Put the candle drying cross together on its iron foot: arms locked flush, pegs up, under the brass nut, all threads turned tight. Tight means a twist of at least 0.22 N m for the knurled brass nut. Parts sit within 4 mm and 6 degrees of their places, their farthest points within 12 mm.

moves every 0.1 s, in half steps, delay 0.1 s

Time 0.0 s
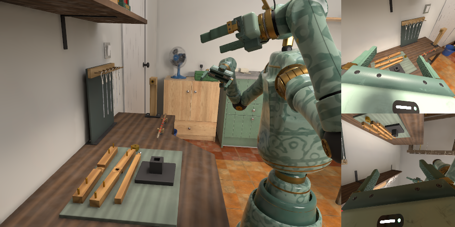C517 R552545521452532418587529461110e610586595 L527502416420533550558522578110e590545356

hold
R502494500e512472532 L502494500e486502503
R502484500e527428570 L504484499e469500507
R502480501e532404577 L502480501e463496511
R500486502e531418561 L500486502e465498510
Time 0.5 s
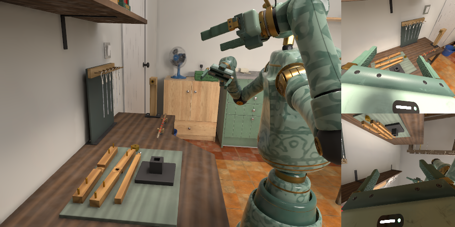C517 R552543521452532418587529461110e612579602 L528499416420532550558522578110e587545356

Re518452535 L498496500e477504507
hold
hold
hold
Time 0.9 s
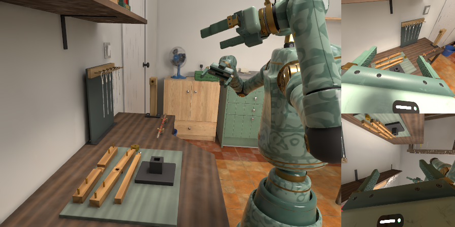C517 R551542521452532418587529461110e616567611 L527499416420533550558522578110e582545358

hold
B502502501
R500500500 B506508505
B511516510
B516524515
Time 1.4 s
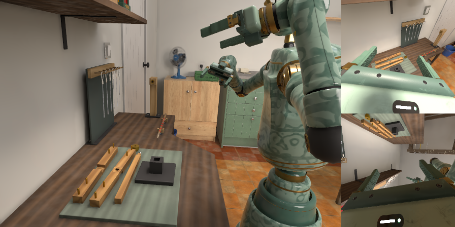C517 R551542520453532418587529461110e614567609 L527498415420533550558523578110e581545357

B521531519
B524537522
B526540524
B528543526
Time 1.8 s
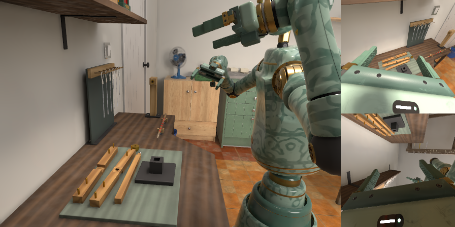C517 R537542505457532415589529466110e596567598 L519498399417533545553522581110e577545344

B529543526
B528541525
B526539524
B523534521
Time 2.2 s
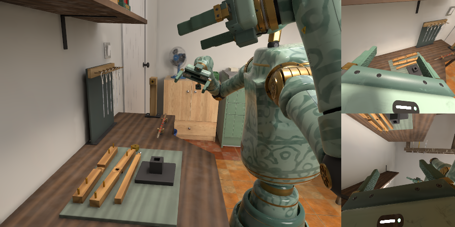C517 R519542483464532412592529473110e571567580 L509498375414533539547522585110e571545325

B519527517
B514521513
B508513508
hold
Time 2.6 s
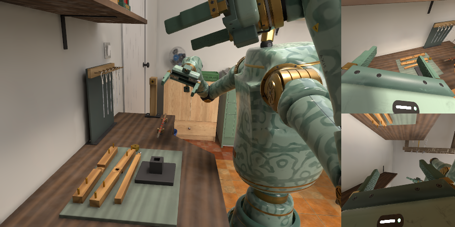C517 R507542467469532411593529478110e554567567 L503499359412533534543522588110e568545312

hold
hold
hold
hold
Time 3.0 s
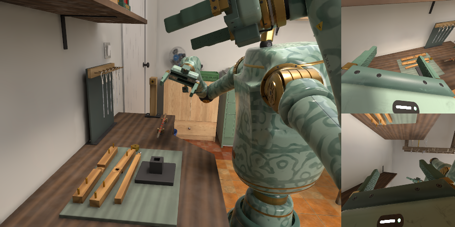C517 R507542466469532410593529478110e553567565 L503498358412533534542522588110e568545311

hold
hold
R491514504508498498500
R479530507518498496460
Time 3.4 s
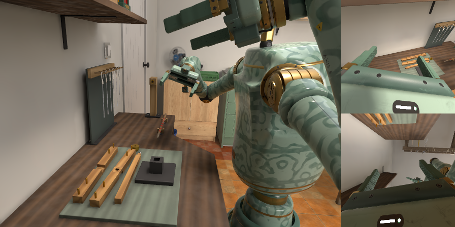C517 R507542465469532410593529478110e553567565 L503498357412533534542522588110e568545311

R467542510525498494460
R460552514531496493460
R457558516535494492476
R455560517535496492500
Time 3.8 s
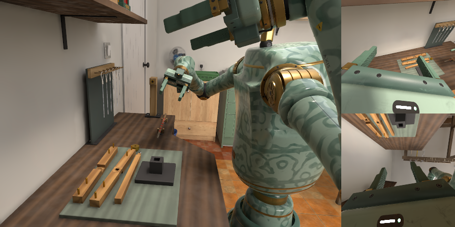C517 R500551467473548417595529486066e548563565 L503498357412533534542522588110e568545311

R455560517537496491500
R455560517537496491500
R455560519537496493500
R457560518537494493500
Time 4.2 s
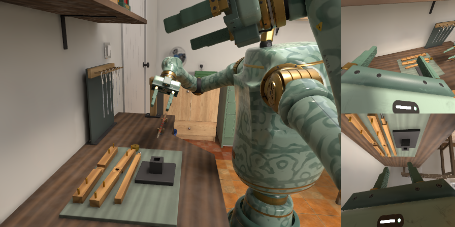C517 R490564471480570432597524496051e539556563 L503498357412533534542522588110e568545311

R455560519537494491500
R455558519537496491500
R455556519535496494500
R455556519537496493500
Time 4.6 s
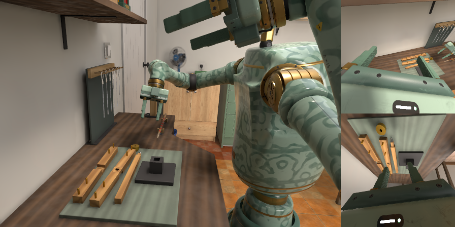C517 R480577475487587453598518506051e530550557 L503498357412533534542522588110e568545311

R455554519537496491500
R455554519537496491500
R459552518535496494500
R465550517534496494500
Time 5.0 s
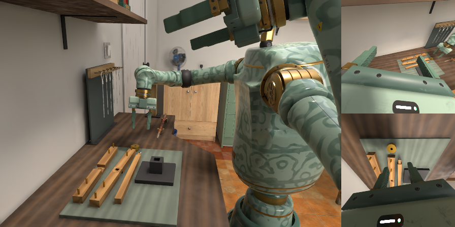C517 R470590479495597478599508513051e520544547 L503498357412533534542522588110e568545311

R477544514528496496500
R488534509519496495500
R497520505512498497500
R500506500
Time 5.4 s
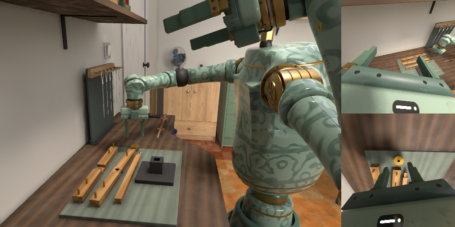C517 R465599482500600498598500517051e515541537 L503498357412533534542522588110e568545311

hold
hold
hold
R502520500500500502500
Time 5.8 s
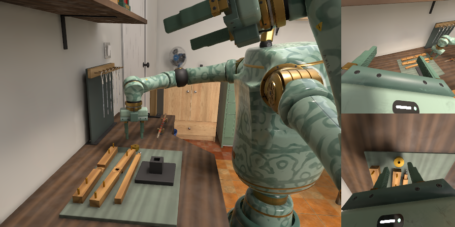C517 R465600482500600500598500518051e514541536 L503498357412533534542522588110e568545311

R504540499501500504500
R506550501e508536498
R504546501500500502500
R502538500
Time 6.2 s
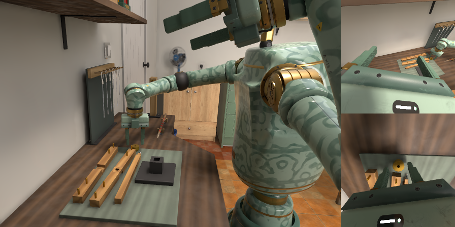C517 R465608482499600501598501518051e515546536 L503498357412533534542522588110e568545311

R502528500
R502516500
hold
hold
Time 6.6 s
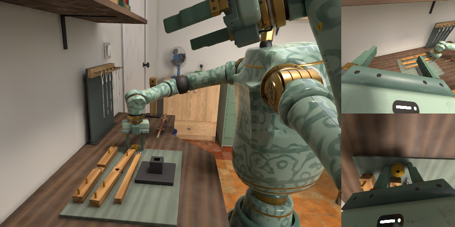C517 R466614482498600501598502518051e516550535 L503498357412533534542522588110e568545311

R500498502500500500460
R500498502500500500460
R500498500500500500460
R500498500500500500490
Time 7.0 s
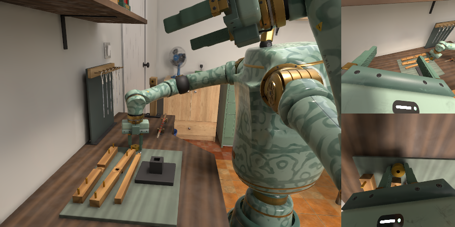C517 R466614482498600501598501518033e516550535 L503498357412533534542522588110e568545311

R500498500500500500490
R500498500500500500490
hold
R502498500
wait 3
R500480500 L491518512497506497500
R500462500 L481532525494512493500
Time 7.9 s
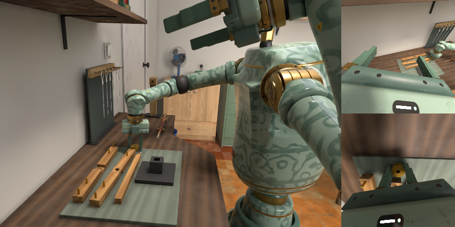C517 R466614482499600501598501518033e516549535 L503498357412533534542522588110e568545311

R500470500 L486524518494510493500e488502503
R502488500 L495508505e474508504
Le468514505
Le469512507
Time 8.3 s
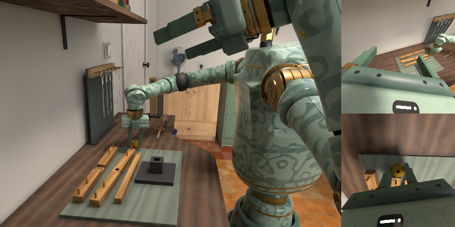C517 R465608482498600501598501518033e515546535 L500503361415538538548524584110e566547311

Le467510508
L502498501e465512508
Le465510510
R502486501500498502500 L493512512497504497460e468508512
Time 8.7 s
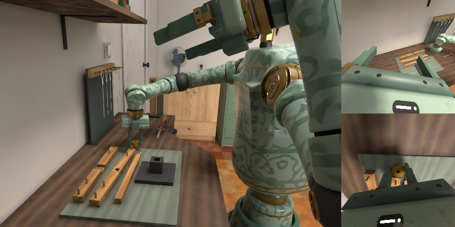C517 R466609482499600501598501518033e515547535 L500503361415537538548523585110e558549313

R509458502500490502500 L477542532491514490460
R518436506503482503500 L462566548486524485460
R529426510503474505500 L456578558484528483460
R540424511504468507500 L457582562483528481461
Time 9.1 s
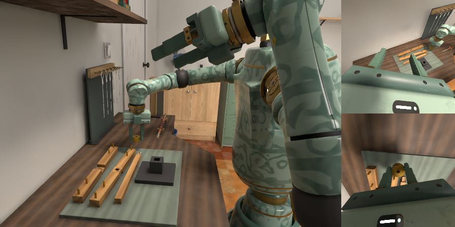C517 R467601483497600501597503524033e515542538 L495511367422545543557525578065e554551315

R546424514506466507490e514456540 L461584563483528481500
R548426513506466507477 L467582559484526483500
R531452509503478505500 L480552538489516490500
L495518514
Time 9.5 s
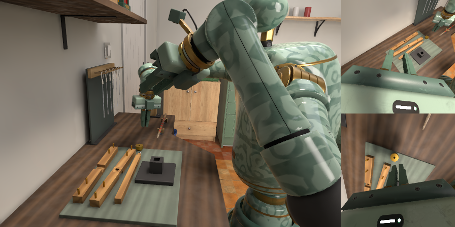C517 R476585485490599503588507547000e518532547 L487529380438561550575525562026e552550315

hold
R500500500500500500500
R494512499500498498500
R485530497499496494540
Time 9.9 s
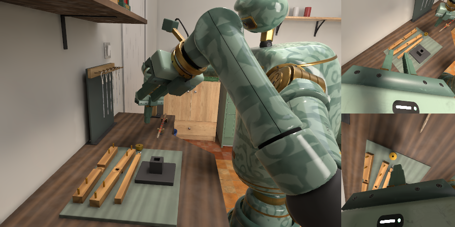C517 R478583485489599503586508550000e519531548 L486532381440562551577525559026e552549315

R474550496498494490540
R468560493495492489535
R472560494496492491500
R483554496497492495500
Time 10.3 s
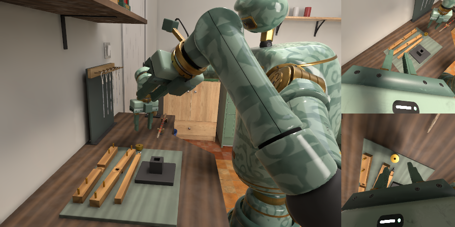C517 R472593485495600501584504554050e517535544 L486532381440562551576525559026e552549315

R491536498
R498514499500498498500
hold
hold
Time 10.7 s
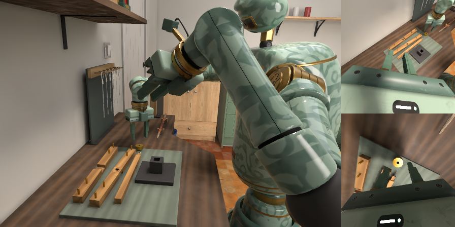C517 R470601484498600500582501557050e516540541 L486532381440562551576525559026e552549315

hold
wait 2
R500498502
hold
hold
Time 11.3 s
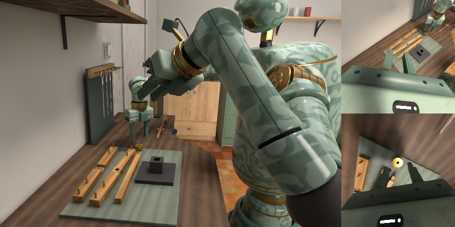C517 R470600484499600500582501557050e516539541 L486532381440562551577525559026e552549315

R500518498
R500538498502500501500
R501548498
R500544498
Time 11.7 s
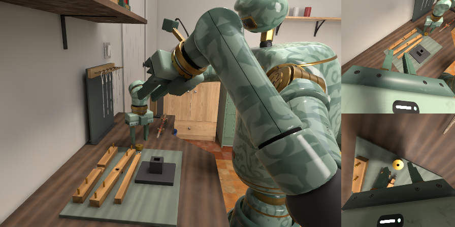C517 R470606484498600501582501557050e516542540 L486532381440562551577525559026e552549315

R502538500
R500528500
R502516500
R500504500
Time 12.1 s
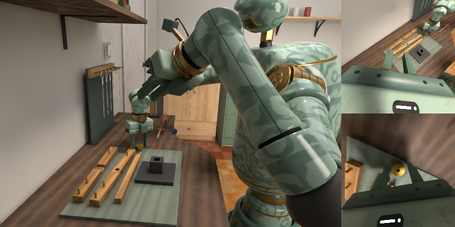C517 R470613484498600501582501557050e516546539 L486532381440562551577525559026e552549315

hold
R500498502500500500460
R500498500500500500460
R500498500500500500467
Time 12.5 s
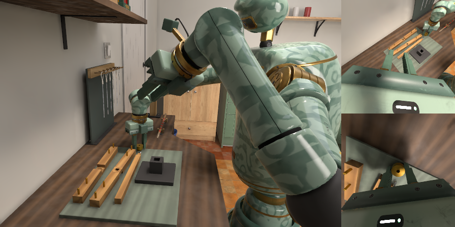C517 R470613484498600501582501557032e517546539 L486532381440562551577525559026e552549315

hold
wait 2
R502478500 L495516514495504497500
R502456501 L490536527492510494500
R507436503500494502500e499470515 L485552541489516490500
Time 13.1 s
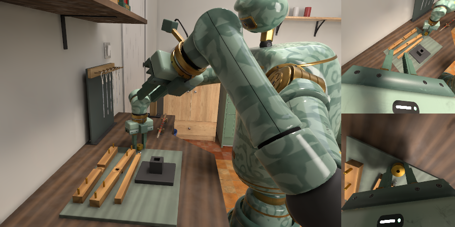C517 R470612484498600501582501557032e516545539 L486533382442563551577525558026e552548315

R515426505501486504500 L483564549487520489500e462500513
R529414508501478506500 L480572554487520489500
R540408513502472508500 L479578558487522487500
R549406515502468510500 L481580558485522487500
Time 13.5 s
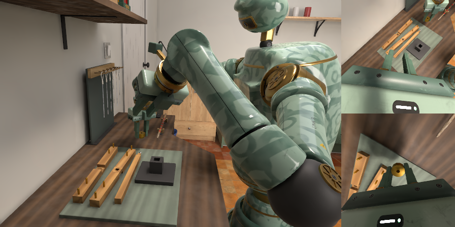C517 R473597485495600501576503565032e517537544 L482547392454572552586523545026e544548318

R551404515502466510500 L479580558485522487500
R551404515502466510500 L479580558485522487500
R548406513502468510500 L480578556485522487500
R548404513502468510500e528452532 L480578556485522487500e445528556
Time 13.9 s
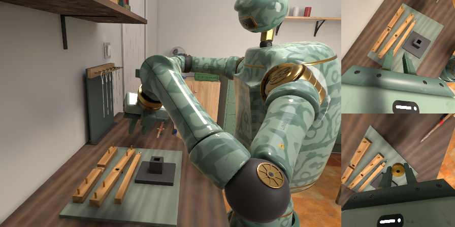C517 R483576488486599501558508581032e522524553 L477564405470582549594518528026e532553327

R548402513502468510500 L478578556485522487500
R548404513502468508500 L477578559485522487500
R546402514502468508500 L476574557485522487500
R546402512500468510500 L479572552487520487500
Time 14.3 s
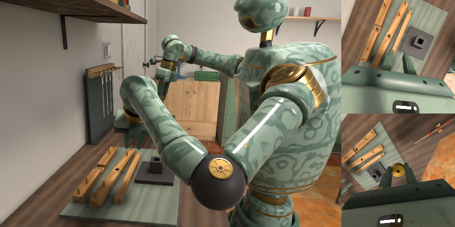C517 R493556491479598498537510592032e529513559 L472582417487590542599510510026e520558339

R548404511500468510500 L482568547487518489500
R550404511502468510500 L488560536488516493500
R548406513502468508500 L495548522492512494500
R546410512502470508500 L498526509497506497500
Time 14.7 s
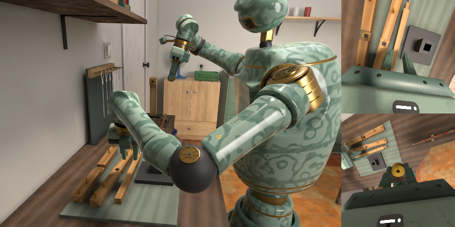C517 R503536493472596493514511598032e537503564 L469597427500594534600502495026e512559352

R541416509502472508500
R534432506502478508500 L500500500
R526450504501484506500
R513472503500490502500
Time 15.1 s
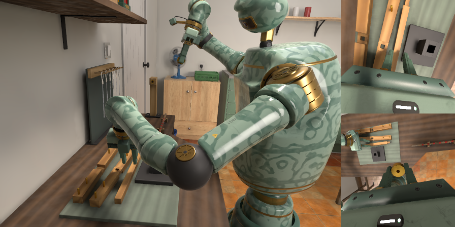C517 R512519495468594489493509599032e545496566 L468600428503595532600500492026e511560354

hold
R502498500
hold
R502498500 L502498500
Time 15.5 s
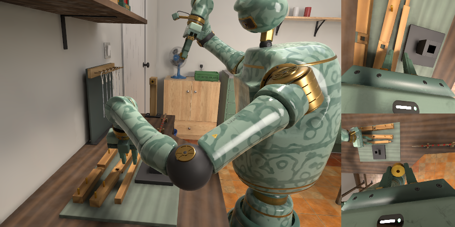C517 R513515496468594488489509599032e546494567 L468600428503595532600500492026e511560354

hold
L502498500
hold
hold
L499512506498500500500
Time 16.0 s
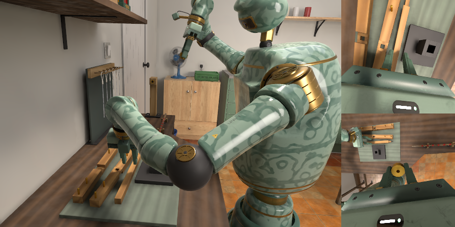C517 R513515496468594488489509599032e546494567 L468600428503595532600500492026e511560354

L498528511
L499538513498502500500e505522519
L499538515
L499536515
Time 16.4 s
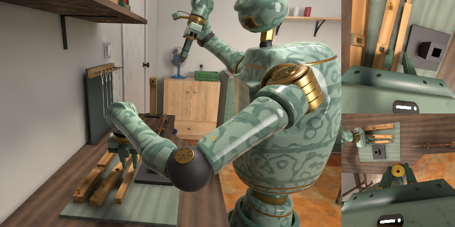C517 R513515496468594488489509599032e546494567 L468606430503595531600500491026e512563357

L501534512
L502526508
L501518506
L501510504
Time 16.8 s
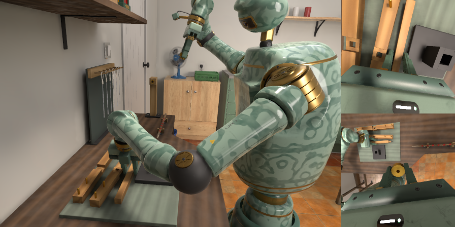C517 R513515496468594488489509599032e546494567 L468613432503595531600500491026e512566360

hold
hold
L502498500500500500474
hold
hold
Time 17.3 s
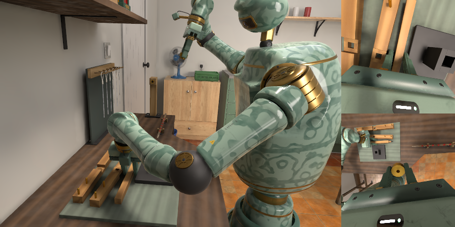C517 R513515496468594488489509599032e546494567 L468614433503595531600500491026e513567360

hold
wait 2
L500480500
L502460500504500501500
L506448501515500501500
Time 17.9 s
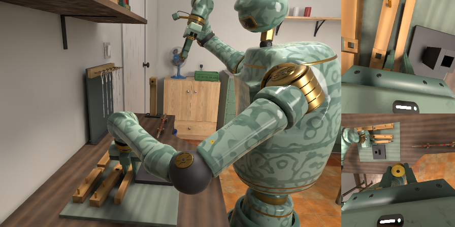C517 R513515496468594488489509599032e546494567 L468613433503595531600500491019e512566360

L513444503524500498500
L519444504532502497500
L523444503536502498500
L525446502537500500500e536528471
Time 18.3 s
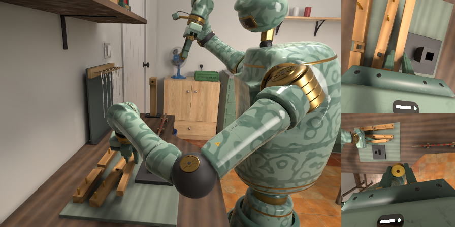C517 R513515496468594488489509599032e546494567 L470601433504589546600501491019e515566354

L525446502536500498500
L525446500538502497500
L523446501536500498500
L523446503536500498500
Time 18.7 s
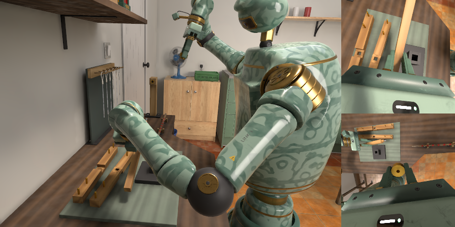C517 R513515496468594488489509599032e546494567 L476590434505573568600502490019e522571348

L523446503536500498500
L523444501538498497500
L523444501538498497500
L521446501538498497500
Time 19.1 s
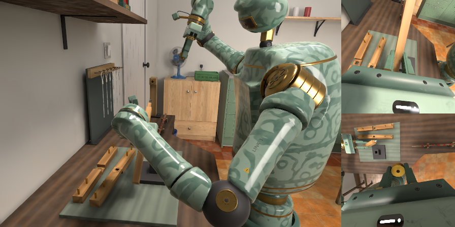C517 R513515496468594488489509599032e546494567 L480578435506552585600502492019e530576346

L519448502536498498500e534538515
L519450502536498498500
L519452502538498497500
L519454502538500497500
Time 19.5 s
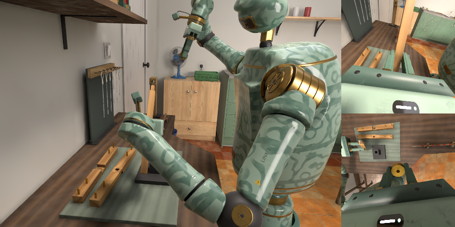C517 R513515496468594488489509599032e546494567 L484567435505527596600502494019e537584348

L518458500536500498500
L516462500536498498500
L515466501539498499500
L515474501537500500500
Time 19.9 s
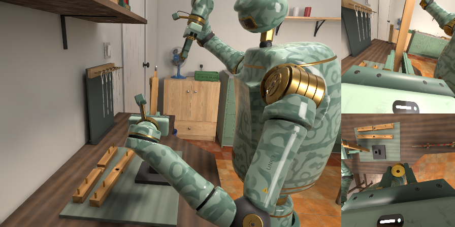C517 R513515496468594488489509599032e546494567 L488558435505499600600501495019e545591353

L512480499534500498500
L508490498530498497500
L506500499524498498500
L504514499514500499500
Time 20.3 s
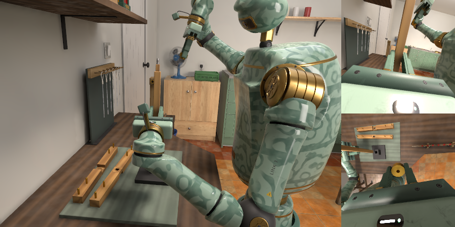C517 R513515496468594488489509599032e546494567 L490554435504474596600500496019e552597362

L502522500508500498500
L500516500502500500500
hold
hold
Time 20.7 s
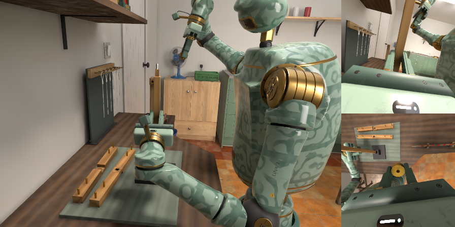C517 R513515496468594488489509599032e546494567 L491557435503467594600500496019e555599364

L502500500
L503502503498504500500
L504506507498508500500
L504506509499508502500
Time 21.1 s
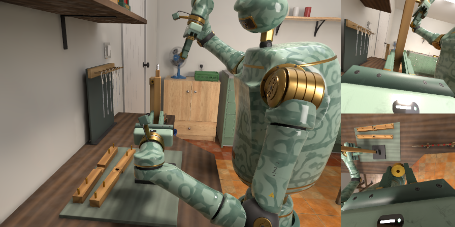C517 R513515496468594488489509599032e546494567 L491558436505468595600500494019e555599364

L504506509497508503500
L503508505
L500510502
L500510500
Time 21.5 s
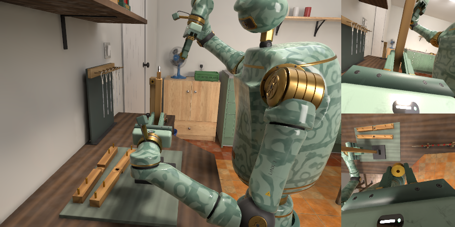C517 R513515496468594488489509599032e546494567 L492560437510470595599501490019e552598364

L502510500
L502510500
L500510500
L500514500
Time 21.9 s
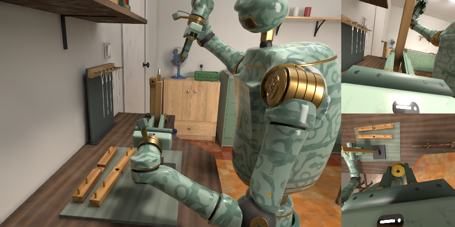C517 R514515496468594488489509599032e546494567 L492561437510469595599501490019e553598364

L500516500
L498518500
L498520500
L499522502
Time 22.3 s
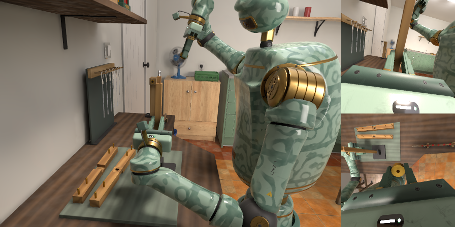C517 R514515496468594488489509599032e546494567 L492563437510469594599501490019e553598364

L499522502
L498522500
L498520500
L498520500
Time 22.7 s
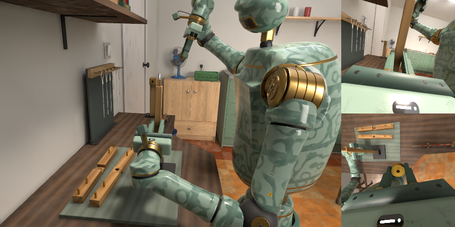C517 R514515496468594488489509599032e546494567 L492566437510469594599501490019e554599364

L498522500
L498522500
L498522500
L498522500
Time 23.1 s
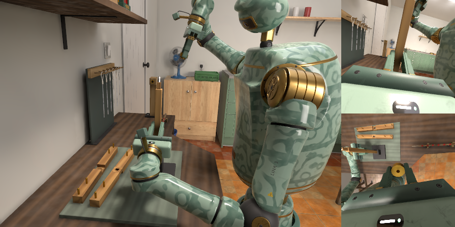C517 R514515496468594488489509599032e546494567 L492568437510469594599501490019e554599364

L498522500
L498520500
L498522500
L498522500
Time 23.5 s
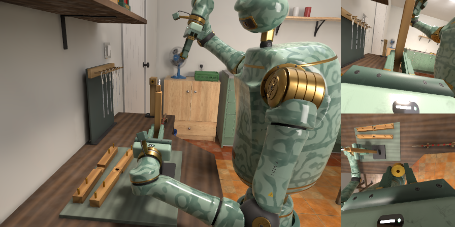C517 R514515496468594488489509599032e546494567 L492570437510468594599501489019e554599364

L498522500
L498522500
L498524500
L498500500500500500500
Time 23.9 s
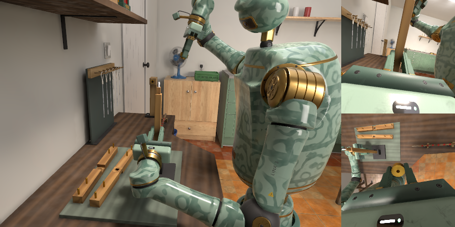C517 R514515496468594488489509599032e546494567 L492572437510468594599501490019e555599364

L498498500496500499500
hold
hold
hold
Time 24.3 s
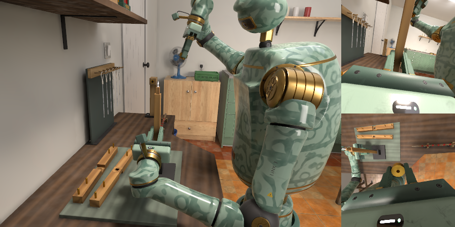C517 R513515496468594488489509599032e546494567 L491572437510469594599500489019e555599364

hold
L500498500500500500500
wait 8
L502498500500500500515
hold
hold
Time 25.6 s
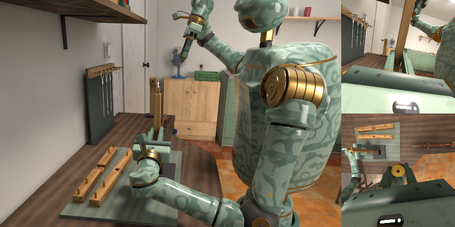C517 R513515496468594488489509599032e546494567 L491572437510469594599500489021e555599364

L500502500
L499506488
L498510467499500502500
L496514456494500501500
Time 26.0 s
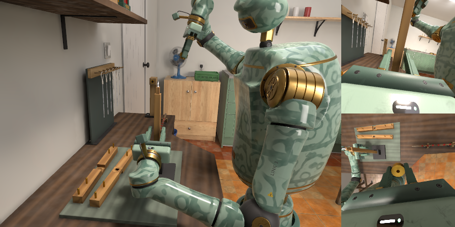C517 R513515496468594488489509599032e546494567 L491572436510469594599500489034e555599363

L490516459488500501500
L482516469480500503500
L473516480472500503500
L463518484467500502500
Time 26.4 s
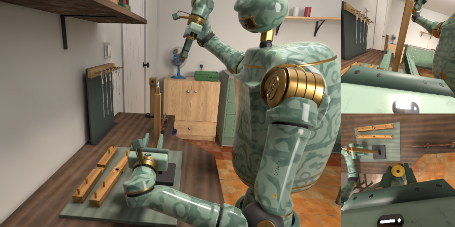C517 R513515496468594488489509599032e546494567 L489576428510477597599501489034e553595356

L460518489466500502500
L457518494464500502500
L456520498464500502500
L455520500464500502509
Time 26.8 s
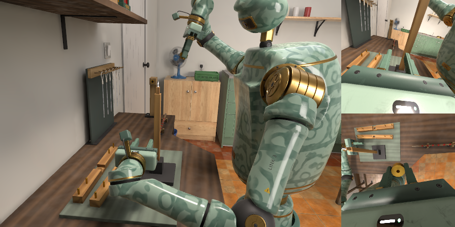C517 R513515496468594488489509599032e546494567 L480580425511502599599500489034e543588350

L453522503464500502500
L452522505464498504500
L450522508464498504500
L450522508464498502500
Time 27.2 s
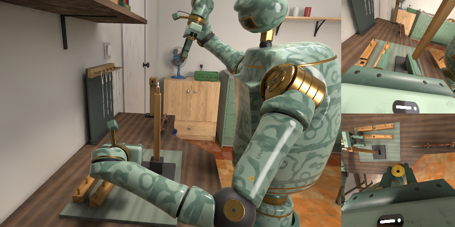C517 R513515496468594488489509599032e546494567 L470585426510528595599500489043e532580348

L448522508464500502500e446464523
L448522508464500502500
L450522508464498504500
L450520508464498504500
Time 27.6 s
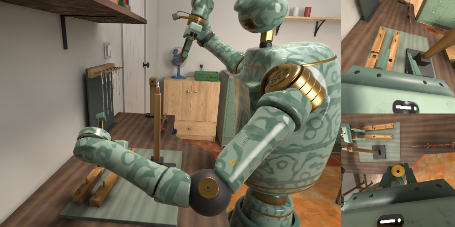C517 R513515496468594488489509599032e546494567 L459590427509553585599499490043e520572353

L452518505464500502500
L452518505464500502500
L456520504464498504500
L460520503464498504500
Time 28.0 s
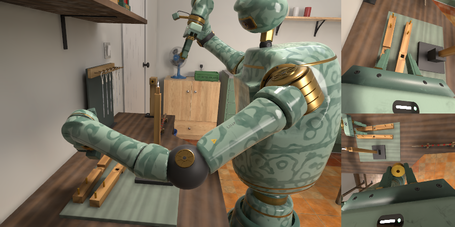C517 R513515496468594488489509599032e546494567 L448594428508573568600499490043e509562361

L466522502466500504500
L474522502470500503500
L486520501476498502500
L494512499484498502500
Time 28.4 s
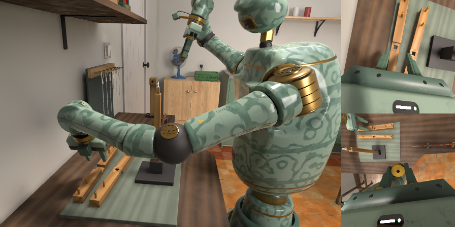C517 R513515496468594488489509599032e546494567 L440599428505588548600499491043e502554371

L498504499492500502500
hold
hold
L501514506
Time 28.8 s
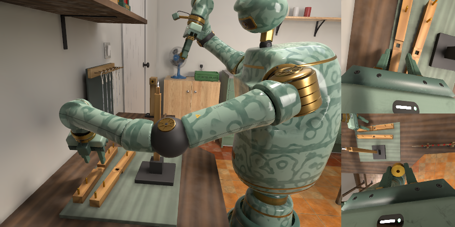C517 R513515496468594488489509599032e546494567 L439601428504591541600499492043e501552373

L503530512499500502500
L504538516
L502536518
L502534516
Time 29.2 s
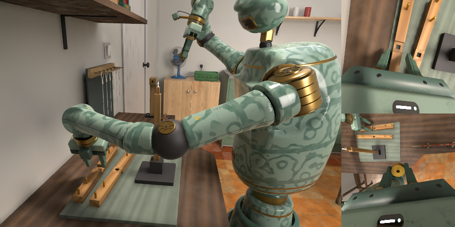C517 R513515496468594488489509599032e546494567 L439606430503592540600500492043e502555375

L501530514
L501524512
L502518510
hold
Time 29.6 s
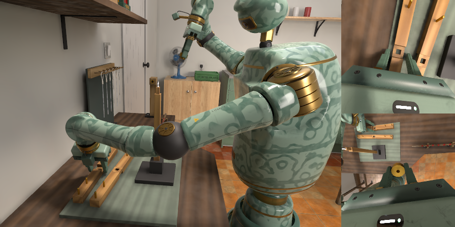C517 R513515496468594488489509599032e546494567 L439613433503591540600500491043e502557379

L502502501
hold
L500500500500500500460
L500498500500500500460
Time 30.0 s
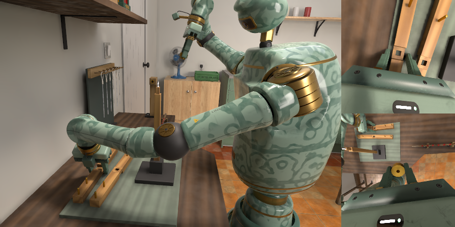C517 R513515496468594488489509599032e546494567 L440614434503592540600500491043e503558380

L502498500500500500471
hold
hold
L500498500
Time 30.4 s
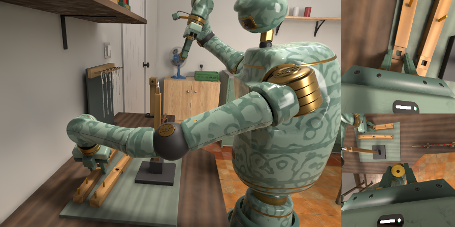C517 R513515496468594488489509599032e546494567 L440614434503592540600500491030e503558380

hold
hold
hold
L502478500
L502456500
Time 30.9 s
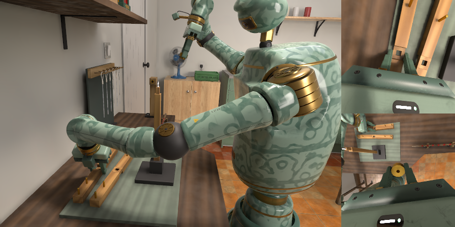C517 R513515496468594488489509599032e546494567 L440614434503592540600500491030e502557380

L508432500500500502500e498486476
L516416500
L531404499502500501500
L543400500502500501500
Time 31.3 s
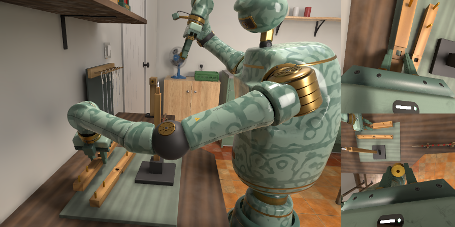C517 R513515496468594488489509599032e546494567 L441602434502592540600501492030e502554375

L552400502502500501500
L556400503504498501500
L557402505504498501500e504480466
L557400505504500501500e500476475
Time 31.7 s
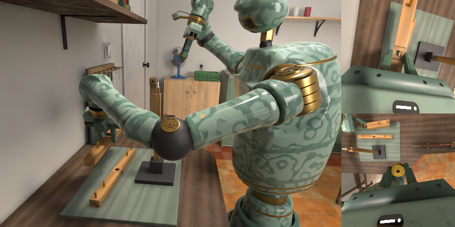C517 R513515496468594488489509599032e546494567 L451581435500591542600503493030e503549364

L553400508504500501500e498468482
L547396507505498503500e495460489
L543394508e493456496
L541394509504500501500
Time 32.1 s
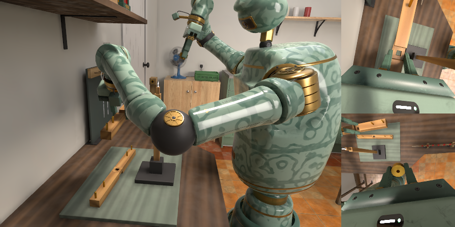C517 R513515496468594488489509599032e546494567 L462560436497589545600506495030e503543360

L539394509504500501500
L541396509504500501500
L548400505
L557412499500502498500
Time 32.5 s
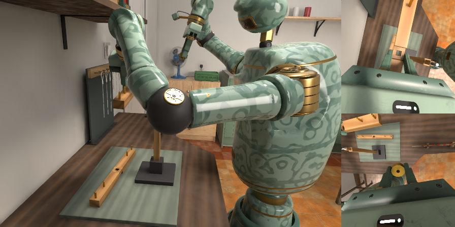C517 R513515496468594488489509599032e546494567 L470538438496588547600507496030e501531360

L566434491495502495500
L572458485492504494500e503472495
L564482483492506492500e501490498
L550504484492506492500e503500493
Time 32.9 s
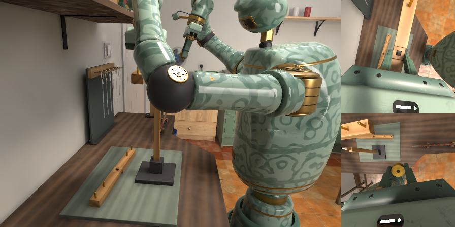C517 R513515496468594488489509599032e546494567 L484523436498589545600505495030e501522360

L529522491494504493500
L511528495497502497500
L504518499
L502506500
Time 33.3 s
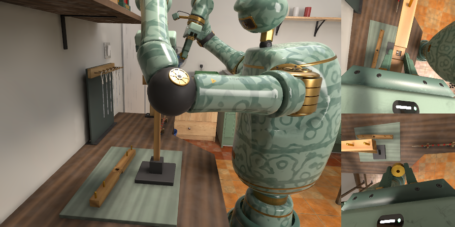C517 R513515496468594488489509599032e546494567 L490526434504591541600500492030e501524359

hold
hold
L500500500
L500504500500498500500
L500506500498498500500
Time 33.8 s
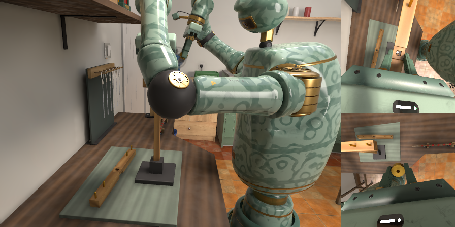C517 R513515496468594488489509599032e546494567 L490528434504591541600500492030e501524358

L500506502
L500506502
L500508500
L500510498500498500500
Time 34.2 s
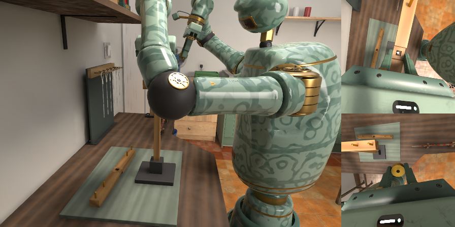C517 R513515496468594488489509599032e546494567 L490529435503591540600500492030e501525358

L502510500
L502508500
L502508500
L502510500
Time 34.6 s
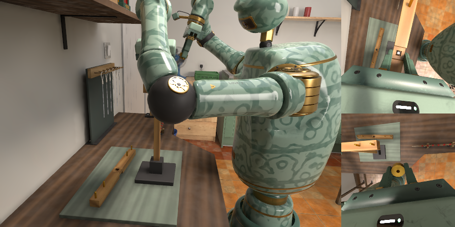C517 R513515496468594488489509599032e546494567 L490532435503592540600500493030e501527358

L502510500
L500510500
L500508500
L502508500
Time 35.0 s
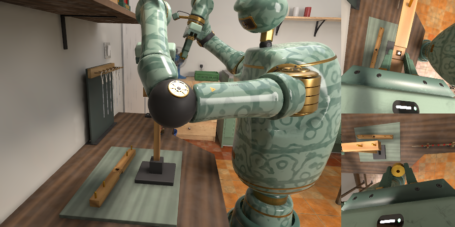C517 R513515496468594488489509599032e546494567 L490534435503591540600500493030e502529357

L502510500
L502510500
L502510500
L502508500
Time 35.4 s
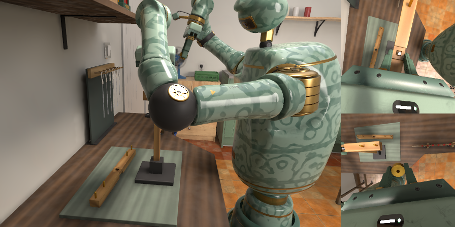C517 R513515496468594488489509599032e546494567 L490537435503591540600500493030e502530357

L500508500
L500510500
L501510498
L501510498
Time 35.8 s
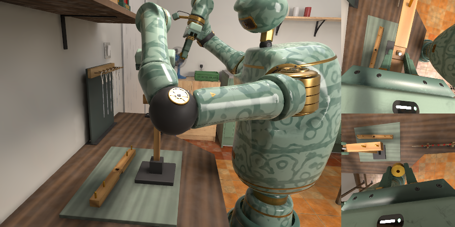C517 R513515496468594488489509599032e546494567 L490539435503591540600500493030e502532356

L502508500
L502498500
hold
hold
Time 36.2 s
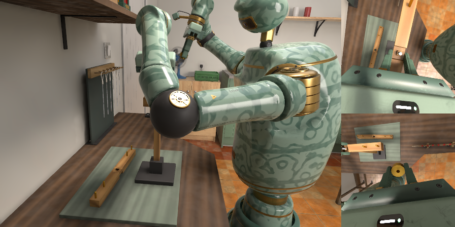C517 R513515496468594488489509599032e546494567 L490540434503591540600500493030e502533356

hold
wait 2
L500498500500500500514
hold
hold
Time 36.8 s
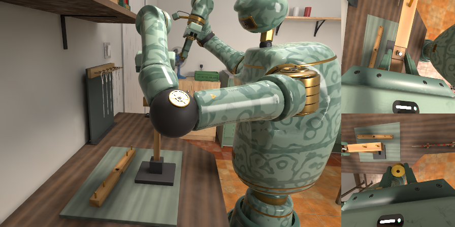C517 R513515496468594488489509599032e546494567 L490540434503592540600500493044e502533356

L501486496
L501466485
L497450478502500501500
L488444476507498504500
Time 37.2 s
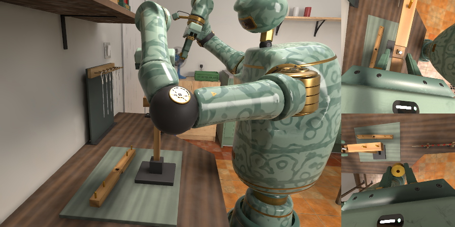C517 R513515496468594488489509599032e546494567 L490537433503591540600500493044e503530355

L472452476512498505500
L457468481514498507500
L438490488516496508500
L423514489518496508500
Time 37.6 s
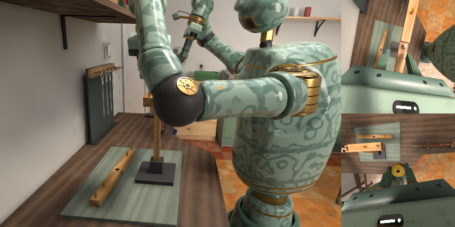C517 R513515496468594488489509599032e546494567 L484527428499588547600504494044e504526352

L420540490516496507500e503548497
L422560490514498505500
L432576489509500502500
L444586489504502499500
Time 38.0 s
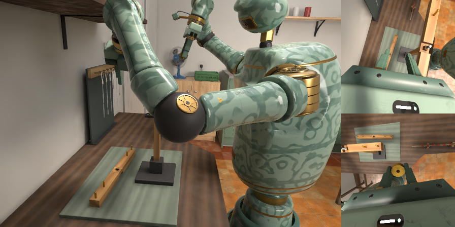C517 R513515496468594488489509599032e546494567 L467534426495582557600509497044e505534351

L456594490500504498500
L463598492498504499500
L472602494493504497500
L481604496491506496500e505540513
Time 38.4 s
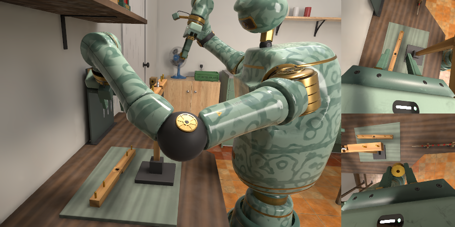C517 R513515496468594488489509599032e546494567 L457554424498582557600507494044e507543351

L489604498491506496500
L496606501489506496500
L501604506487506497500
L506598509487506499500
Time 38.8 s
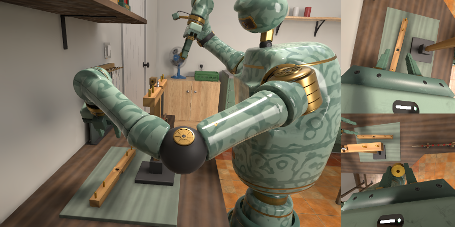C517 R513515496468594488489509599032e546494567 L454577424503586551599503489044e508551354

L507584511489506498500
L507568511491504498500
L504542507494502499500
L502516501
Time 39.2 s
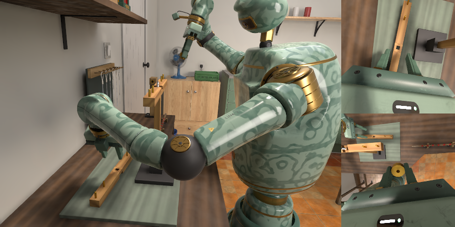C517 R513515496468594488489509599032e546494567 L455596426507589544599500485044e508557357

L502500500
hold
hold
L501508504
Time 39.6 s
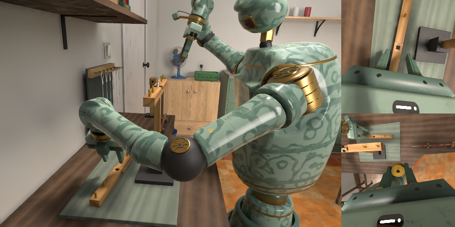C517 R513515496468594488489509599032e546494567 L455598426507590543599500484044e508557358

L502522510498500500500
L504532516e502520518
L504536518498500500500e503524520
L504534518
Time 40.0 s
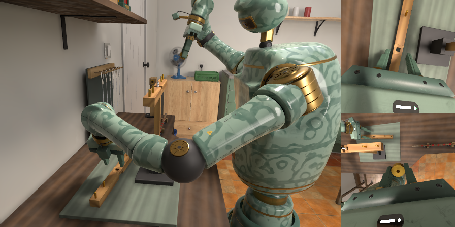C517 R513515496468594488489509599032e546494567 L456603428507590542599500484044e508560360

L504532516
L503528512
L502520510
L501512506
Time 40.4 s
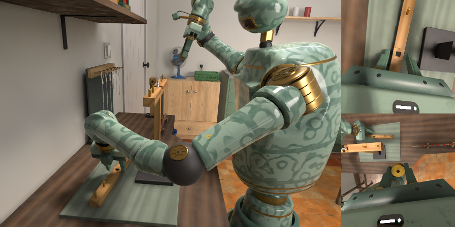C517 R513515496468594488489509599032e546494567 L456610431507591542599500484044e509563363

hold
L502500500
L502500500500500500460
L502500500500500500460
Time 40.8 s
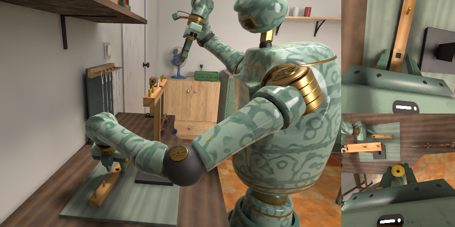C517 R513515496468594488489509599032e546494567 L456611432507591542599500484044e509564364

L500498500500500500468
hold
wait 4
L502480501
L502458500
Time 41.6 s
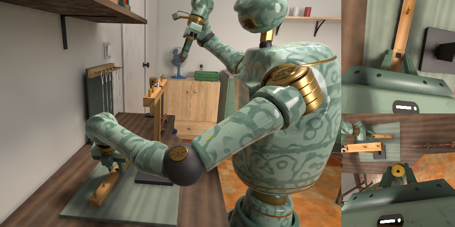C517 R513515496468594488489509599032e546494567 L456611432507591542599500484030e509564364

L495440489502496501500
L490432476506490501500
L485420464506486501500
L484410459507484503500
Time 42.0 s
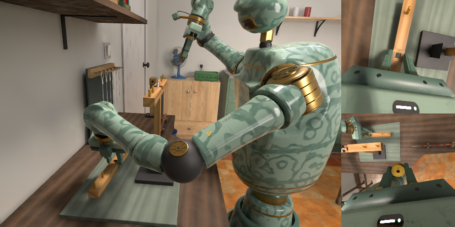C517 R513515496468594488489509599032e546494567 L455600430504590544599501488030e508560360

L489402462507484504500e504470466
L494396465505484505500e503468470
L500394473503486505500
L507396484501488506500
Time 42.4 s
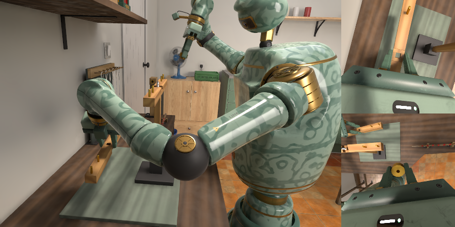C517 R513515496468594488489509599032e546494567 L452579421496588548600504500030e509553352

L510392491499486506500
L516392498499486504500
L521394503499486504500
L525394509497486507500e487452505
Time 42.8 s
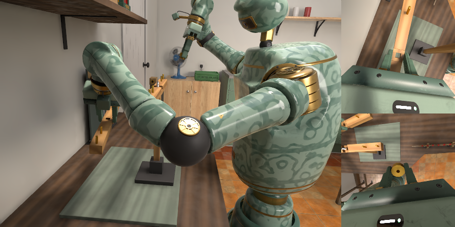C517 R513515496468594488489509599032e546494567 L454557419487587547599508511030e508542349

L527398512497482505500
L533400517497480505500
L540404519497474503500
L544410520499470502500
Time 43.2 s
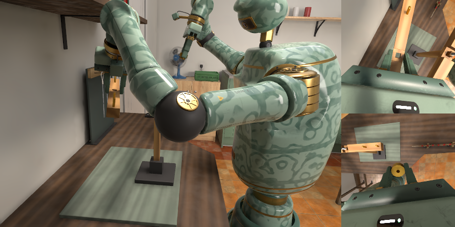C517 R513515496468594488489509599032e546494567 L460535422478587543596513524030e505531350

L544424522500466500500
L542442523500464500500
L540460521500464498500e498454517
L540472519501464498500e501454514
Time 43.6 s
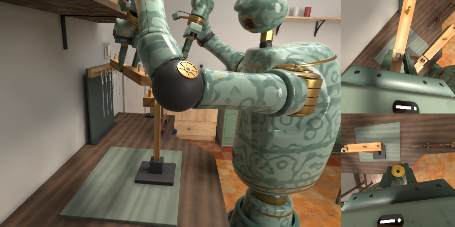C517 R513515496468594488489509599032e546494567 L469519426467587536587514547030e503518354

L539484518501464498500e504458509
L537490518503464495500e505458511
L535496516503464495500e503464514
L532500515503464495500e504464516
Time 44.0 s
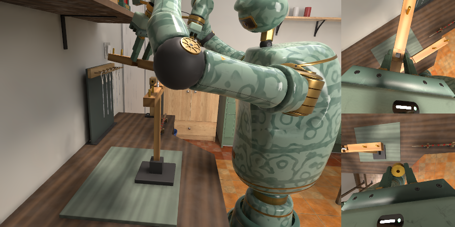C517 R513515496468594488489509599032e546494567 L477515430460588527571512569030e504509357

L532502513503464495500e502468518
L530506514503464495500e504470516
L527510512503464495500e505470513
L527512510503464495500e505472513
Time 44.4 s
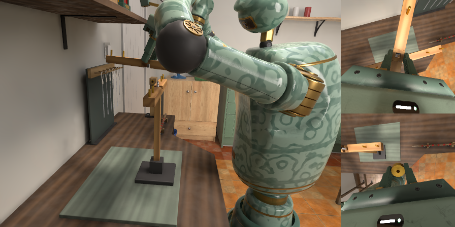C517 R513515496468594488489509599032e546494567 L483516433456588517550508586030e505502360

L525514509503464495500e504476516
L520514508503466495500e504478516
L518514506503468497500e504480516
L513514503503470497500e502486516
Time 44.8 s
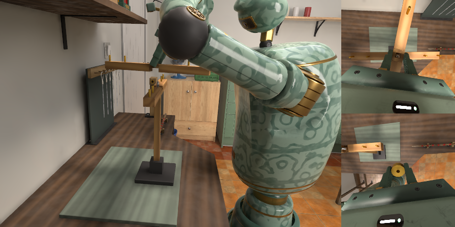C517 R513515496468594488489509599032e546494567 L488519435456589508525504597030e506496364

L508516500503478497500e499496506
L504520499501486498500e499500504
L502526500e498506499
L502528500
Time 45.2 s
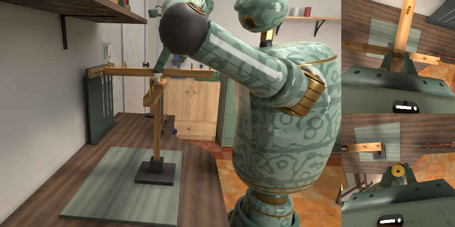C517 R513515496468594488489509599032e546494567 L489523436457590502508501600030e506495366

L502518500
L502506500
hold
hold
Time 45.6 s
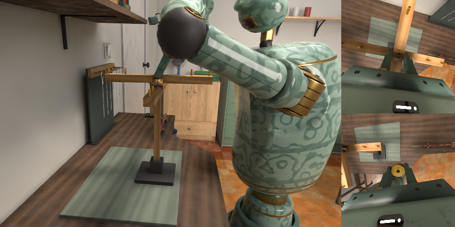C517 R513515496468594488489509599032e546494567 L490527436457590502508502600030e505497365

L500502498502498501500
L500506498503496503500
L500506498
L500506498
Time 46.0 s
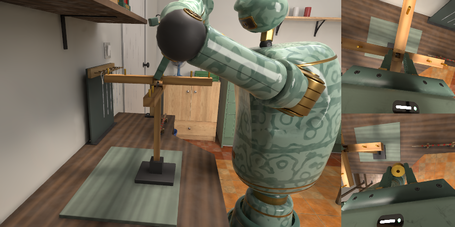C517 R513515496468594488489509599032e546494567 L489528435456590502506500600030e505498365

L500508500
L502508500
L502508500
L502506500
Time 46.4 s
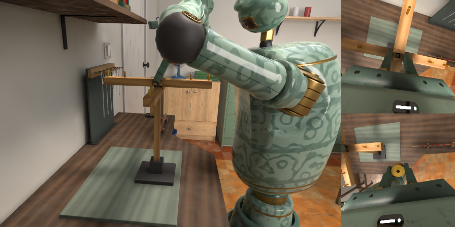C517 R513515496468594488489509599032e546494567 L489530435455589502506500600030e504499365

hold
L502500500
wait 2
L502502500
L502504500
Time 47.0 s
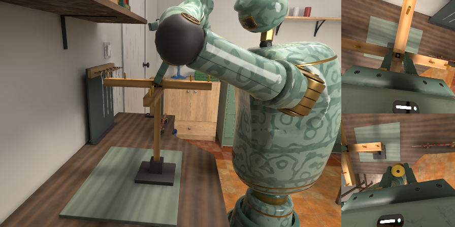C517 R513515496468594488489509599032e546494567 L489531435456590502506500600030e504500365

L500506500
L500506500
L502506500
L502510500
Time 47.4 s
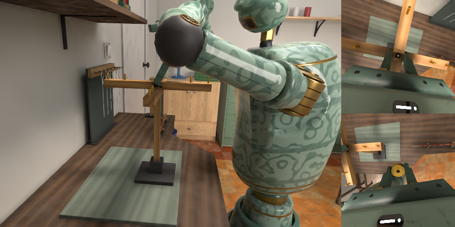C517 R513515496468594488489509599032e546494567 L489532435455589503506500600030e504500365

L500512498
L500512498
hold
L502506500
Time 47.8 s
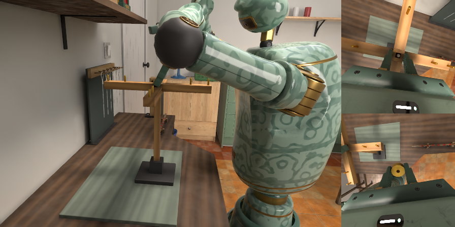C517 R513515496468594488489509599032e546494567 L489534435455589503506500600030e504501364

hold
hold
L500498500500500500500
hold
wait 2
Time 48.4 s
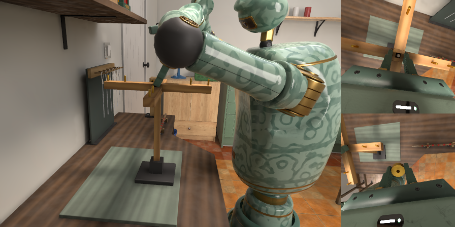C517 R513515496468594488489509599032e546494567 L489534435455589502506501600030e504501364

hold
L502500500500500500510
L502500500500500500509
hold
hold
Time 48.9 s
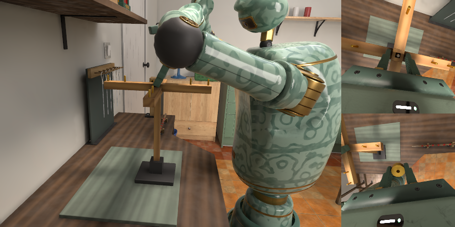C517 R513515496468594488489509599032e546494567 L489534435455589502506501600039e504501364

L500498500
L496492501
L494486501
L494482501
L494484501
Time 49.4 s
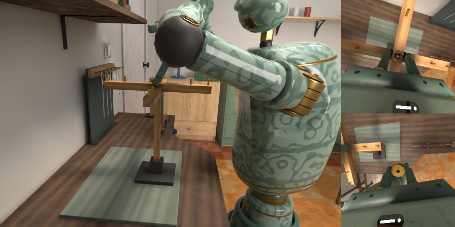C517 R513515496468594488489509599032e546494567 L488532435455589502506501600039e504500365

L496490501
hold
L502498500
L502498500500500500475
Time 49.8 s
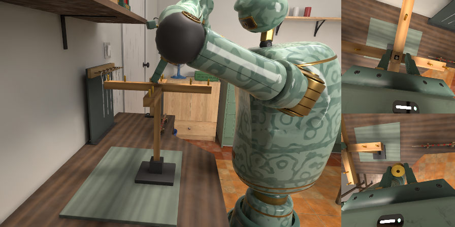C517 R513515496468594488489509599032e546494567 L487530436455589502506501600039e504499365

hold
hold
hold
L502502500
L502508500
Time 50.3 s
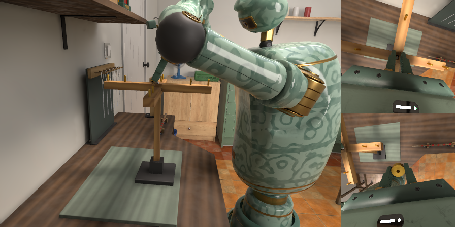C517 R513515496468594488489509599032e546494567 L487530436455589502506501600014e504499365

L502512500
L500516500
L500518498
L500520498
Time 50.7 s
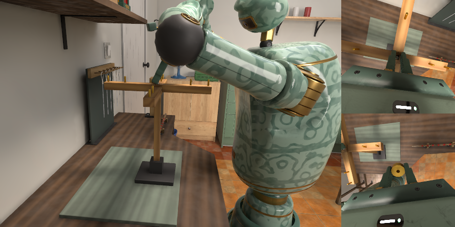C517 R513515496468594488489509599032e546494567 L488532436455589502506501600014e504500365

L500516500
L502512500
hold
hold
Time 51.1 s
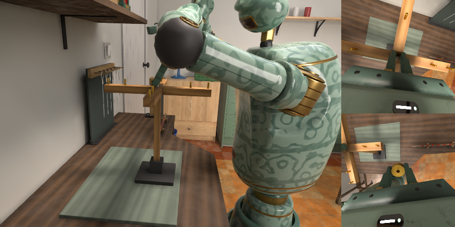C517 R514515496468594488489509599032e546494567 L488534436454589503506500600014e504501364

L508490498
L518470496500500498530
L519456493500504500500
R503498497 L513456487500508500500
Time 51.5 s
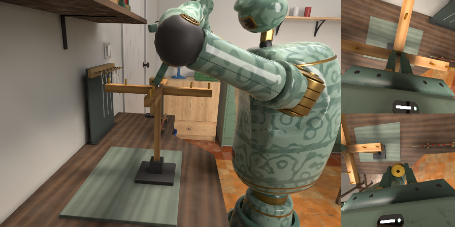C517 R513516496468594488489509599032e546494567 L489531435455589502506501600025e504499364

R495500481501500498500 L496462466498514500500
R486502460503502493500 L479470445496520499500
R478506440502504491500 L466478424496526499500
R474508424504504489500 L460486411493528497500
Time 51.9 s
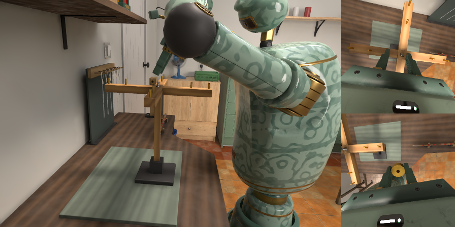C517 R512516492470595489490508599032e543492563 L489523429456589505516502599044e508496357

R471508410503504487500 L463494404489526498500
R467510403503506487500 L464498400485526499500
R466514399503506487500 L467506397485526499500
R466514399503506487500 L472514398485524499500
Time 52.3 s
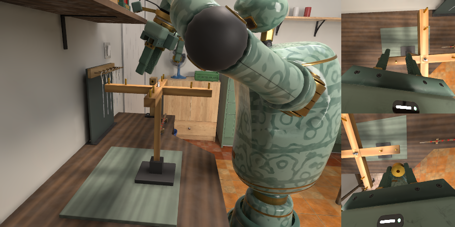C517 R505518474479598493494506600032e529488545 L480522408459591507536509593044e518500339

R464512398503506485500 L478526398483526498500
R464508400503506487500 L483534401483526498500
R467506405503504487500 L487540411483526498500
R472504414504504489500 L492542422485524499500
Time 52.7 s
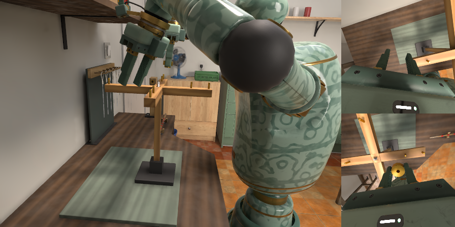C517 R497521452490599497500503600032e521485522 L475527386461592504553518583044e529505327

R477508429502504491500 L497538437487520499500
R484512448501504494500e492516438 L500528455491514498500
R490520474499502496500 L501514479494508499500
R496526493499500496500 L501504494
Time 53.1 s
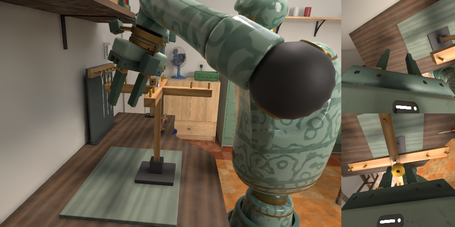C517 R492523437497600499503501600032e518486503 L473535372463593502565524572044e536511320

R500518500500500498500 L500498502
hold
hold
hold
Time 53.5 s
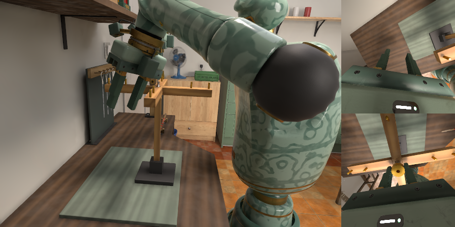C517 R491527435499600499503501600032e517489502 L473536371463593501566525571044e537511320

R500498502
R500502502500500502500
R500506500
R500506498502500501500
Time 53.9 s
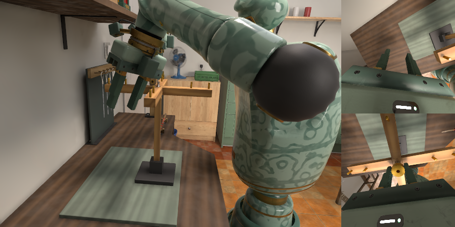C517 R491527435498600499503501600032e517489502 L473536371463593501566525571044e537511320

R501506498502500501500
R502506500
R502508501
R502508501
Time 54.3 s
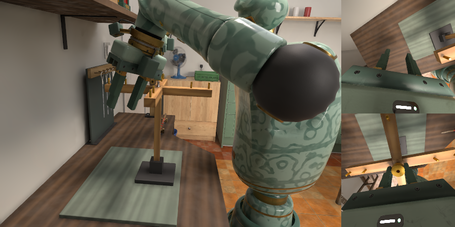C517 R491529435498600501503500600032e517489502 L473536371463593501566525571044e537511320

R502508500
R500506500
R500508500
R502508501
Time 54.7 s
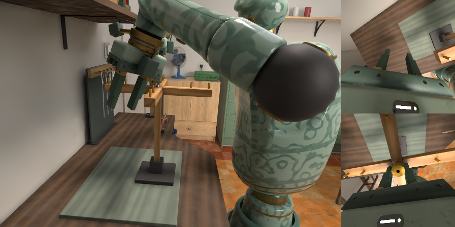C517 R491531435498600501503500600032e516491502 L473536371463593501566525571044e537511320

R502508501
R502506500
R502506500
R502498500
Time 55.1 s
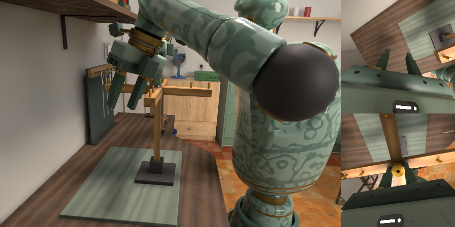C517 R491533435498600500503500600032e515492503 L473536371463593501566525571044e537511320

hold
hold
hold
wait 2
R502498501500504500500
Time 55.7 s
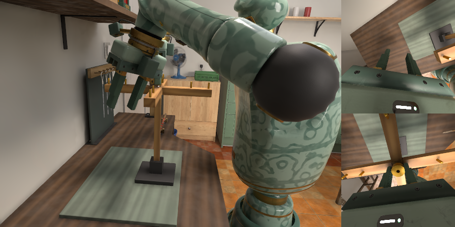C517 R491533435498600500503500600032e515492503 L473536371463593501566525571044e537511320

R500498500500530500500
R500498500498562500500
R502498500498586500500
R502498500498598500500
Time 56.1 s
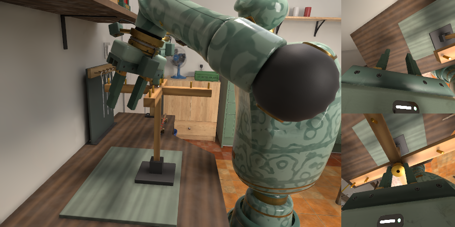C517 R491533435498600501533500594032e515492503 L473536371463593501566525571044e537511320

R500498500498604500500e494514499
R500500500496608501500
R500500500496608501500
R500500500498608500500e491520498
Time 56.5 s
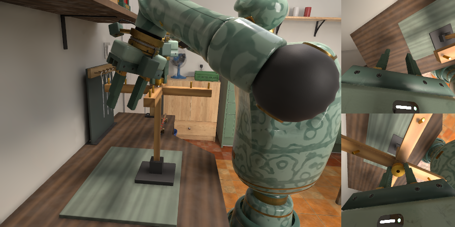C517 R491533435498600500589502545032e514494502 L473536371463593501566525571044e537511320

R500500500499608502500
R500500500499606502500
R500500500498606500500
R500500500498606500500
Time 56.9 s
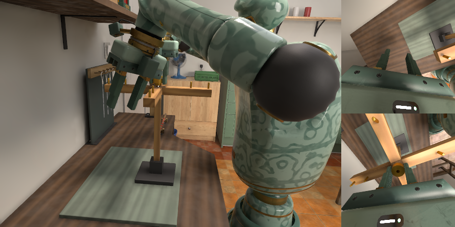C517 R491533435498600500595502468032e513498502 L473536371463593501566525571044e537511320

R502500500498608500500e492518494
R502500500498606500500
R502500500498606499500
R502500501498608499500
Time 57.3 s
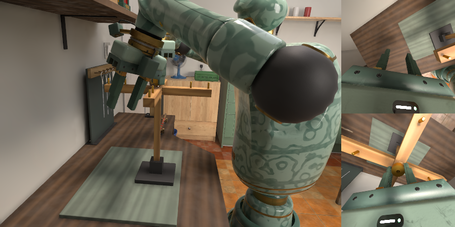C517 R491533435497600500543501410032e511501501 L473536371463593501566525571044e536512320

R502500501498608499500e500498498
R500500500498606499500
R500500500500606500500
R500500500498608500500e500498498
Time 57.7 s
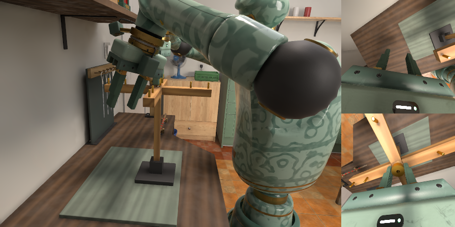C517 R491533435497600500467499406031e511502501 L474536372463593501566525571044e537511320

R500500500498608499500
R500500500498608500500e500496502
R502500500498608500500
R500500500496608501500e498500500
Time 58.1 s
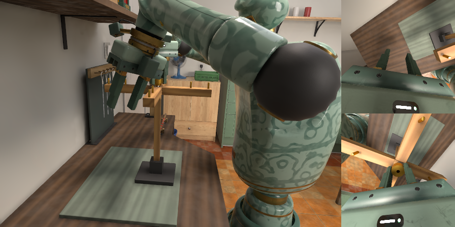C517 R491533435498600501409499458031e511502500 L473536371463593501566525571044e537511319

R500500500496608501500
R500500500498606500500e498506500
R500500500499594502500
R500500498498578500500
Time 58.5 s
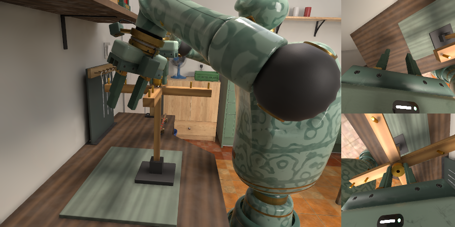C517 R491533435498600501406498534031e511503500 L474536371463593501566525571044e537511320

R500500500498546500500
hold
hold
hold
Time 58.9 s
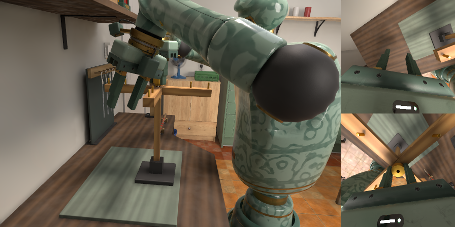C517 R491533435498600501419498559031e511504500 L473536371463593501566525571044e537512320

R500500500500500502513
hold
hold
hold
R502498500500482500500
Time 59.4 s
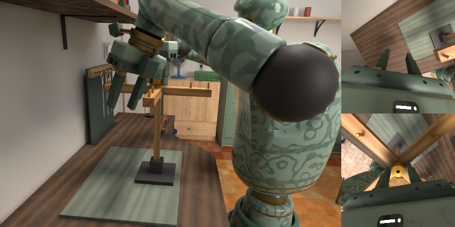C517 R491533435498600501419498559044e511504500 L473536371463593501566525571044e537512320

R502498500500452500500
R502498500500424500500
R502500500502402500500
R502500500502392500500
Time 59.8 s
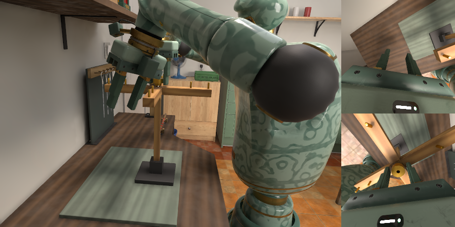C517 R491533435498600501405498530044e511502501 L473536371463593501566525571044e537512320

R500498500500390500500
R500498502500390500500
R500498502502388501500e505488505
R502498500502388501500
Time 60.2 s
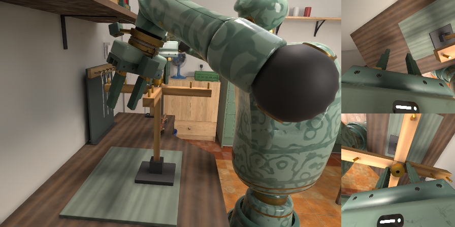C517 R491533435498600500412498453044e513498502 L473536371463593501566525571044e537512320

R502498500502390500500
R502500500502390500500
R502500500500390500500
R502498500500390500500
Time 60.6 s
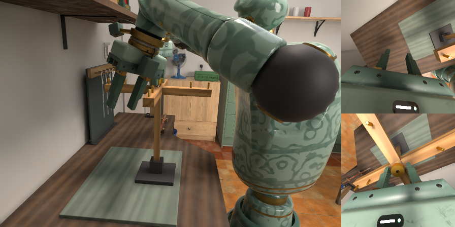C517 R491533435498600501475500403044e514495502 L473536371463593501566525571044e537512320

R500498502502390500500
R500498502502390500500
R502500500500390500500
R502498500500388500500e502494501
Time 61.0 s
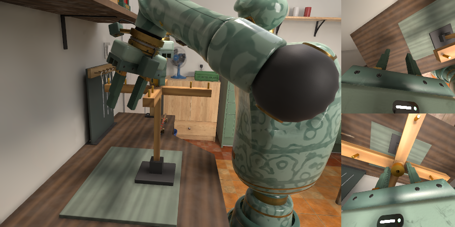C517 R491533435498600501553502416044e515492502 L473536371463593501566525571044e537512320

R500498500502388500500
R500500500502390500500
R502500500500390500500
R502498501500390500500
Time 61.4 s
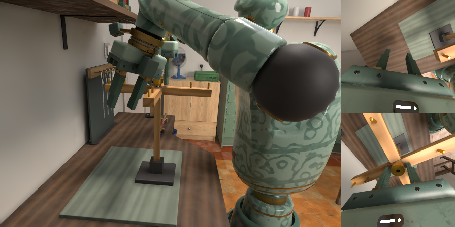C517 R491533435498600501598502482044e516490502 L473536371463593501566525571044e537511320

R500498502502388501500
R500498500502390501500
R502500500502388500500
R502498500502390500500
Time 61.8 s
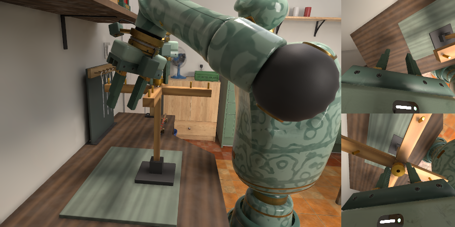C517 R491533435497600501580502560044e518488502 L473536371463593501566525571044e537511320

R500498500502390500500e502498500
R502500500502396500500
R502500501500410500500
R500498502500438500500
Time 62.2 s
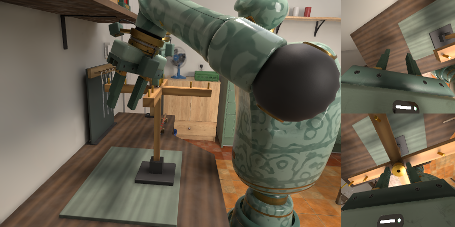C517 R491533435497600501513499599044e518487502 L473536371463593501566525571044e537511320

R500498502500472500500
hold
hold
R502500500500500500460
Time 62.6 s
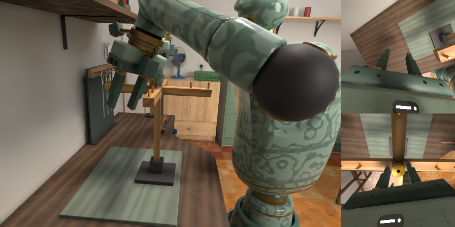C517 R491533435497600500484499599044e518486502 L473536371463593501566525571044e537511320

R502500500500500500460
R502500500500500500460
R500498500500500500490
R500498500500506500490
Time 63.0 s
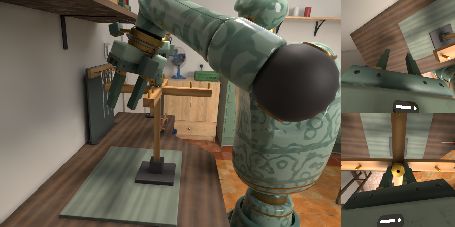C517 R491533435497600500484499599031e518486502 L473536371463593501566525571044e537511320

R502500501500532500490
R502500501500562500500
R502500500500588500500
R500500500498604500500
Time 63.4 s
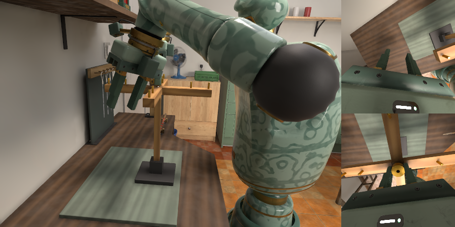C517 R491533435497600501507500600031e518486502 L473536371463593501566525571044e537511320

R500500500498610500500e492514502
R500500500498610500500
R500500500496612501500
R500500500496612501500
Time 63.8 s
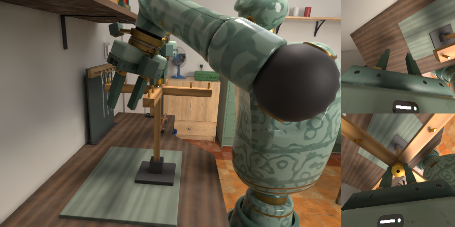C517 R491533435498600502576501565031e517488502 L473536371463593501566525571044e537511320

R500500500496612501500
R500500500497610503500
R500500500499610502500
R500500500499610502500
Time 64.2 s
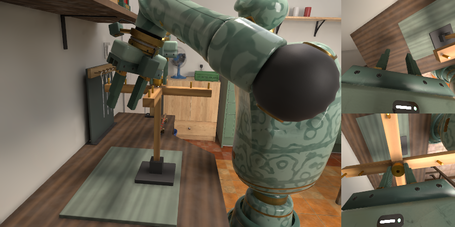C517 R491533435498600501599502488031e516490502 L473536371463593501566525571044e537511320

R500500500499612502500e493516504
R500500500499612502500
R500500500499610502500
R500500500499612502500
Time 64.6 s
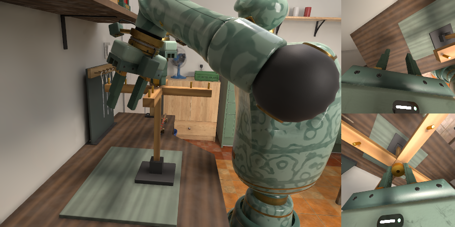C517 R491533435499600501560502420031e515492502 L473536371463593501566525571044e537512320

R500500500499612502500
R500500500499610502500
R500500500499610502500e491518498
R500500500499612502500
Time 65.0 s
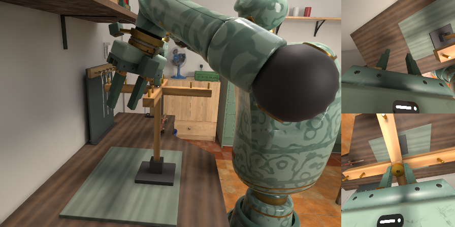C517 R491533435498600501482501402031e514494502 L473536371463593501566525571044e537512320

R500500500499612502500
R500500500499610502500
R500500500499610502500
R500500500497610503500e490524500
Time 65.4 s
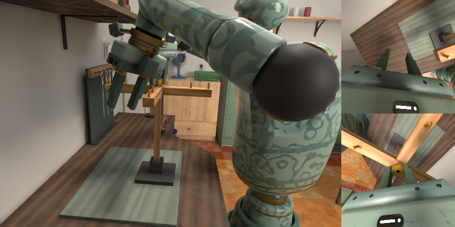C517 R491533435499600501416500446031e513497501 L473536371463593501566525571044e537511320

R500500500497610503500
R500500498499610502500
R500500498499596502500
R500500500499580502500
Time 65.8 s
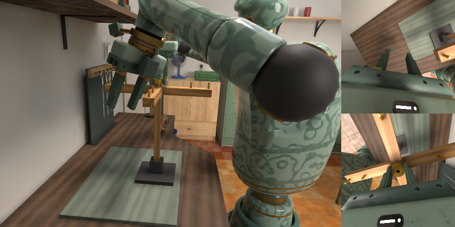C517 R491533435499600501403498524031e511502501 L473536371463593501566525571044e537511320

R498500500499546502500
hold
hold
R500500500
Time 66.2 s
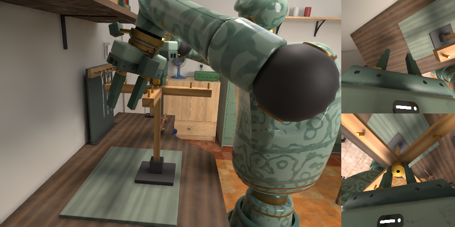C517 R491533435499600501419498558031e511503500 L473536371463593501566525571044e537511320

R500500500499500502513
hold
hold
hold
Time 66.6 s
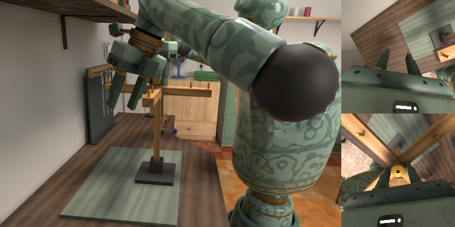C517 R491533435498600500419498559044e511504500 L473536371463593501566525571044e537511320

R502498501500496500500
R502500501500468500500
R502500500502436501500
R500498500502412501500
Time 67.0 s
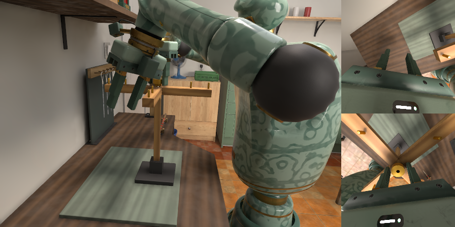C517 R491533435498600500414498551044e511503501 L473536371463593501566525571044e537511320

R502498500502396500500e505486503
R502498500502390500500
R500500500500390500500
R500498500500388500500
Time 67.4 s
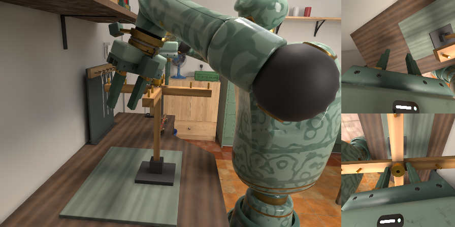C517 R491533435498600501402498481044e512500501 L473536371463593501566525571044e537511320

R502498501502388500500
R502498501502390500500
R502498500502390500500
R500500500500390500500e502494501
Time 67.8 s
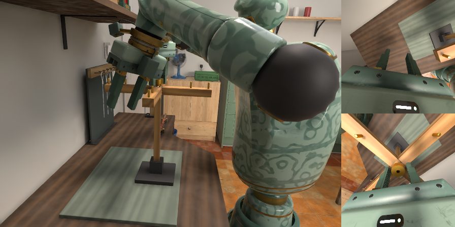C517 R491533435498600501447500415044e514496502 L473536371463593501566525571044e537511320

R500500500500388500500
R500500502500390500500
R502498500500390502500
R502498500502388501500
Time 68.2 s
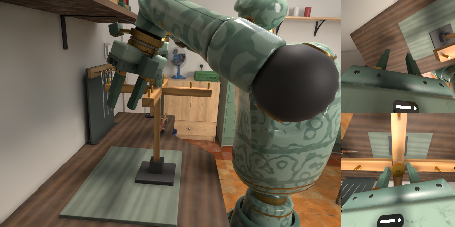C517 R491533435498600501525501403044e515493502 L473536371463593501566525571044e537511320

R502498500502388500500
R502498500502390500500
R500498502500390500500
R500498502500388500500
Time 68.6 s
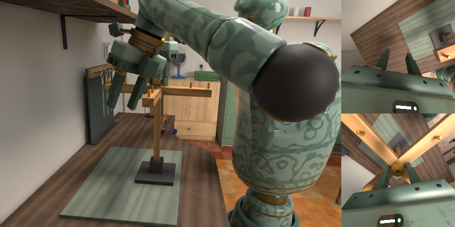C517 R491533435498600501588502453044e516490502 L473536371463593501566525571044e537511320

R500498500500390500500
R502500500502390500500e502498501
R502500500502392500500
R502500500502390500500
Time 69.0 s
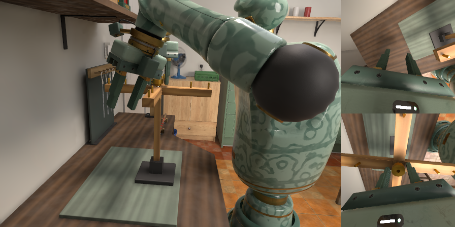C517 R491533435498600501594502533044e517489502 L473536371463593501566525571044e537511320

R500498500500390500500
R502498501500390500500
R502498501502390501500
R500500500502402501500
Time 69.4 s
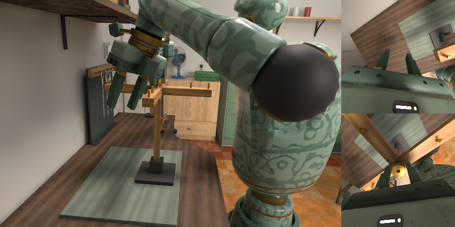C517 R491533435498600500541501591044e518487502 L473536371463593501566525571044e537512320

R500500500502420500500
R502498500500452500500
hold
R500498502500498500500
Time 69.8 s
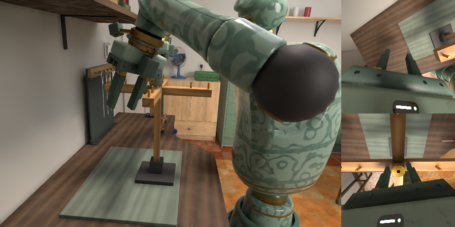C517 R491533435498600501485499599044e518486502 L473536371463593501566525571044e537512320

hold
R500500500
R502500500
hold
R502498500500500500460
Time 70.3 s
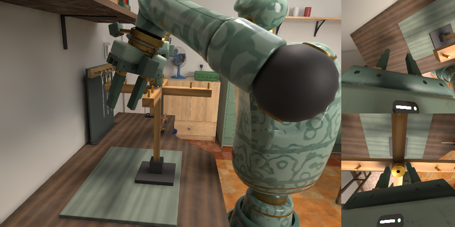C517 R491533435498600501484499599044e518486502 L473536371463593501566525571044e537512320

R500498500500500500460
R500500500500500500461
hold
R502500501500518500500
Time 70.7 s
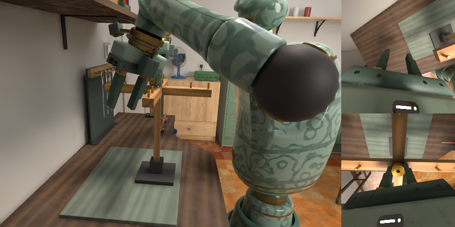C517 R491533435498600501484499599031e518486502 L473536371463593501566525571044e537511320

R502500501500548500500
R500500500498576500500e494508501
R500500500498596500500
R500500500498606500500
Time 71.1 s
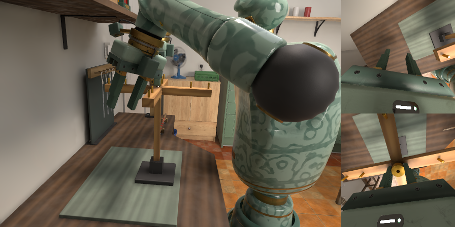C517 R491533435498600501516499599031e518487502 L473536371463593501566525571044e537511320

R502500500498612500500
R502500500498612500500
R500500500496612501500e493512504
R500500500497612503500
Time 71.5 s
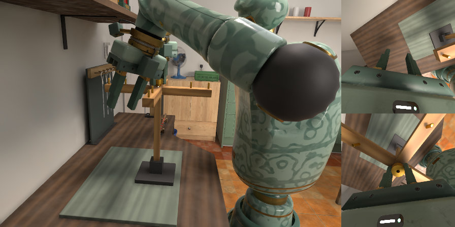C517 R491533435498600502582500557031e518488502 L473536371463593501566525571044e537511320

R500500500497612503500
R500500500497610503500
R500500500499610502500e493514504
R500500500499610502500
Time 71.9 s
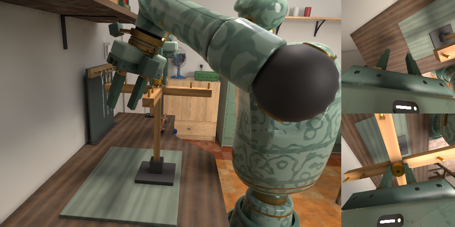C517 R491533435499600501598502479031e516490502 L473536371463593501566525571044e537512320

R500500500499612502500
R500500500499612502500
R500500500499612502500
R500500500499612502500
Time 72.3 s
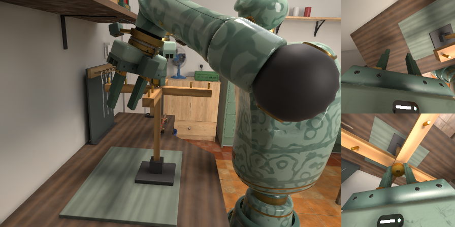C517 R491533435499600501551501414031e515492502 L473536371463593501566525571044e537511320

R500500500499612502500e492518502
R500500500499610502500
R500500500499610502500
R500500500499612502500
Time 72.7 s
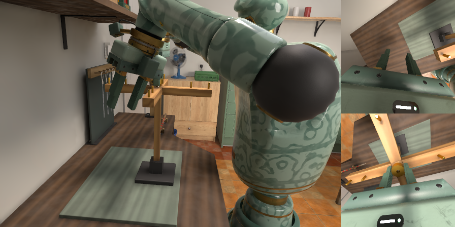C517 R491533435498600501472500404031e514495502 L473536371463593501566525571044e537512320

R500500500499610502500
R500500500499610502500
R500500500497610503500e489524498
R500500500497610503500
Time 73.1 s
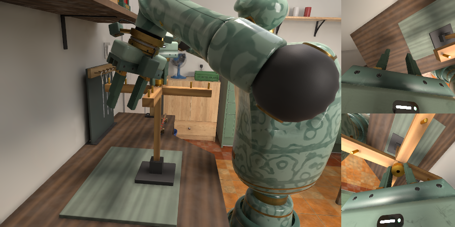C517 R491533435498600501411499455031e513497501 L473536371463593501566525571044e537512320

R498500500497612503500
R498500499499604502500
R500500498499590502500
R500500500499564502500
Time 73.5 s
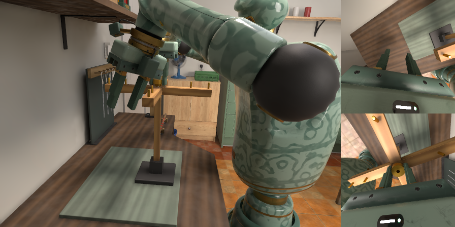C517 R491533435499600501406498533031e511502501 L473536371463593501566525571044e537511320

R500500500499530502500
hold
hold
R500500500499500502513
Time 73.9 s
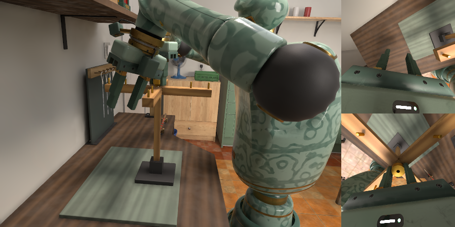C517 R491533435499600501419498559031e511503500 L473536371463593501566525571044e537511320

hold
hold
hold
R500500500500494500500
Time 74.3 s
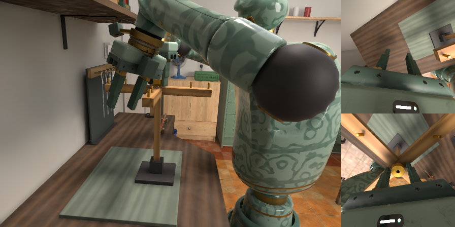C517 R491534435498600501419498559044e511503501 L473536371463593501566525571044e537511320

R500500500500468500500
R502498501500436500500
R502498501502410500500
R502498500502396501500e504486501
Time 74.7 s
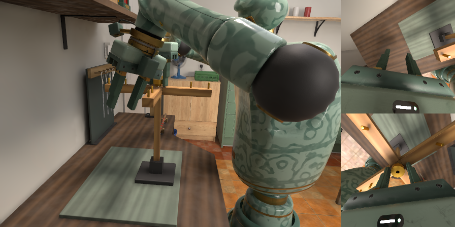C517 R491534435498600500408498539044e511502501 L473536371463593501566525571044e537511320

R502498500500392502500
R502500500502390500500
R500500500502388500500
R500498500502390500500
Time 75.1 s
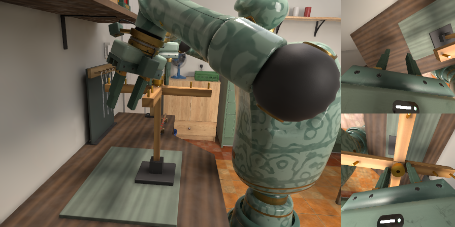C517 R491534435498600501408498461044e512499502 L473536371463593501566525571044e537511320

R502498501500388500500
R502498500500388500500
R500500500502388500500
R500498500502388500500e504492499
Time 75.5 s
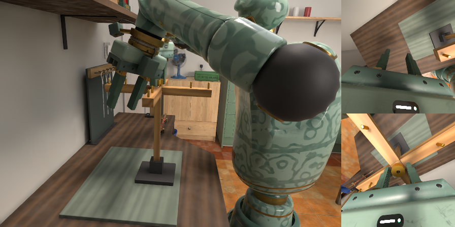C517 R491534435498600501465500406044e514495502 L473536371463593501566525571044e537511320

R502498500500388500500
R502498501500390500500
R500498502500392502500
R500498500502388501500
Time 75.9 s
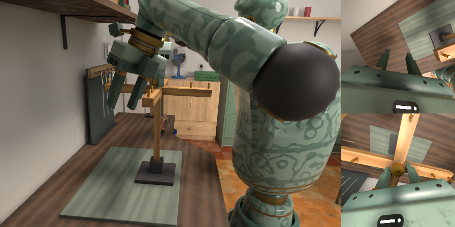C517 R491534435498600501544501410044e515492502 L473536371463593501566525571044e537511320

R502500500502390500500
R502500500502388500500
R500498502500390500500
R502498501500390500500
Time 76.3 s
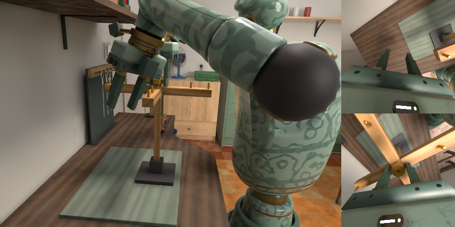C517 R491534435498600501596503472044e516490502 L473536371463593501566525571044e537511320

R502498500502390500500
R500500500502388500500e501498498
R500500500502390500500
R502500500500390500500
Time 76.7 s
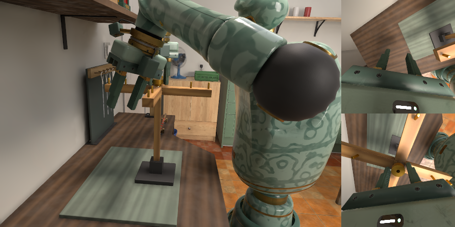C517 R491534435498600501586502551044e517488502 L473536371463593501566525571044e537511320

R502498500500388500500
R502498501502392500500
R500498502502404501500
R500500500502420501500
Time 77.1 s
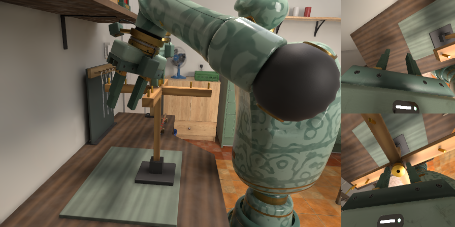C517 R491534435498600501522500597044e518487502 L473536371463593501566525571044e537511320

R502500500500452500500
R502498500
hold
hold
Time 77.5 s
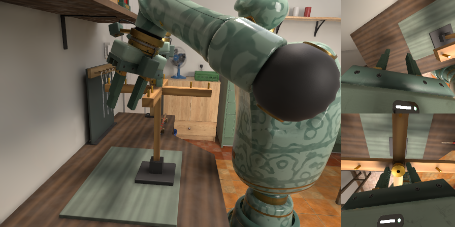C517 R491534435498600500484499599044e518486502 L473536371463593501566525571044e537511320

R502500500500500500460
R502500500500500500460
R500500500500500500461
hold
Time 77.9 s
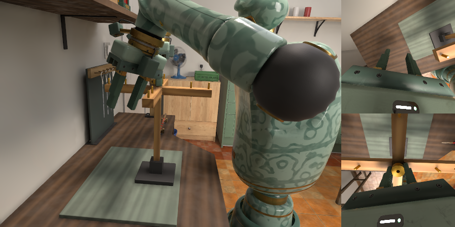C517 R491534435498600500484499599031e518486502 L473536371463593501566525571044e537511320

R500500502500506500500
R502500501500532500500
R502500501500564500500
R502500500500588500500e496510501
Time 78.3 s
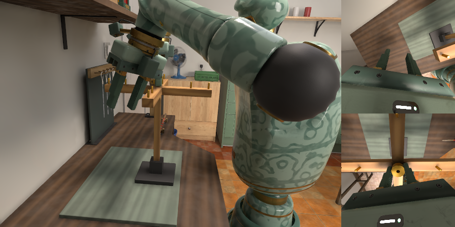C517 R491534435498600500494499600031e518486502 L473536371463593501566525571044e537511320

R500500500498604500500
R500500500498610500500
R500500500498612500500
R502500500498612500500
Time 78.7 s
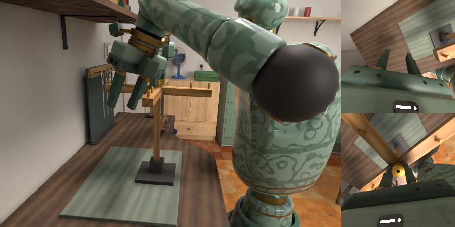C517 R491534435498600501561500579031e518488502 L473536371463593501566525571044e537512320

R500500500496612501500
R500500500497610503500
R500500500497610503500e490514502
R500500500497610503500
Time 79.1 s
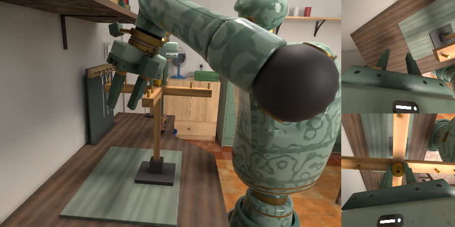C517 R491534435499600501600501508031e517489502 L473536371463593501566525571044e537512320

R500500500497612503500
R500500500499610502500
R500500500499610502500
R500500500499610502500
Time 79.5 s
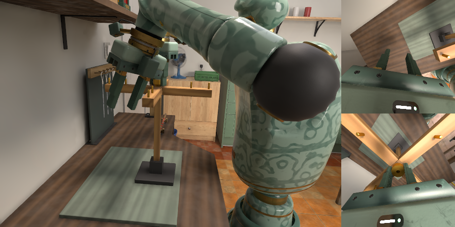C517 R491534435499600501574502433031e516491502 L473536371463593501566525571044e537511320

R498500500499610502500
R498500500499610502500e492518502
R500500500499610502500
R500500500499612502500
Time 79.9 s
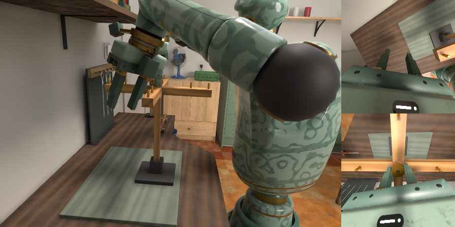C517 R491534435498600501503501400031e514494502 L473536371463593501566525571044e537511320

R500500500499612502500
R500500500499610502500
R500500500499610502500
R500500500497610503500e489524498
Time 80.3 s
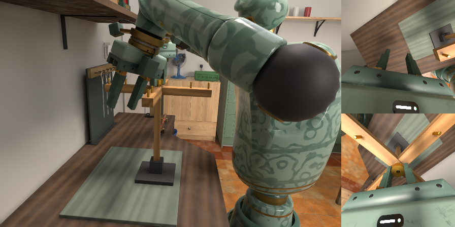C517 R491534435498600501428500430031e513496502 L473536371463593501566525571044e537511320

R500500500497612503500
R500500498497610503500
R500500498497608503500
R500500500499598502500
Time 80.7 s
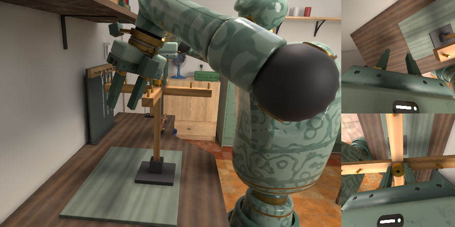C517 R491534435498600501400498504031e512500501 L473536371463593501566525571044e537511320

R500500500499580502500
R500500500499548502500
R500500500499516502500
hold
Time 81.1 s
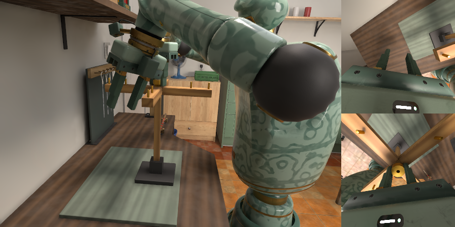C517 R491534435498600501418498558031e511503501 L473536371463593501566525571044e537511320

hold
R500500500499500502513
hold
R500500500
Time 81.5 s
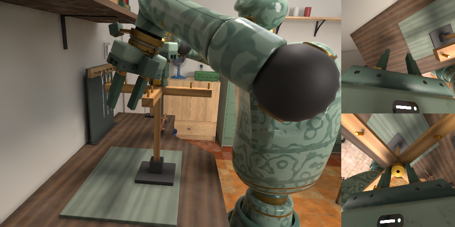C517 R491534435498600501419498559044e511503501 L473536371463593501566525571044e537511320

R500498500500500500500
R502498500500482500500
R502500500500452500500
R500500502500424500500
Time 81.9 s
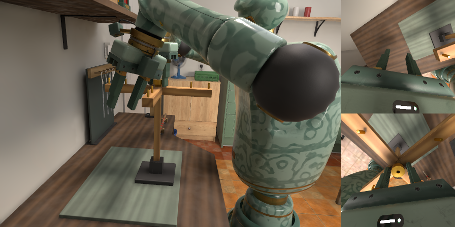C517 R491534435498600501414498551044e511503501 L473536371463593501566525571044e537511320

R500498502502402500500
R502498500502392501500
R502498500502390501500e504488501
R502498500502390500500
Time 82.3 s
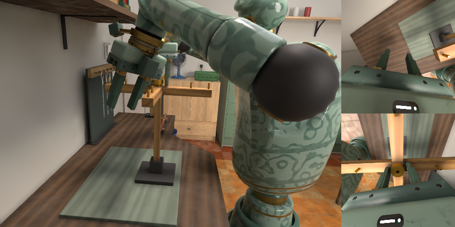C517 R491534435497600501402498481044e512499502 L473536371463593501566525571044e537511320

R500500500502390500500
R502500500500390500500
R502498501500390500500
R502498501502390500500
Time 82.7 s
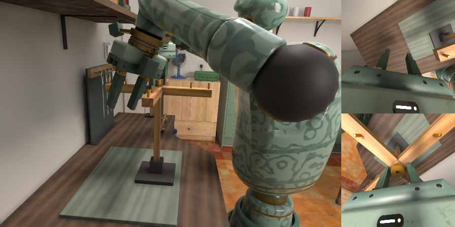C517 R491534435498600501447499415044e513496502 L473536371463593501566525571044e537512320

R500498500502388500500
R500500500502388500500
R502498500500390500500
R502498500500390500500
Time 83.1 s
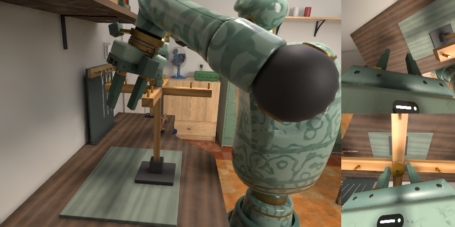C517 R491534435498600501526502403044e515493502 L473536371463593501566525571044e537512320

R500498500500390500500e502494500
R500500502502388500500
R502500501502388501500
R502498500500390502500
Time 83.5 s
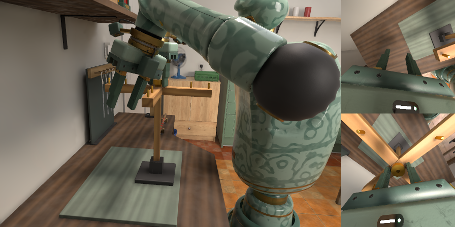C517 R491534435498600501588502453044e516491502 L473536371463593501566525571044e537511320

R500498500500390500500
R500498500502390500500
R502498500502388500500
R502500500502388500500
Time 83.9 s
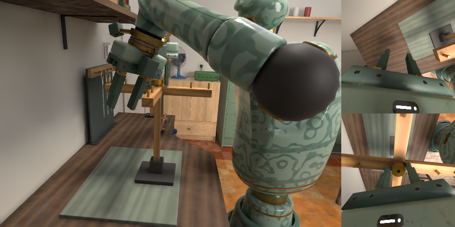C517 R491534435497600501595502532044e517488502 L473536371463593501566525571044e537511320

R500500502502388500500
R500498502502390500500e502498500
R502498500502392500500
R502498500500398500500
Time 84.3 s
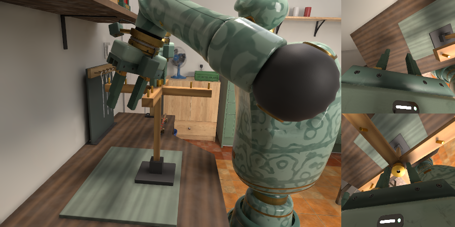C517 R491534435498600501541500591044e518487502 L473536371463593501566525571044e537511320

R502500500500408500500
R500500502502436500500
R500500500502470500500
R502498500500492500500
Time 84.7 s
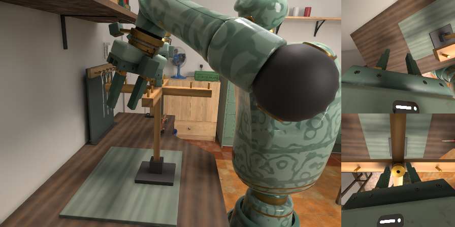C517 R491534435498600501485499599044e518486502 L473536371463593501566525571044e537511320

hold
hold
hold
R500500500500502500460
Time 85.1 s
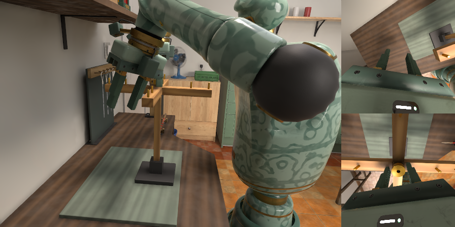C517 R491534435498600501484499599044e518486502 L473536371463593501566525571044e537511320

R500500500500500500460
R500500500500500500470
hold
R502500500500506500500
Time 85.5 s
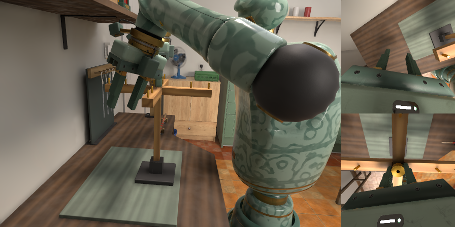C517 R491534435498600501484499599031e518486502 L473536371463593501566525571044e537511320

R502500501500530500500
R502500501500560500500
R500500500498586500500
R500500500498598500500
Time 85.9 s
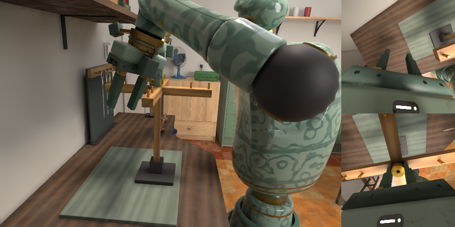C517 R491534435498600501515499599031e518487502 L473536371463593501566525571044e537511320

R500500500498604500500e492512502
R500500500498604500500
R500500500496606501500
R500500500497604503500
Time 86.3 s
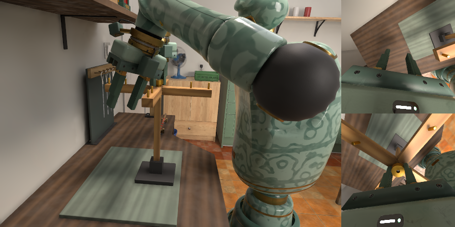C517 R491534435498600501579500561031e517488502 L473536371463593501566525571044e537511320

R500500500497606503500
R500500500499608502500
R500500500499606502500
R500500500499604502500
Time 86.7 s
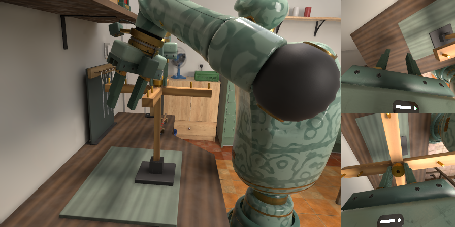C517 R491534435499600501599501487031e517489502 L473536371463593501566525571044e537511320

R500500500499586502500e492514502
R500500500499566502500
R500500500499556502500
R500500500499554502500
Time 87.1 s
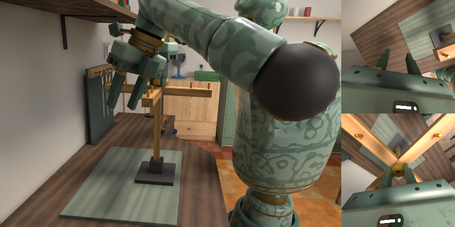C517 R491534435499600501575501434031e516491502 L473536371463593501566525571044e537511320

R500500500499554502500
R500500500499554502500
R500500500499556502500
R498500500499556502500
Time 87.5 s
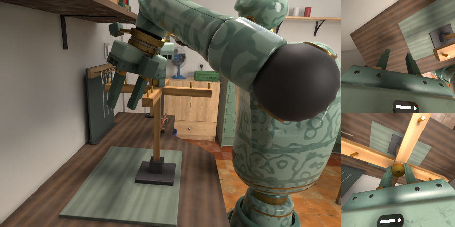C517 R491534435499600501543501410031e515492502 L473536371463593501566525571044e537511320

R498500500499556502500
R500500500500554502500
R500500500500554502500
R500500500500554502500
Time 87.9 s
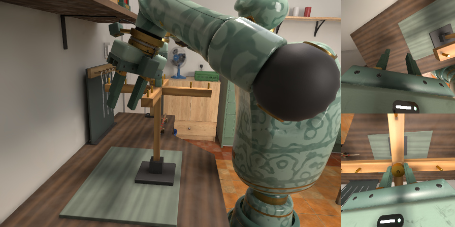C517 R491534435498600501504501400031e515493502 L473536371463593501566525571044e537511320

R500500500499556502500
R500500500499554502500
R500500500498542500500
R500500500500484500500
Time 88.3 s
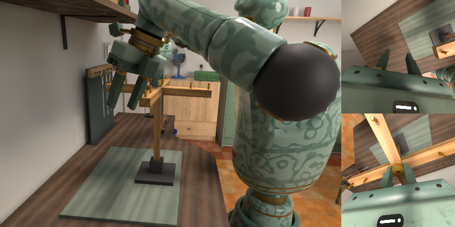C517 R491534435498600501467500406031e514494502 L473536371463593501566525571044e537511320

hold
hold
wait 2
R502500501500504500500
R502500500500508500500
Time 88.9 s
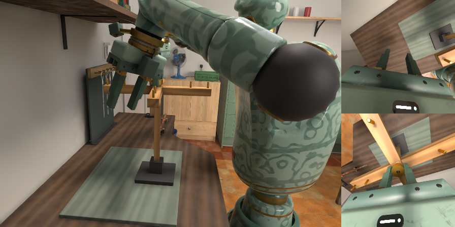C517 R491534435498600501477500403031e514494502 L473536371463593501566525571044e537511320

R502500500500510500500
R504500499500510500500
R502500500500508500500
hold
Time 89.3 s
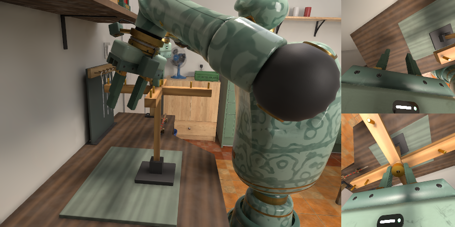C517 R491534435498600501471500404031e514494502 L473536371463593501566525571044e537511320

hold
hold
R502500501500502500524
hold
hold
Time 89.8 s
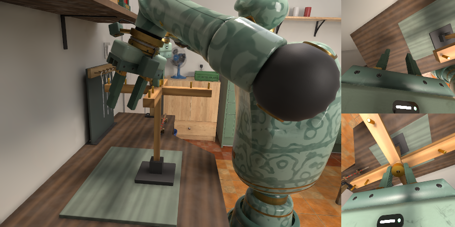C517 R491534435498600501470500405031e514494502 L473536371463593501566525571044e537511320

hold
R502486500
R502466500
R502454501
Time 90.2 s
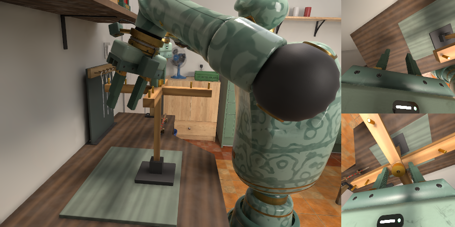C517 R491533435498600501469500405055e515493502 L473536371463593501566525571044e537511320

R507454503499498502500
R517464510495498505500
R528474524490500511500
R544480537487500515500
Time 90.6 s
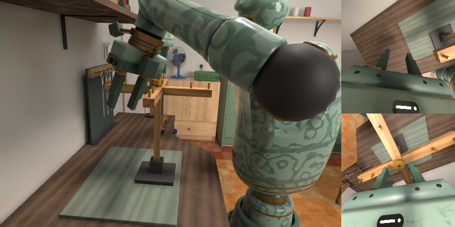C517 R493524436496600499470498405055e517488503 L473536371463593501566525571044e537511320

R558480546486500518500
R563476549486500520500
R561474549486502518500e510504570
R553478543489502515500e507510556
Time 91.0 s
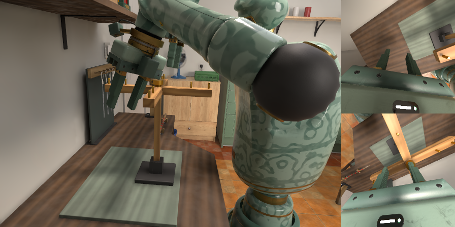C517 R504520444483598489471484405055e518488520 L473536371463593501566525571044e537511320

R543484533492500510500e508506541
R527490520496500507500
hold
hold
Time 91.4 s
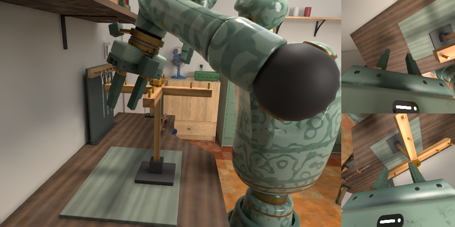C517 R513516452474595482473475407055e520489529 L473536372463593501566525571044e537511320

hold
hold
hold
hold
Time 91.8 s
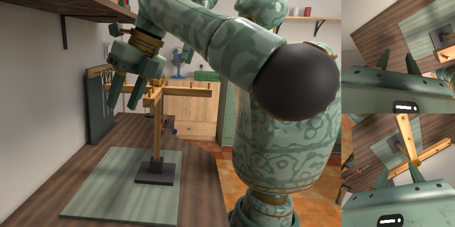C517 R513516452473595483473475407055e520489529 L473536371463593501566525571044e537511320

hold
hold
hold
hold
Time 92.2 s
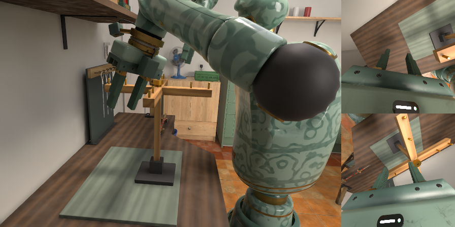C517 R513516452474595483473475407055e520489529 L473536371463593501566525571044e537511320

hold
hold
hold
hold
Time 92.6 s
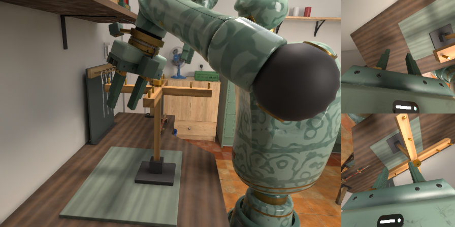C517 R513516452474595483473475407055e520489529 L473536371463593501566525571044e537511320

done
